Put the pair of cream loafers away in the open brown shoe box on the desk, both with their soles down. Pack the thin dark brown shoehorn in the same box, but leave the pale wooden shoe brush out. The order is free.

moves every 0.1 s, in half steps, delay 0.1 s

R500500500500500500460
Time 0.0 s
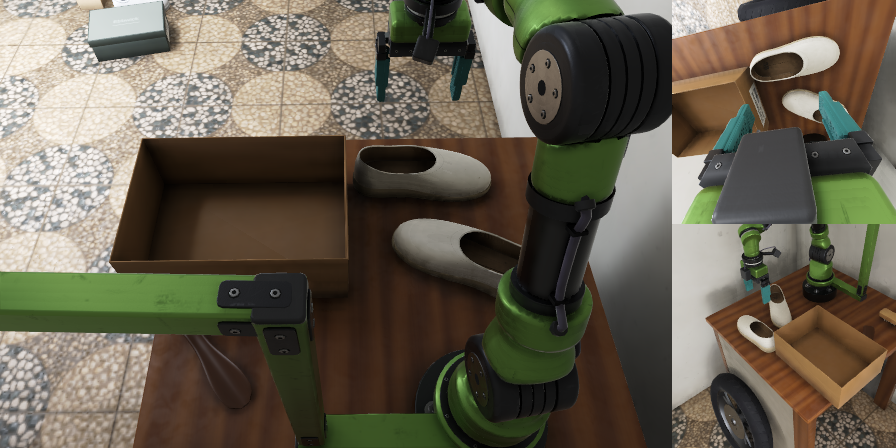C557 R527628390500600500600500501094e540556315

R495502492500498500460
R485504482500498500460
R467508462500494500500
R449512441500490500500
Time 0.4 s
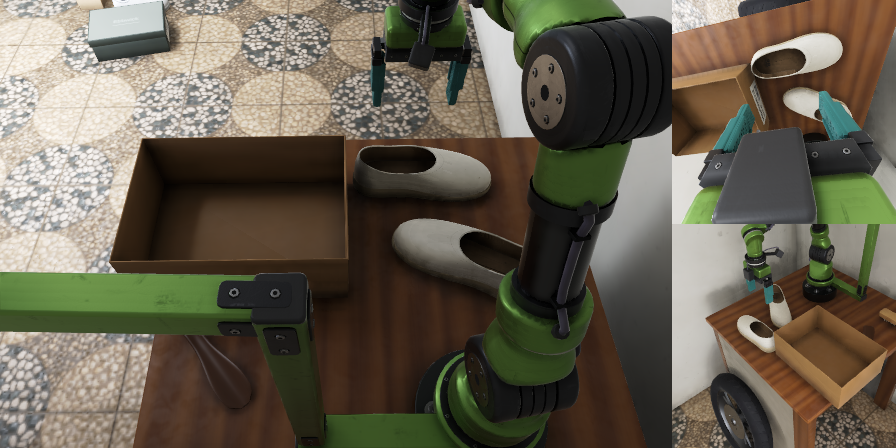C557 R525629387500600500600500502088e540555314

R436516424500486500471
R427520415498486499500
R424520413498486499500
R422520412498484499500
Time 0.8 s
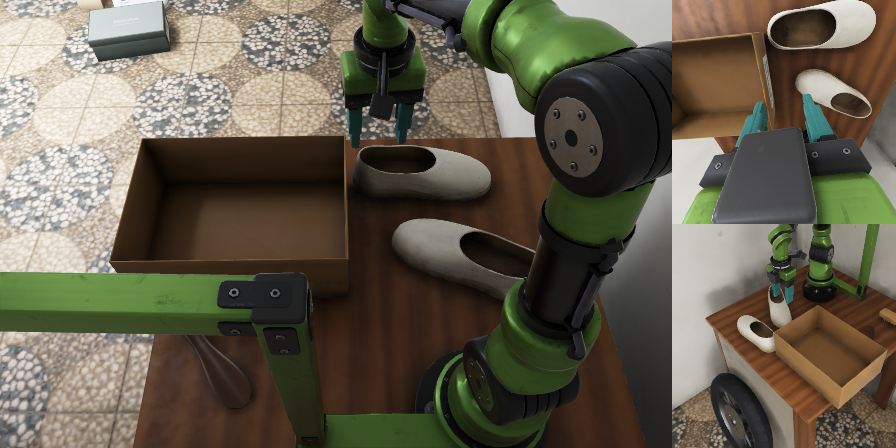C557 R510633371501600500599499512052e540553304

R423522410500484500500
R422522412500484500500
R424522413498484499500
R424522413497484501500
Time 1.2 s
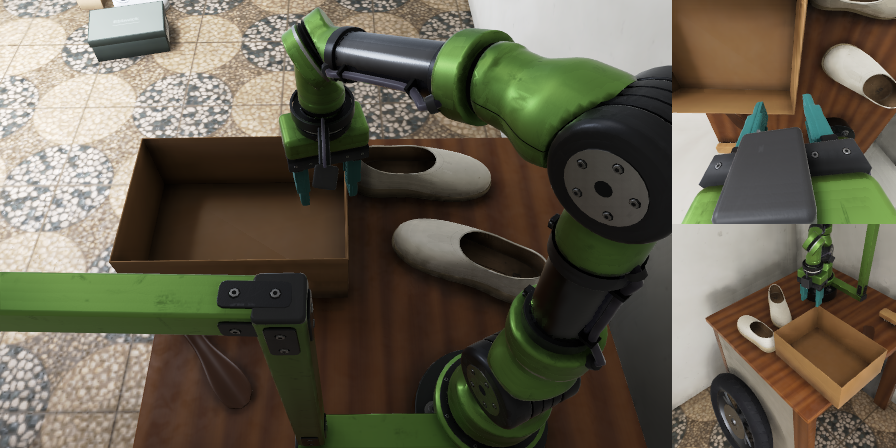C557 R493637351502600500597498524052e540552296

R423526414499484502500
R422530416500484500500
R420536420500482500500
R419544426499480502500
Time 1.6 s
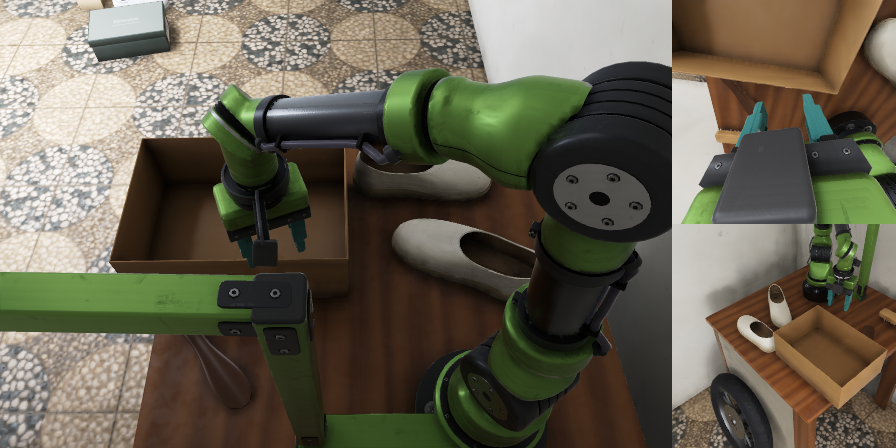C557 R476643332502600500593498536052e537552297

R417554436499478502500
R417566448499476502500
R421578460499476502500
R429588474500476504500
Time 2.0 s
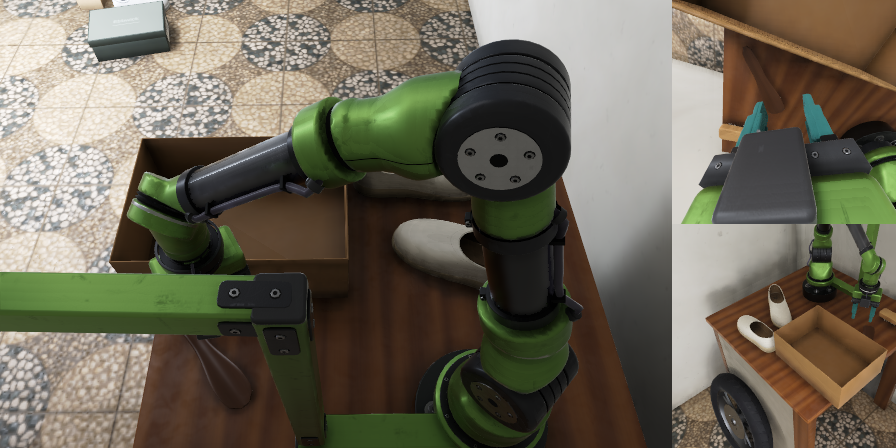C557 R458656319502600500586498552052e524556306

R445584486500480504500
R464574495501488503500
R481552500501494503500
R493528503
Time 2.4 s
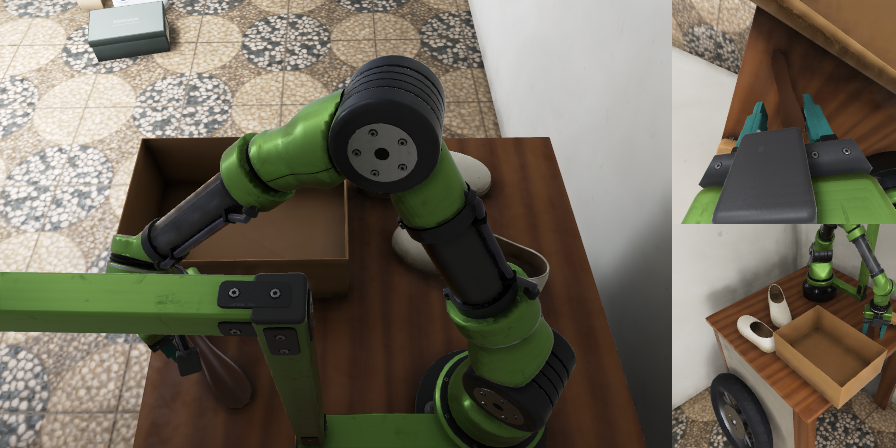C557 R448674316501600500579500561052e508565315

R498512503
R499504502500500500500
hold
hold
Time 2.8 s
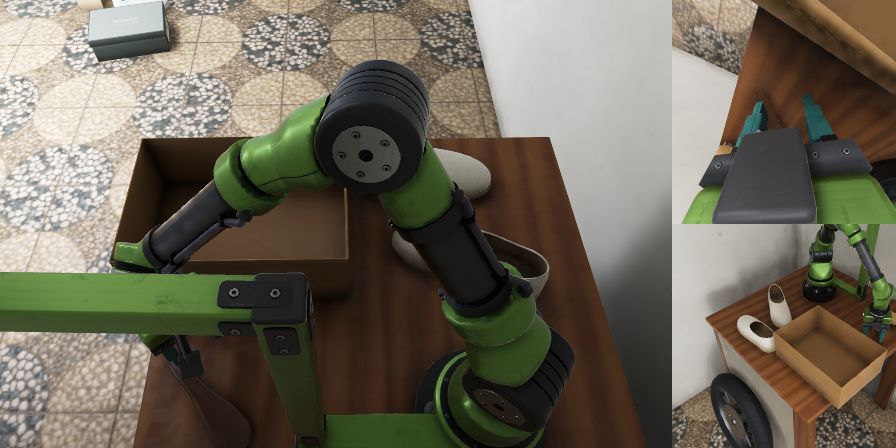C557 R447676316500600500578500562052e506567316

hold
hold
R498500487500496500496
R494500471500490500500
R489500456500484500500e491506499
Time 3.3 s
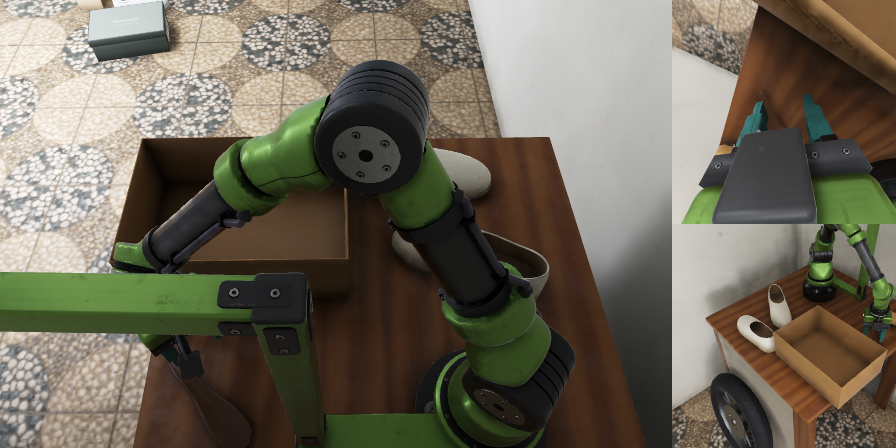C557 R447676315500600500578500563052e505567316

R486500450500482500500e489510507
R489500463500486500500e491508507
R495500481e495506504
R498500492e500502504
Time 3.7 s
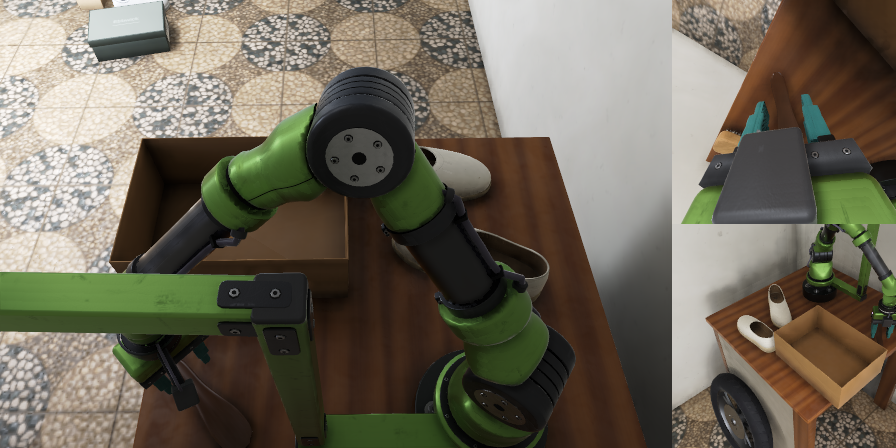C557 R445676306500600500570500571048e503568316

hold
hold
hold
R500510500
R501522498
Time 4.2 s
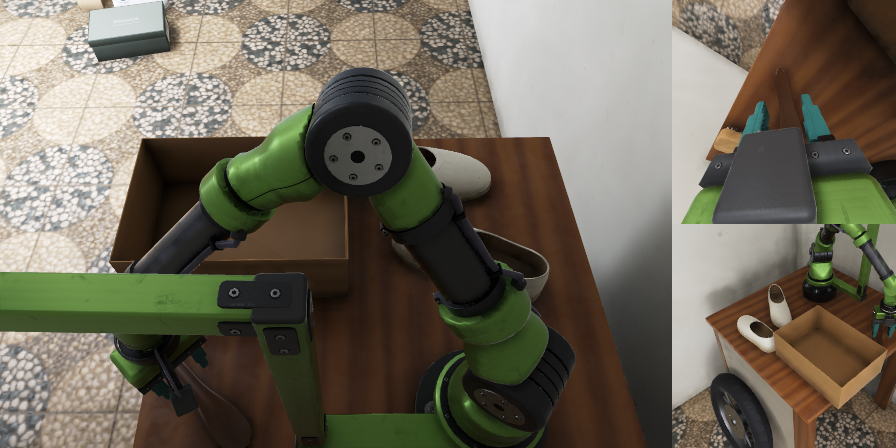C557 R445676305500600500570500572048e503568316

R499530497500502500500
R499532497e484518511
R500524500e489516514
R502512501e495510513
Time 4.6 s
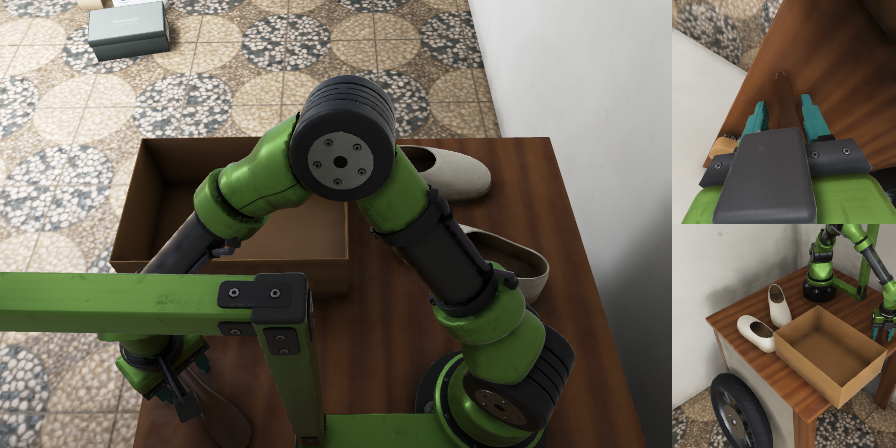C557 R444682304500600500570500571048e500571318

R500504500
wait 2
R500500500500500500460
R500500500500500500460
R500500500500500500460
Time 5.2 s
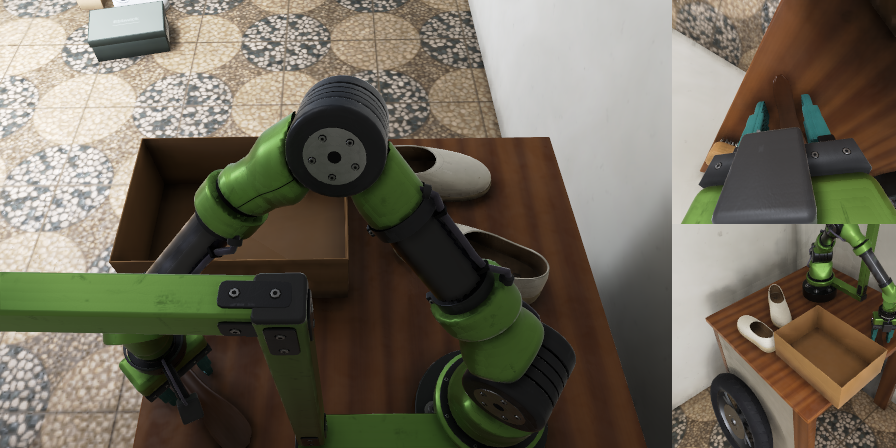C557 R445683304500600500570500571048e499573319

hold
R500500500500500500464
hold
hold
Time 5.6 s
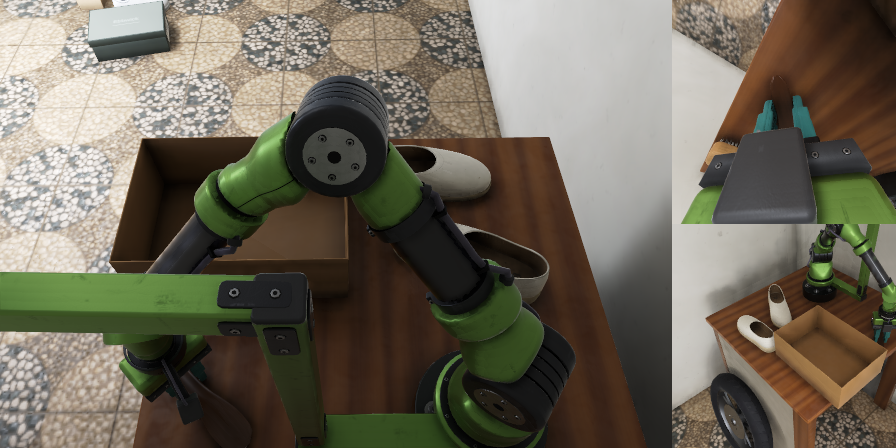C557 R445683304500600500570500571026e499573319

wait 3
R500488500
R502472501500498500500
R506446510500494500500
R512424523500488500500
R519412542500480500500
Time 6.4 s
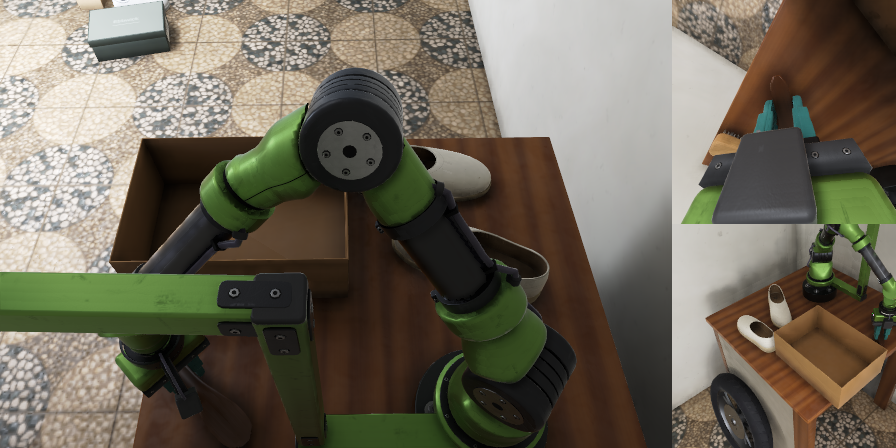C557 R445677305500600500569500573026e503569319

R527408556500474500500
R530412567501468498500
R532420575501466498500
R533434585501464498500
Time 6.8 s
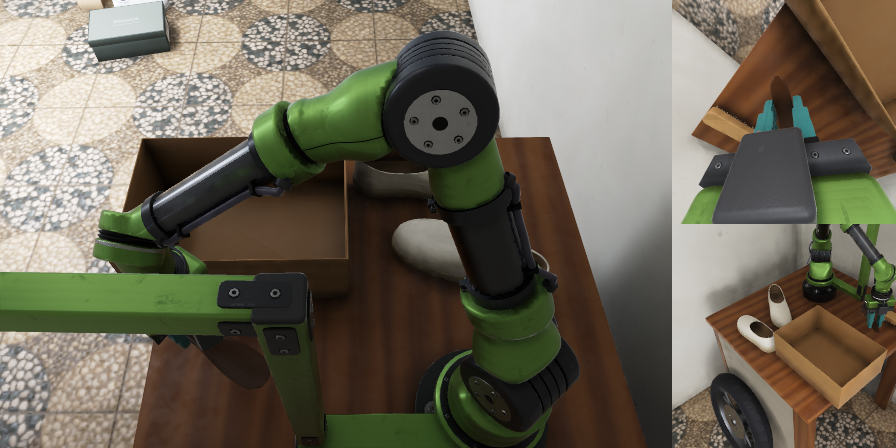C557 R450657317499600500554500584026e518561317

R536450596500464500500
R535468605500464500500
R535486609501464498500
R534496611501464498500
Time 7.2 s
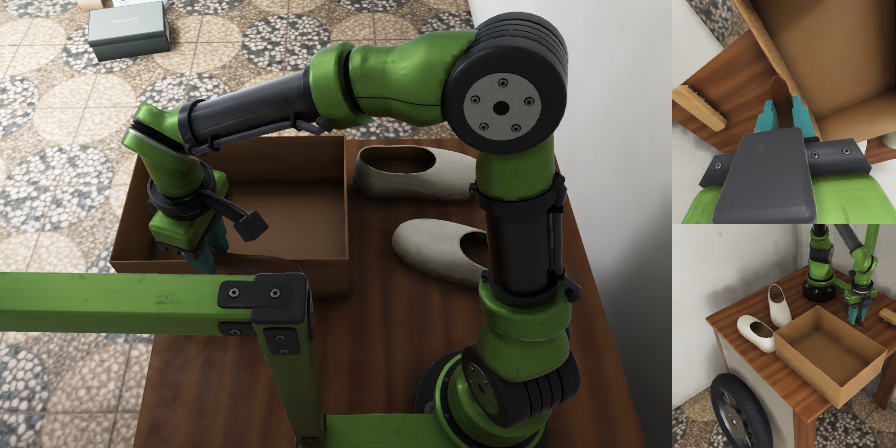C557 R458646337499600500530500595026e528558318

R531502607500466500500e517520550
R527502588500472500500
R518502567501478498500
R512502542501488498500
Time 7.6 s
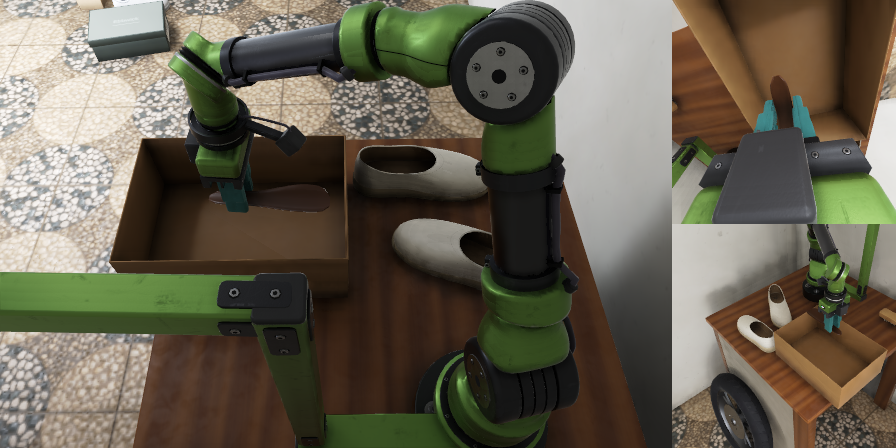C557 R465646359500600499506501600026e531562328

R507502520500494500500
R501500505
hold
hold
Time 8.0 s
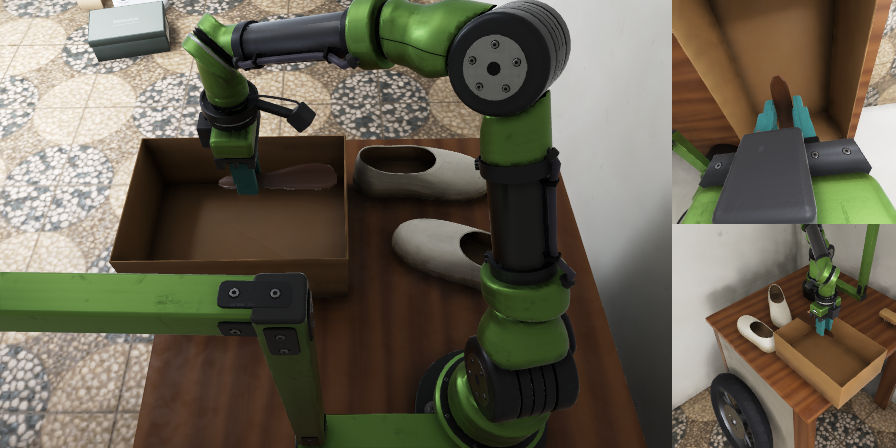C557 R466646365500600499499501600026e531564331

hold
R500514500
R500532500
R500558500
R501580498
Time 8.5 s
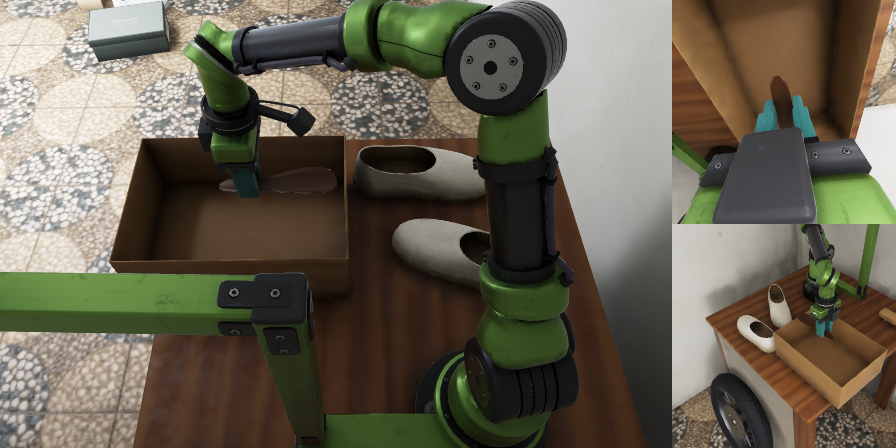C557 R466649365500600500499500600026e531564332

R500592500502500501500
R500594500
R500586500
R500574500
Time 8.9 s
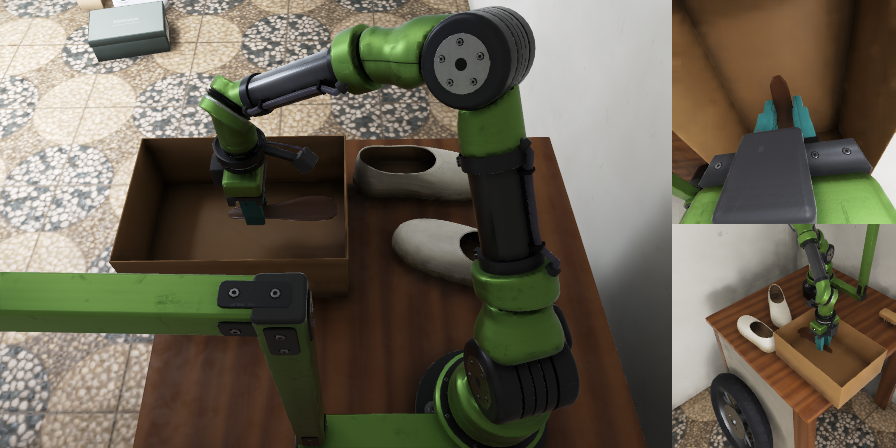C557 R466668365500600500499500600026e527570339

R500552500
R500532500
R500518500
R500512500500500500514
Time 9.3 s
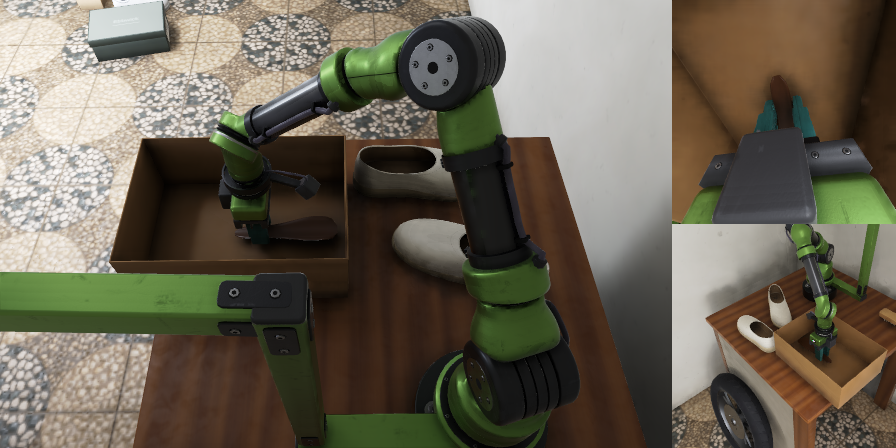C557 R466681365500600500499500600026e524575343

hold
hold
hold
hold
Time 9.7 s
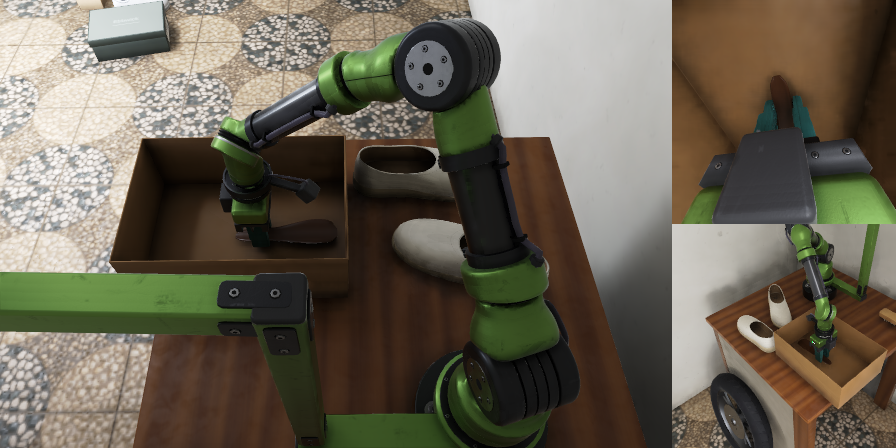C557 R466682365500600500499500600026e523576344

hold
hold
hold
R502486501
R503470499
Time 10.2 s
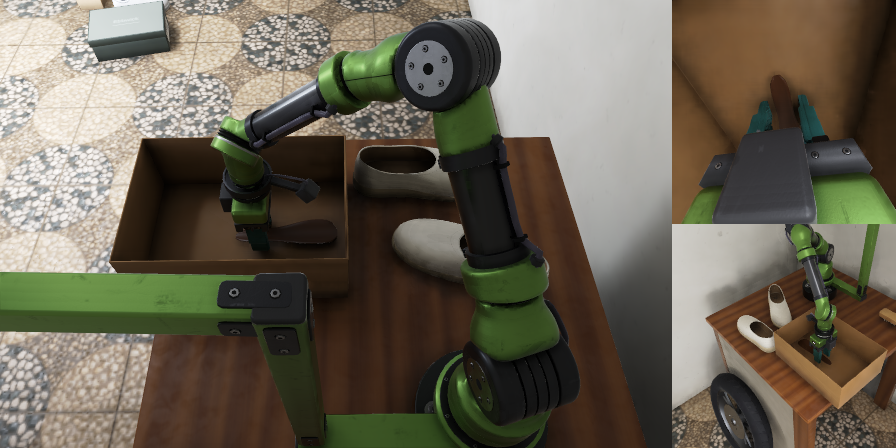C557 R466682365500600500499500600040e523576344

R514444497501502498500e527472479
R530422492499506497500
R550412490500510496500
R568414484500512496540
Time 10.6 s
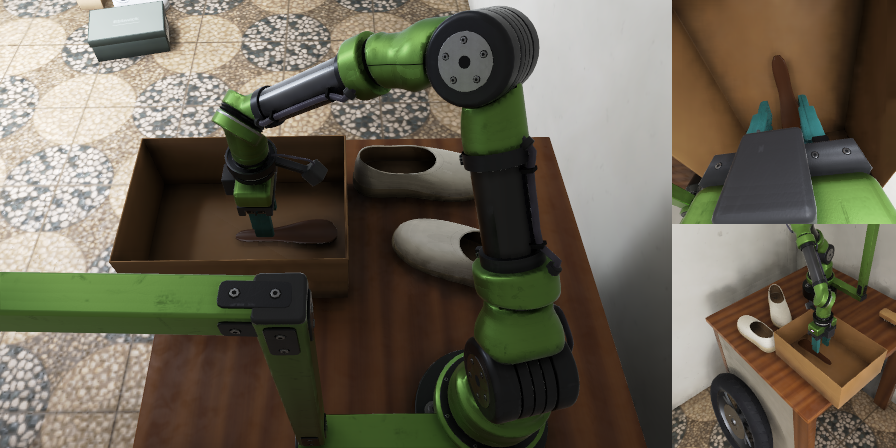C557 R471668364501600500502500600040e529570339

R580420483501512494540
R588428481500514493540
R598442480500516493540
R607460480499518495540
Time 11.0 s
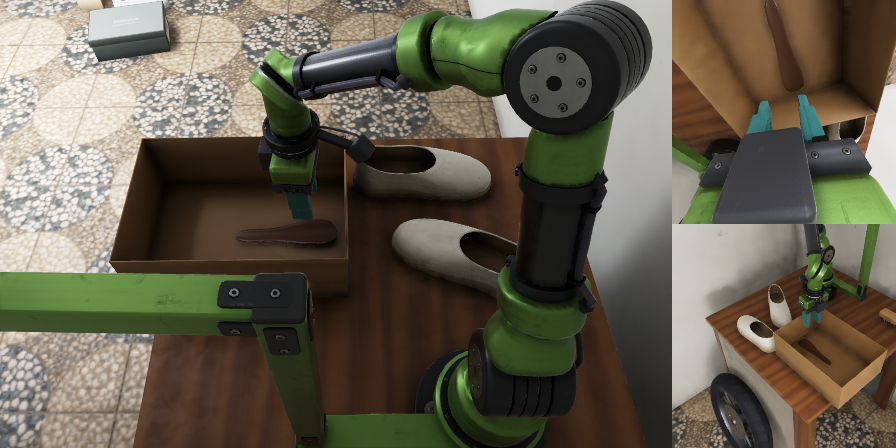C557 R489651360505600501512498599042e539558321

R612480481497518493540
R615498480497518493530
R616510478497518493500
R615518480497518493500
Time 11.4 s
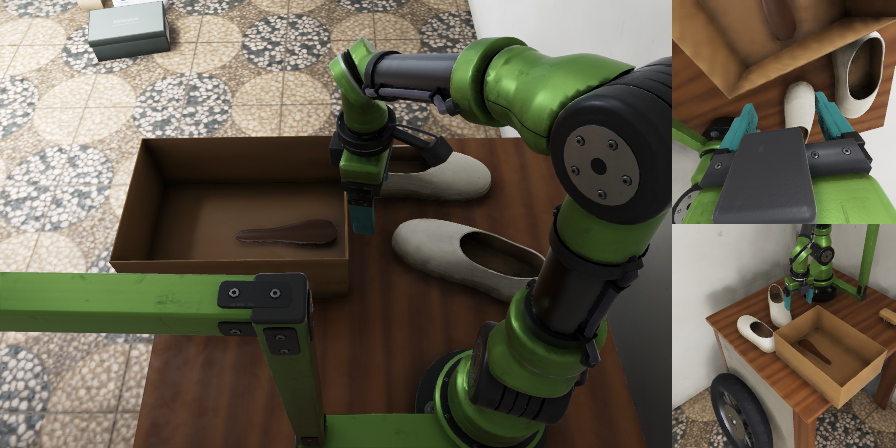C557 R513648356509600499525499597091e541552299

R615522480496518495500
R613526482498516496500
R611530482499516495500
R605532481499516495500
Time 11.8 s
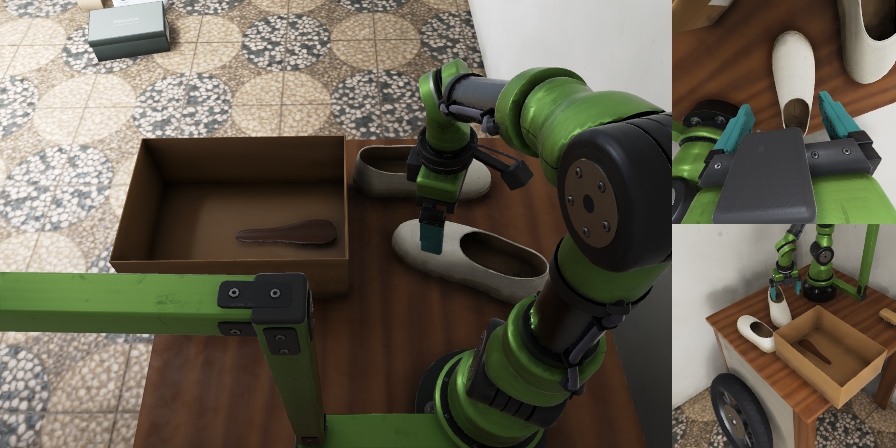C557 R538653352511599496538500593094e539552291

R585534483498514496500
R560534489498508496500
R533524496499504497500
R513514498
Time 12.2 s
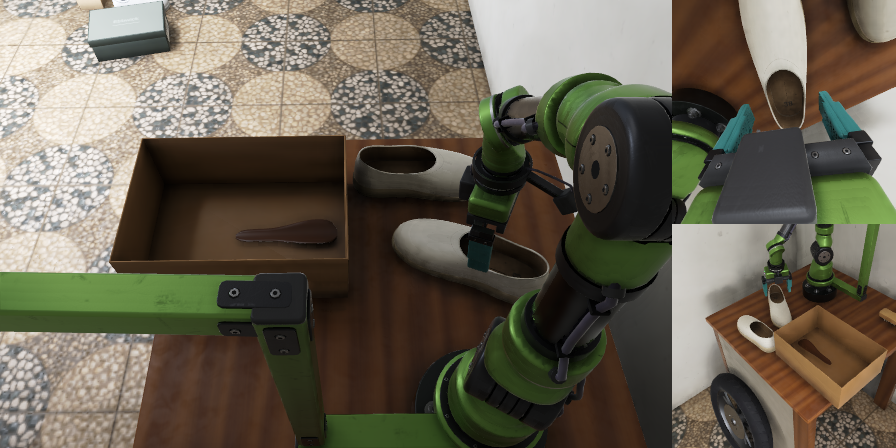C557 R554660349513599493545500589094e542552294

R504506500
hold
hold
hold
R501510498
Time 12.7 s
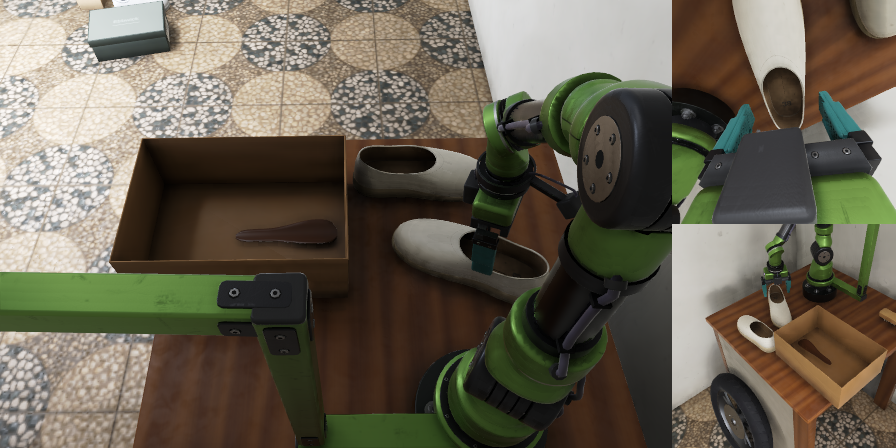C557 R555661349513599493546500589094e543552295

R504522498
R508542495500502500500
R510556494
R508552495
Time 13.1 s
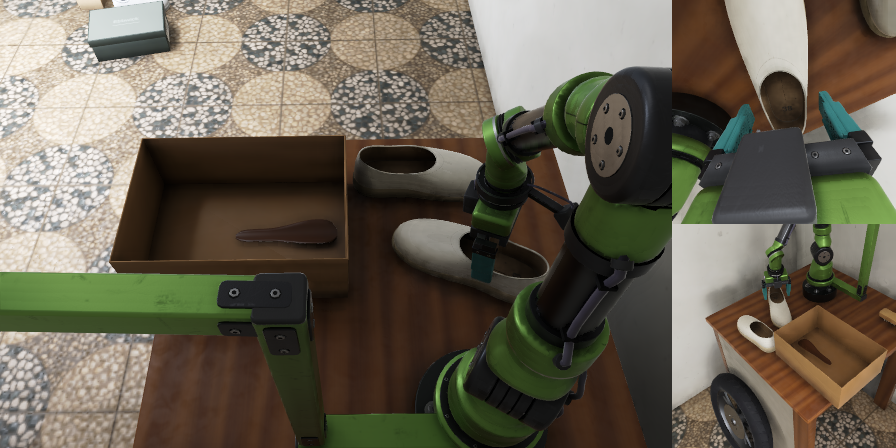C557 R556668348513599493546500589094e545552299

R505538496500500500462
R503522499
R502510501
hold
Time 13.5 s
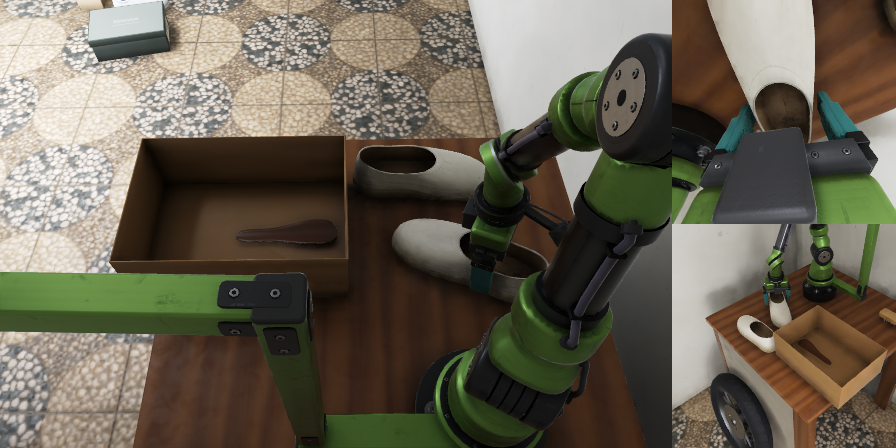C557 R557675348513599493547500589083e550554308

hold
hold
hold
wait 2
R501484498
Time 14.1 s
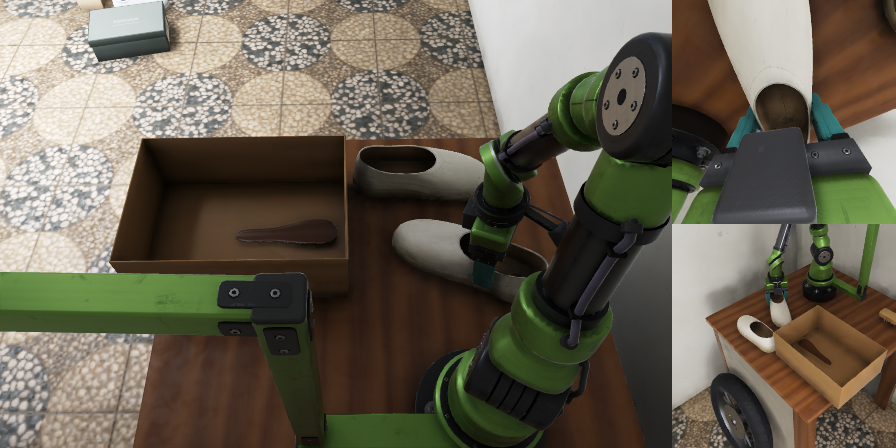C557 R557675348513599493546500589069e550554308

R500464500
R494434506501498503500
R482406510502498504500
R461396519503496507500
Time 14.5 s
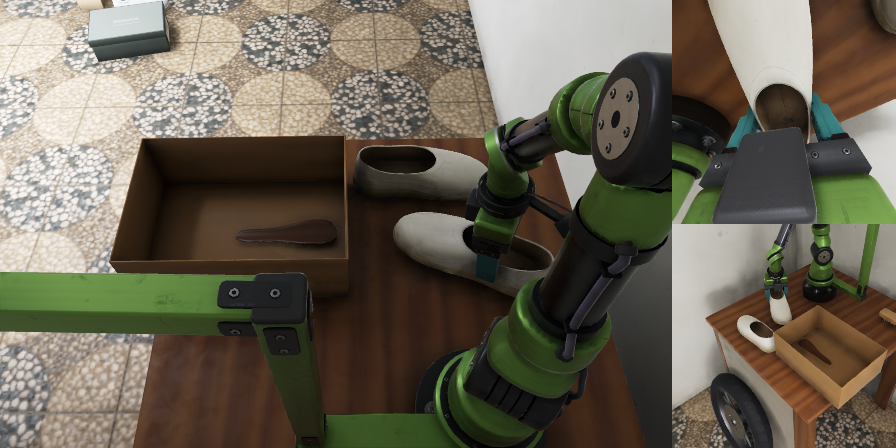C557 R557668348513599493546500589069e546552300

R440400527503492511500
R419412533503488511500
R403428538502486508500
R391450538502484504500
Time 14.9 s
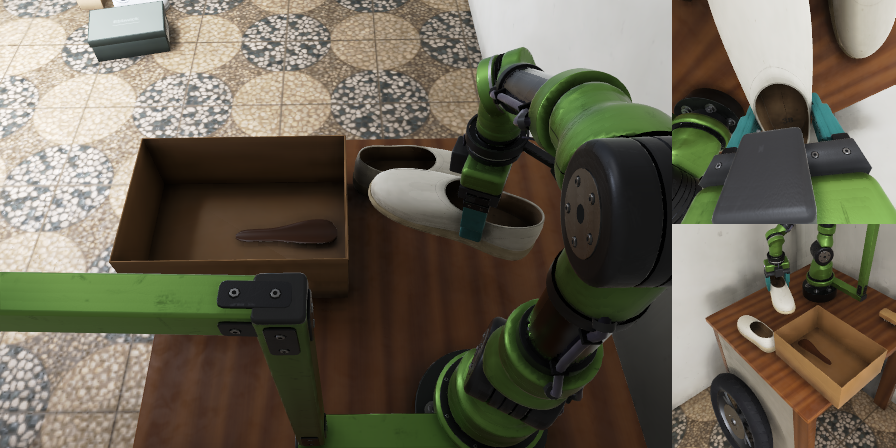C557 R545646353507600496541501591069e538552287

R387466537501482503500
R383480535500482500500
R381490536499482497500
R379496535499482497500
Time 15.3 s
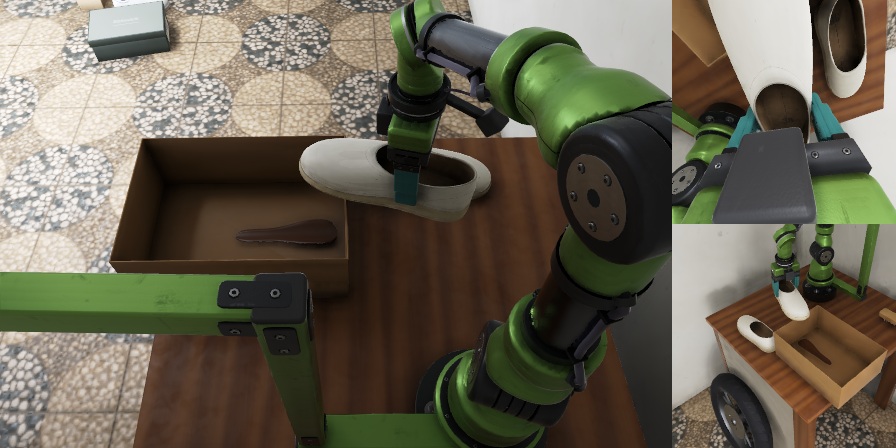C557 R521638361507600497529501596069e541552294

R379498535499482497500e510522613
R379500535501482498500
R379500535501482498500
R379502535500482496500
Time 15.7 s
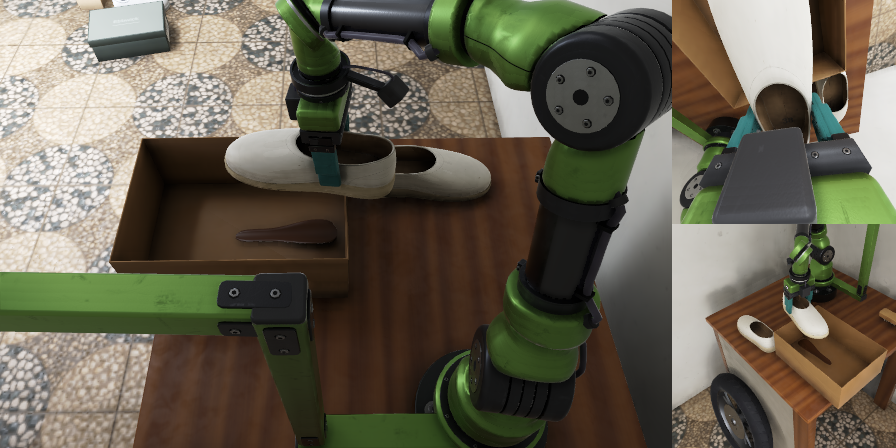C557 R495637368510599498516501599069e542556318

R384502534500482496500
R401502529502484497500
R423502524501488498500
R451502515501492498500
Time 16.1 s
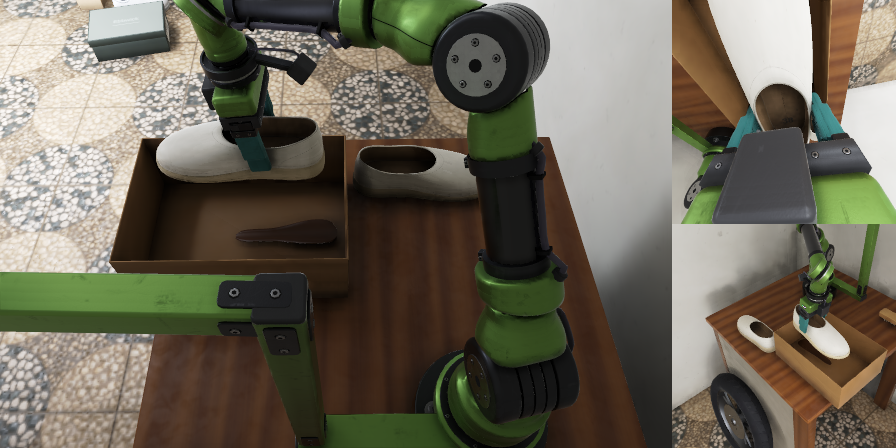C557 R470638375514599499503500600069e527568335

R476502509
hold
hold
hold
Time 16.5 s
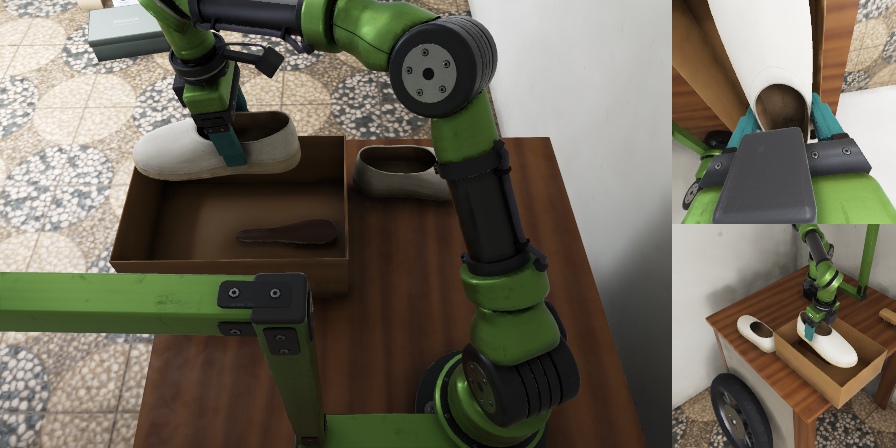C557 R463638377515599500499500600069e521572338

R500512500
R501532503
R501558503
R500578500
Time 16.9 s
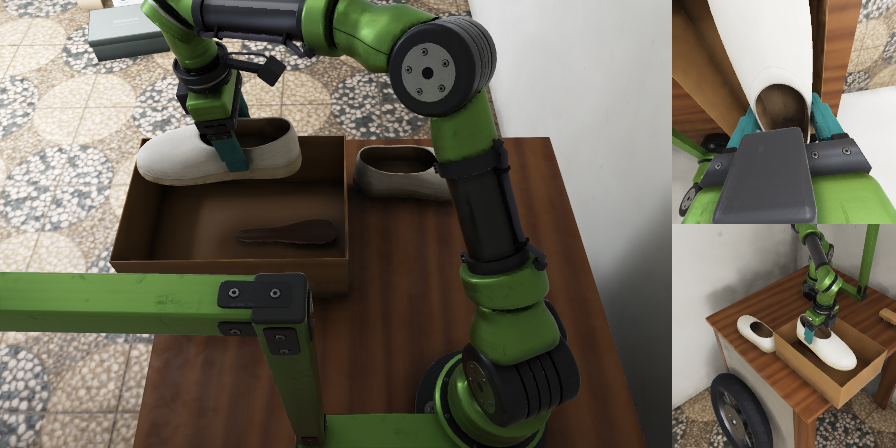C557 R463643378515599500499500600069e521573339

R498590499e500528531
R500592500
R500586500
R500574500
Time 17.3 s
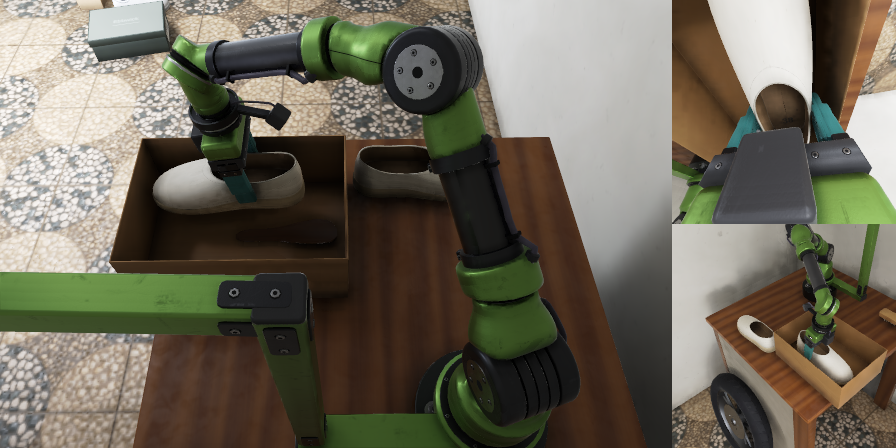C557 R464663378516599500499500600069e521578345

R500552500
R500530500
R500516500
R500512500499500502510
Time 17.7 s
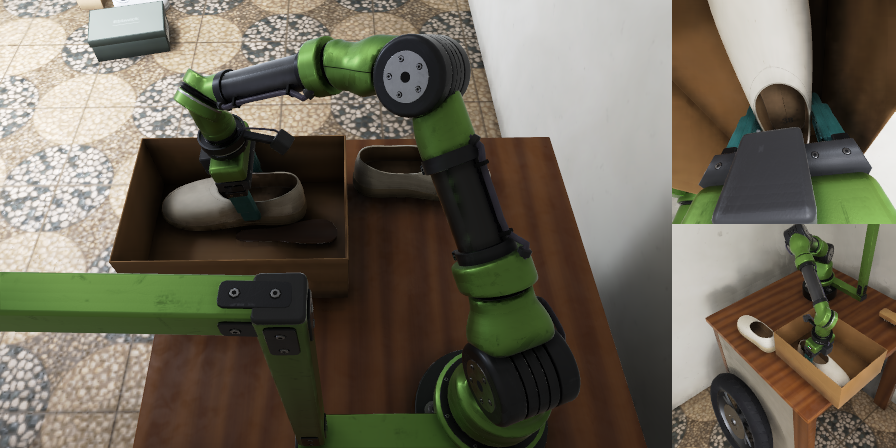C557 R464673377515599500499500600069e519583348

hold
hold
hold
hold
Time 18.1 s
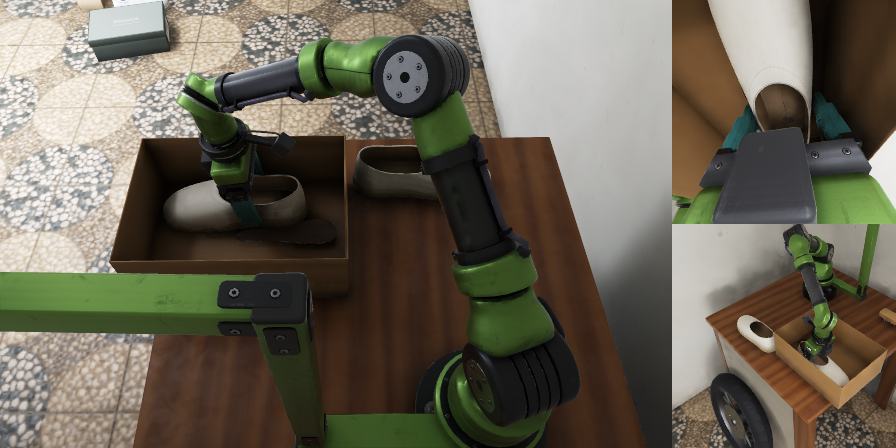C557 R463674378515599500499500600079e519584349

hold
R500484500
R500466500
R502444501
R508428498
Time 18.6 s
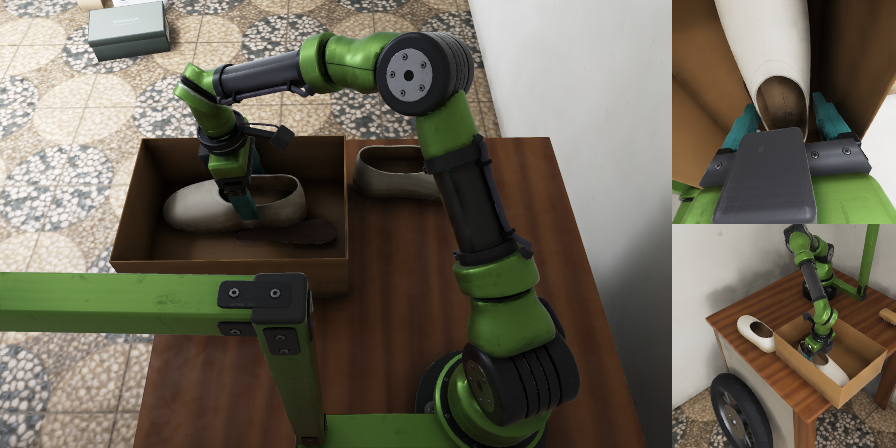C557 R464669378515599500499500600079e520582348

R535424495501498503500
R567428493501498505515
R591438500501498505500e581444458
R605450511499500506500
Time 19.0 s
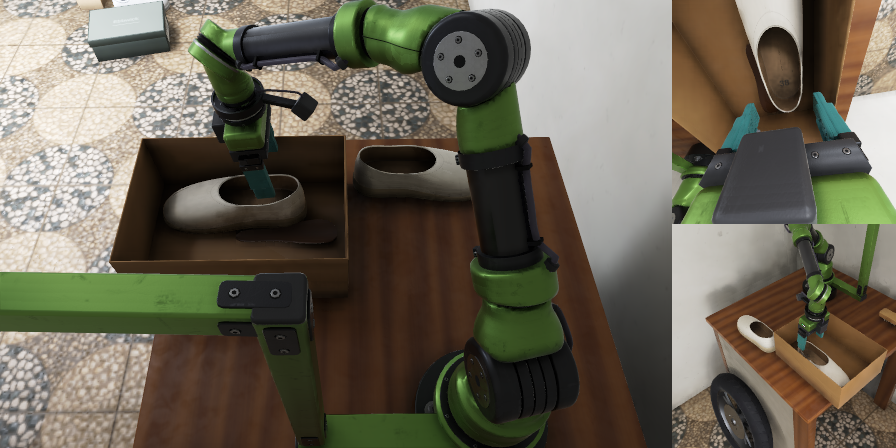C557 R474653377512599501498499600080e528572341

R612468523499500506500
R614484531499500506500
R615500538499500506500
R613516542499500506500
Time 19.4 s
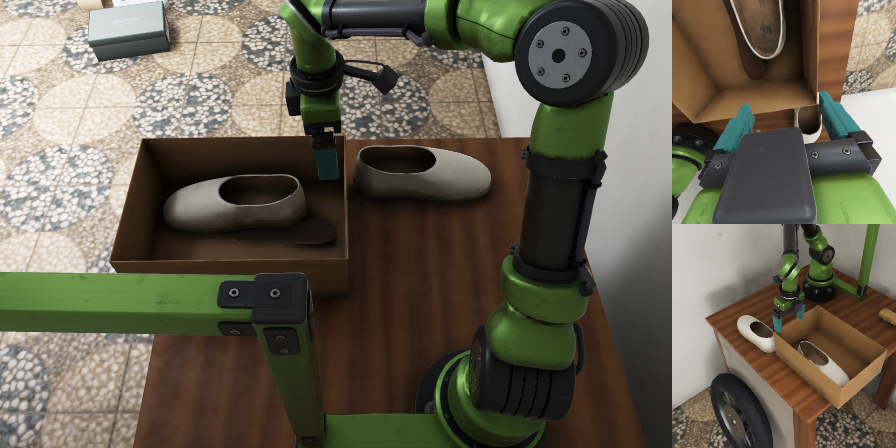C557 R498647382506600501498500600094e545563331

R608532541499502506500
R600546539499502506500
R580550534500502504500
R556546524501502503500
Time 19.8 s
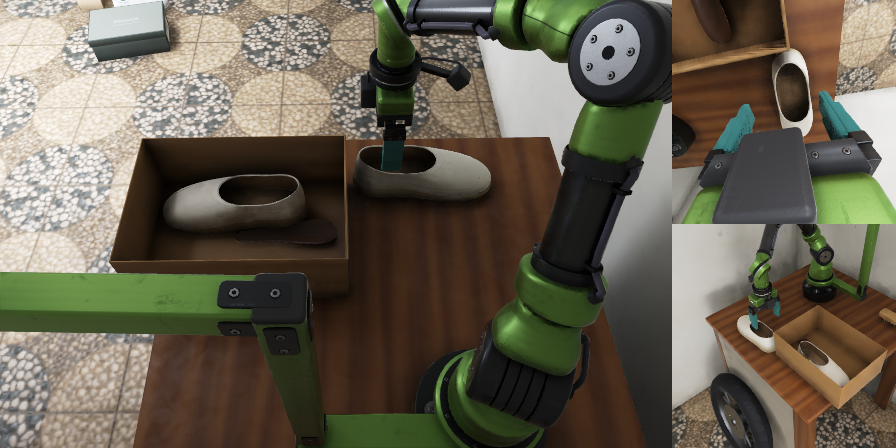C557 R521655391501600500499500600094e555563331

R530534513
R511520504
R502508501
hold
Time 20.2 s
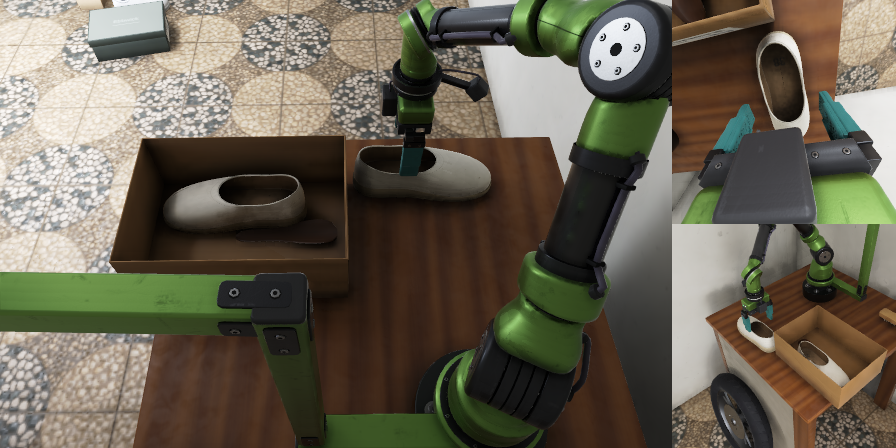C557 R526661394500600500500500600094e559566334

hold
hold
R500510500e509506505
R500524500
R502542501
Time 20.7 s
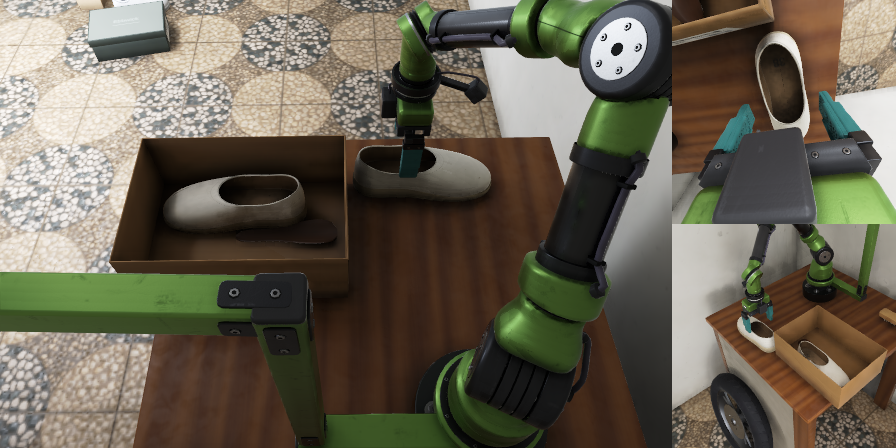C557 R526663394500600500500500600094e560567334

R502554501
R503552499
R498540499500500500462
R500524500
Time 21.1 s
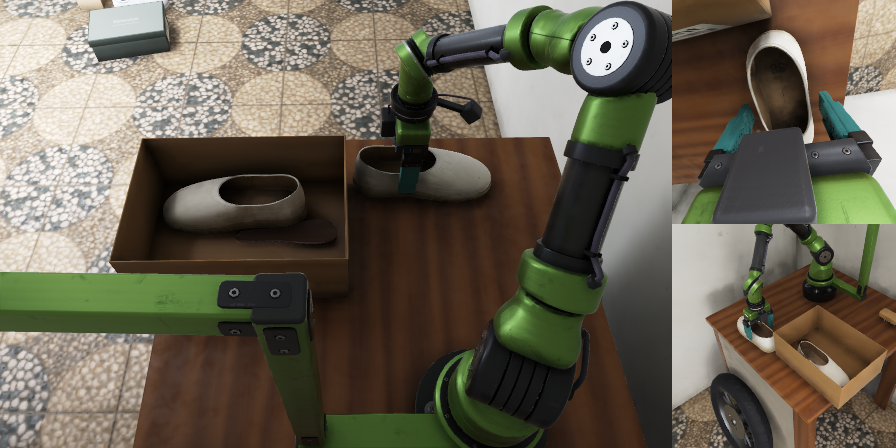C557 R527673394500600500500500600094e561571339

R500510500
hold
hold
R500500500
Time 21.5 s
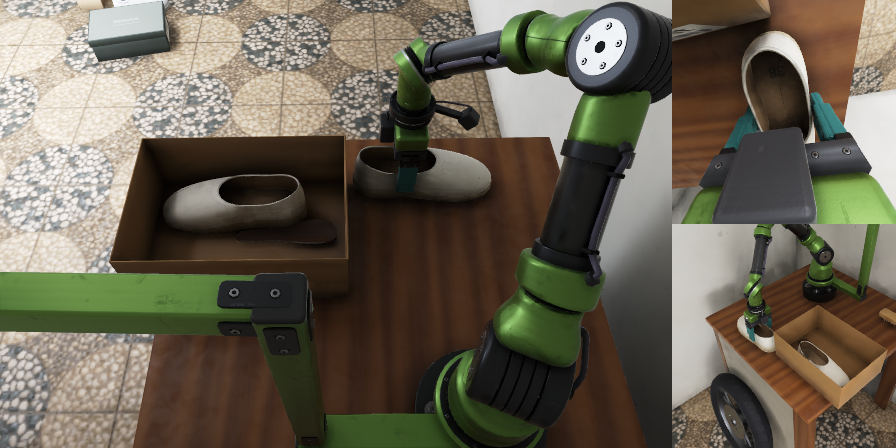C557 R526675394500600500500500600071e561572341

hold
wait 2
R500486500
R501470498
R502446497500512500500
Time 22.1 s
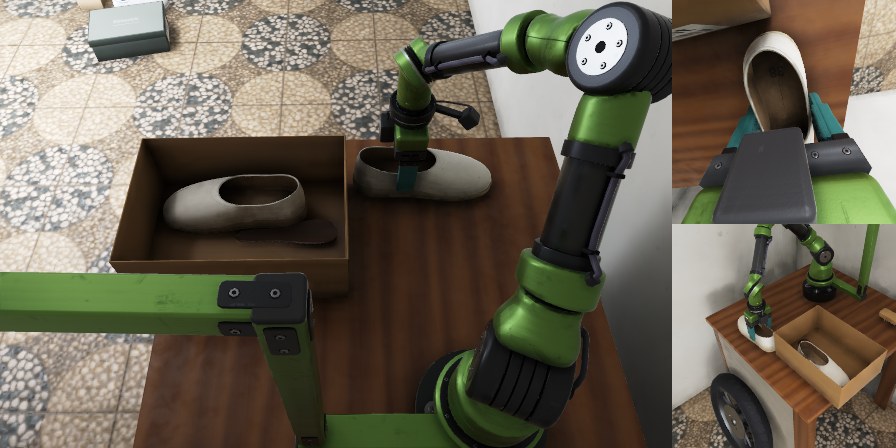C557 R526675394500600500500500600069e561572341

R506426490500528500500
R509426482501548498500
R506436474500564496500
R497442470499572497500
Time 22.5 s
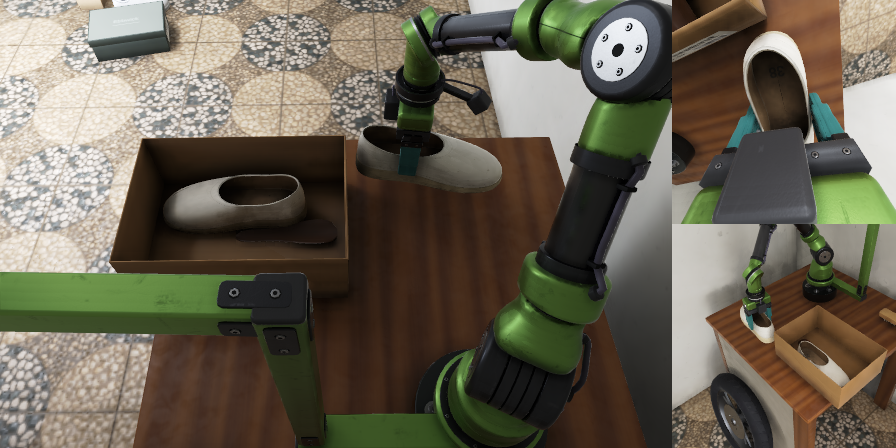C557 R528661391500600500520500598069e559564331

R489444468498574499500
R482448468498574499500
R472452469499574497500
R463458469499574497500
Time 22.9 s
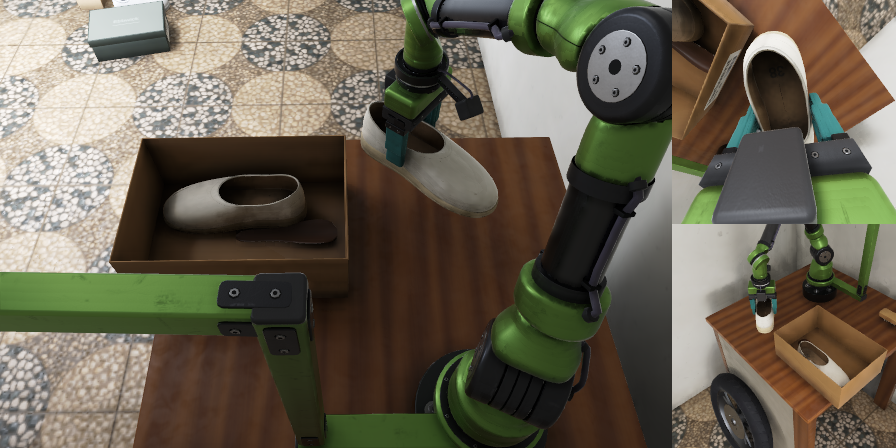C557 R526649385501600499569500572069e552558320

R457464467500574500500
R450470468500574500500
R442474465499574502500
R434480466499574502500
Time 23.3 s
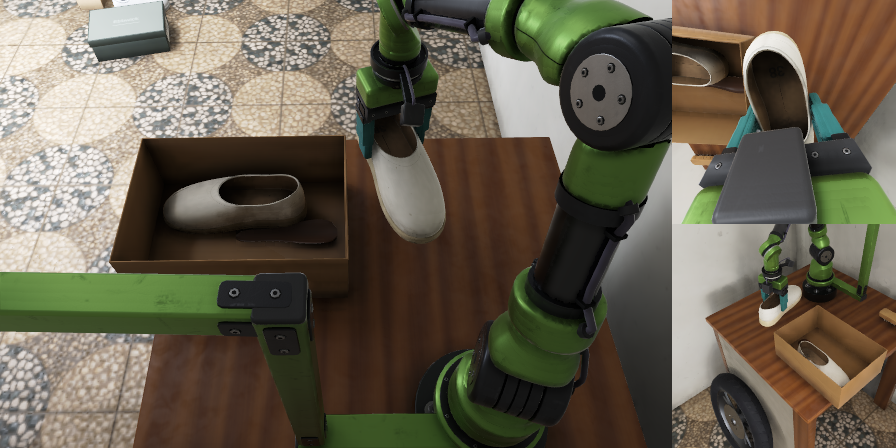C557 R516641377502600498597499523069e546555313

R432486466500574500500
R427490466500576500500
R425492465500576500500
R423496466500574500500
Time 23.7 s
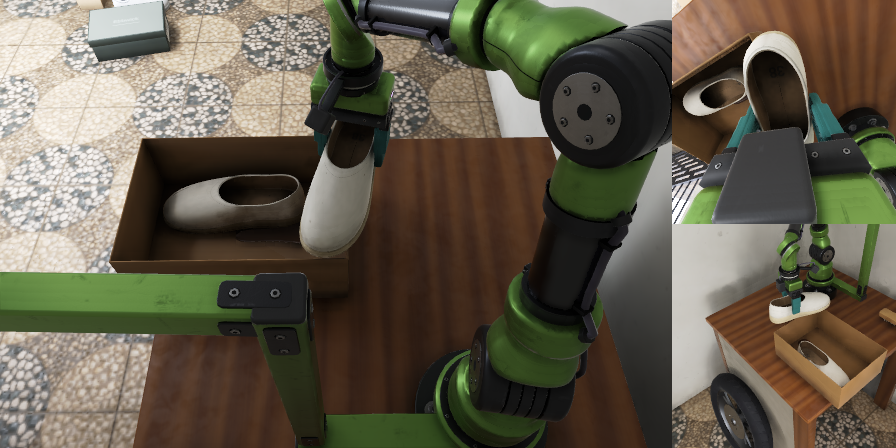C557 R501637370500600498594499467069e542554310

R418500465502574501500
R418502465502576501500
R418500465500576500500e481508524
R420500466500574500500
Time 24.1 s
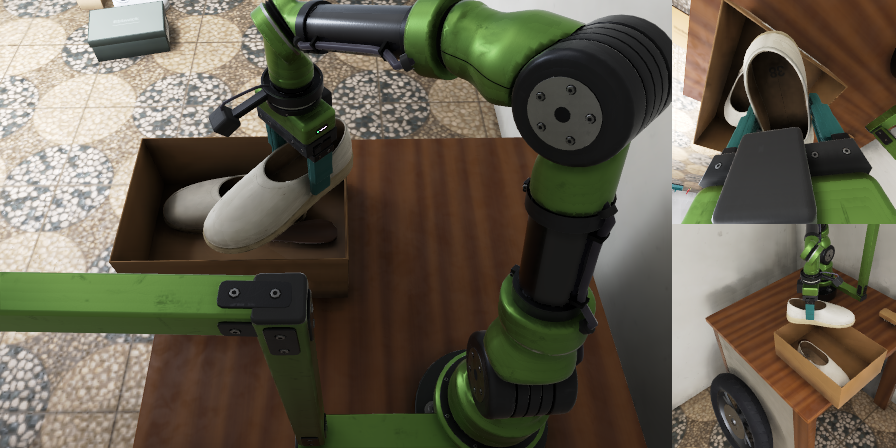C557 R484637362500600499562500421069e538555312

R422502467502572501500
R435502473502560501500
R451500480500544500500
R470500487500528500500
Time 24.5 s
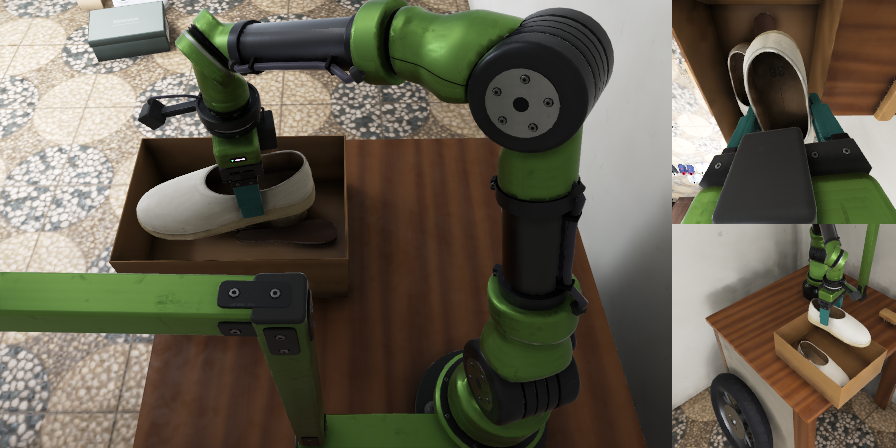C557 R467638355500600500515500401069e531557317

R485500494500514500500
hold
hold
hold
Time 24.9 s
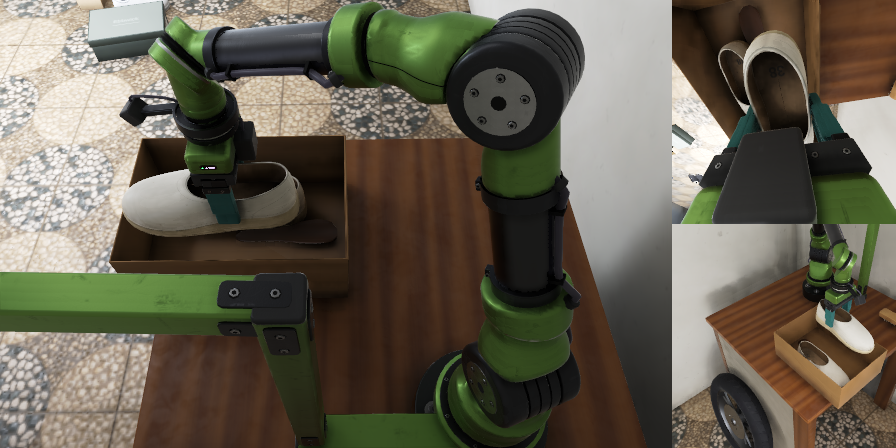C557 R463638353501600500501500400069e529558318

R500512500
R500530500
R499558497
R498578499499502502500
R500590500
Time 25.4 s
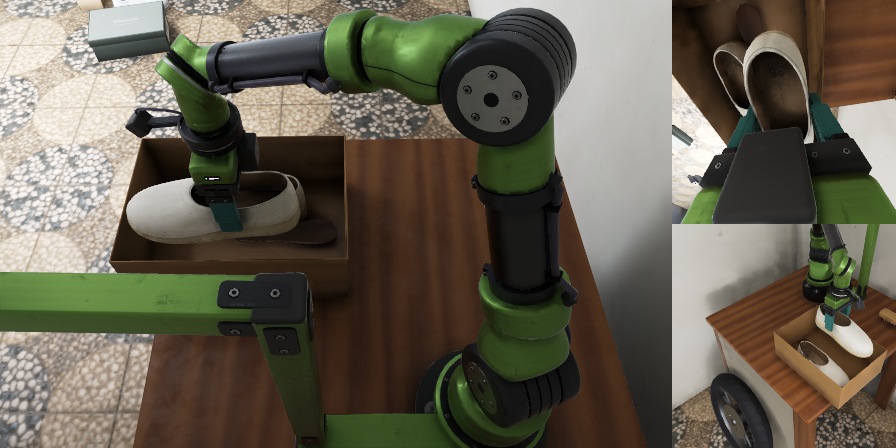C557 R463645353500600500501500400069e527559320

R502592501
R500586500e479526539
R500574500e481526535
R500550500e487518522
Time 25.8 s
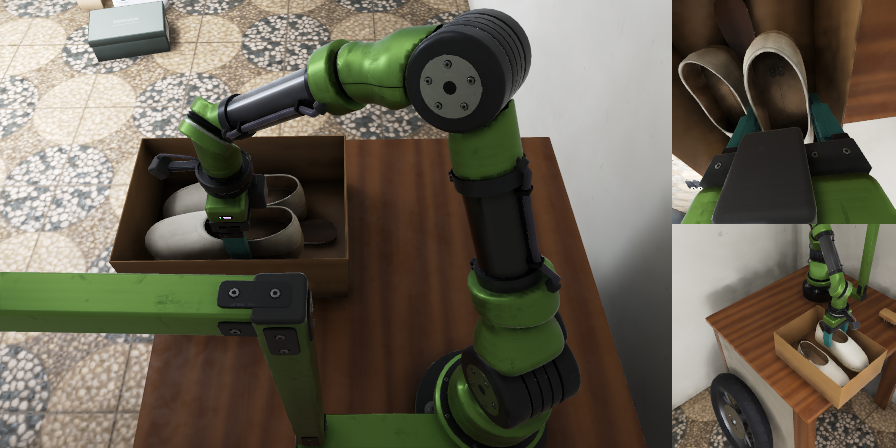C557 R463665353500600500500500400069e523565328

R501530498e490512513
R500516500
R500510500500500500510
R500506500
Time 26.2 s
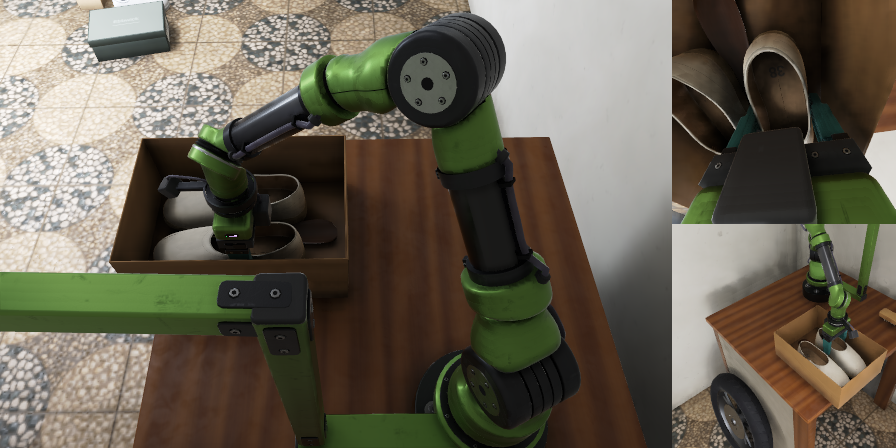C557 R463674353500600500500500400069e520568332

hold
hold
hold
hold
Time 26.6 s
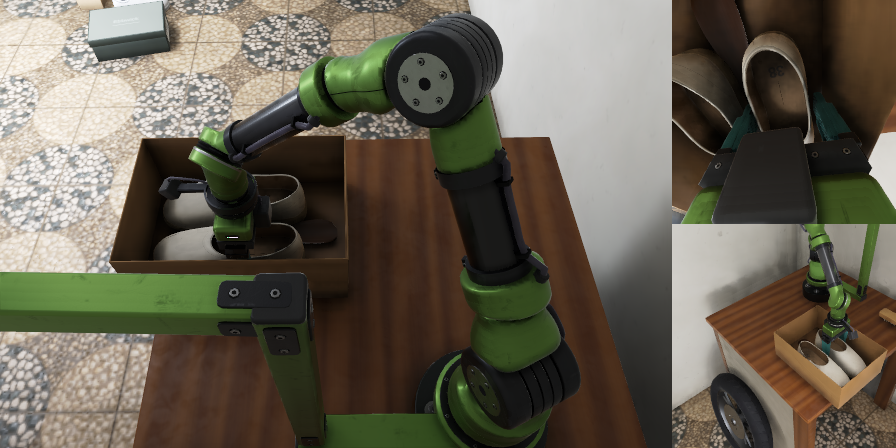C557 R463674353500600500501500400079e520568332

R500486500
R500466500
R499436502
R500412500500500500515
R500396500
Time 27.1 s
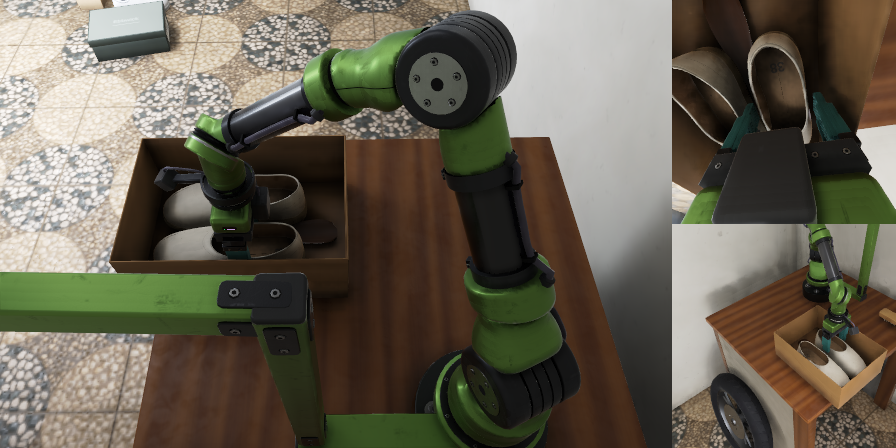C557 R463667353500600500500500400079e522565329

R500392500
R500406500
R500428500
R500458500
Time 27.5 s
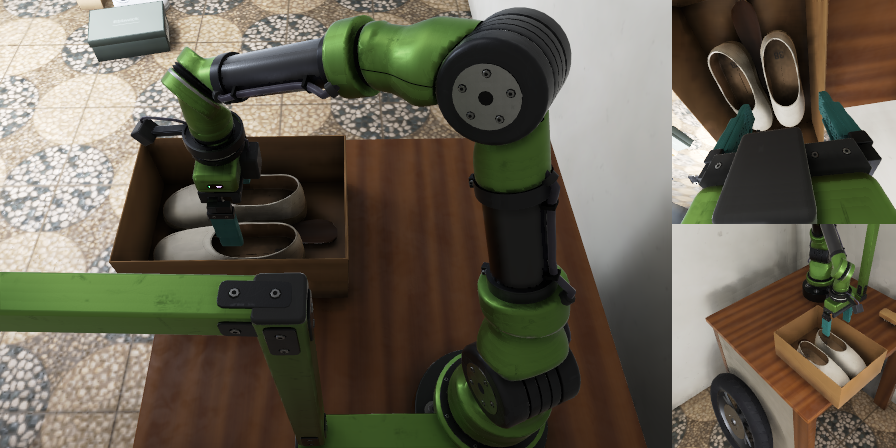C557 R463645353500600500501500400094e528559320

R500480500
hold
hold
hold
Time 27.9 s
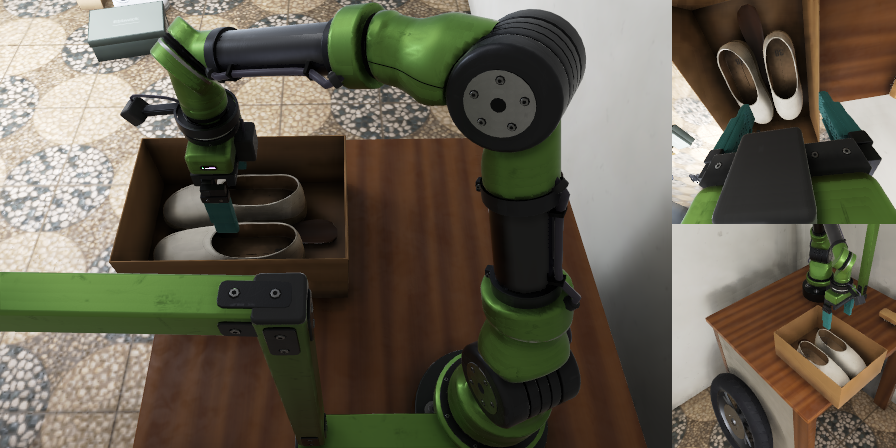C557 R463638353500600500501500400094e529558318

hold
hold
hold
hold
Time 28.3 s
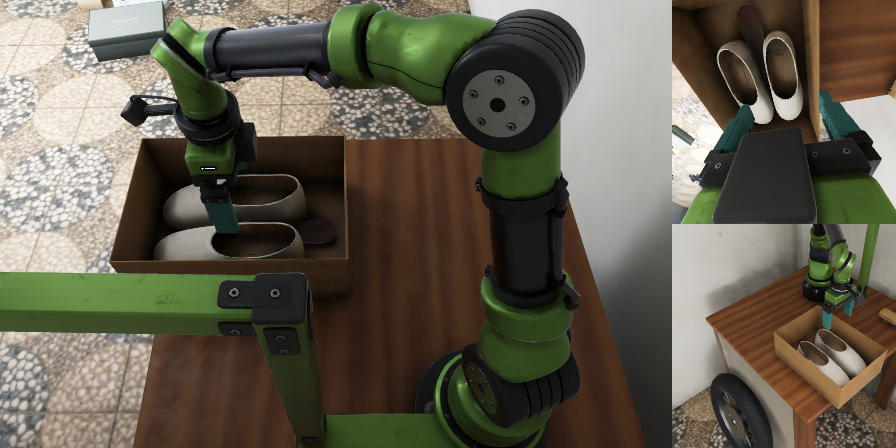C557 R463639353500600500500500400094e529558318

hold
hold
hold
hold
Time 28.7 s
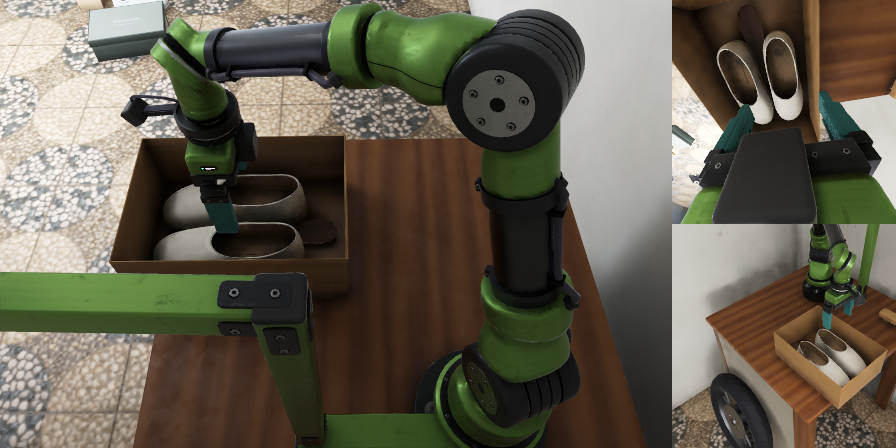C557 R463639353500600500500500400094e529558318

done
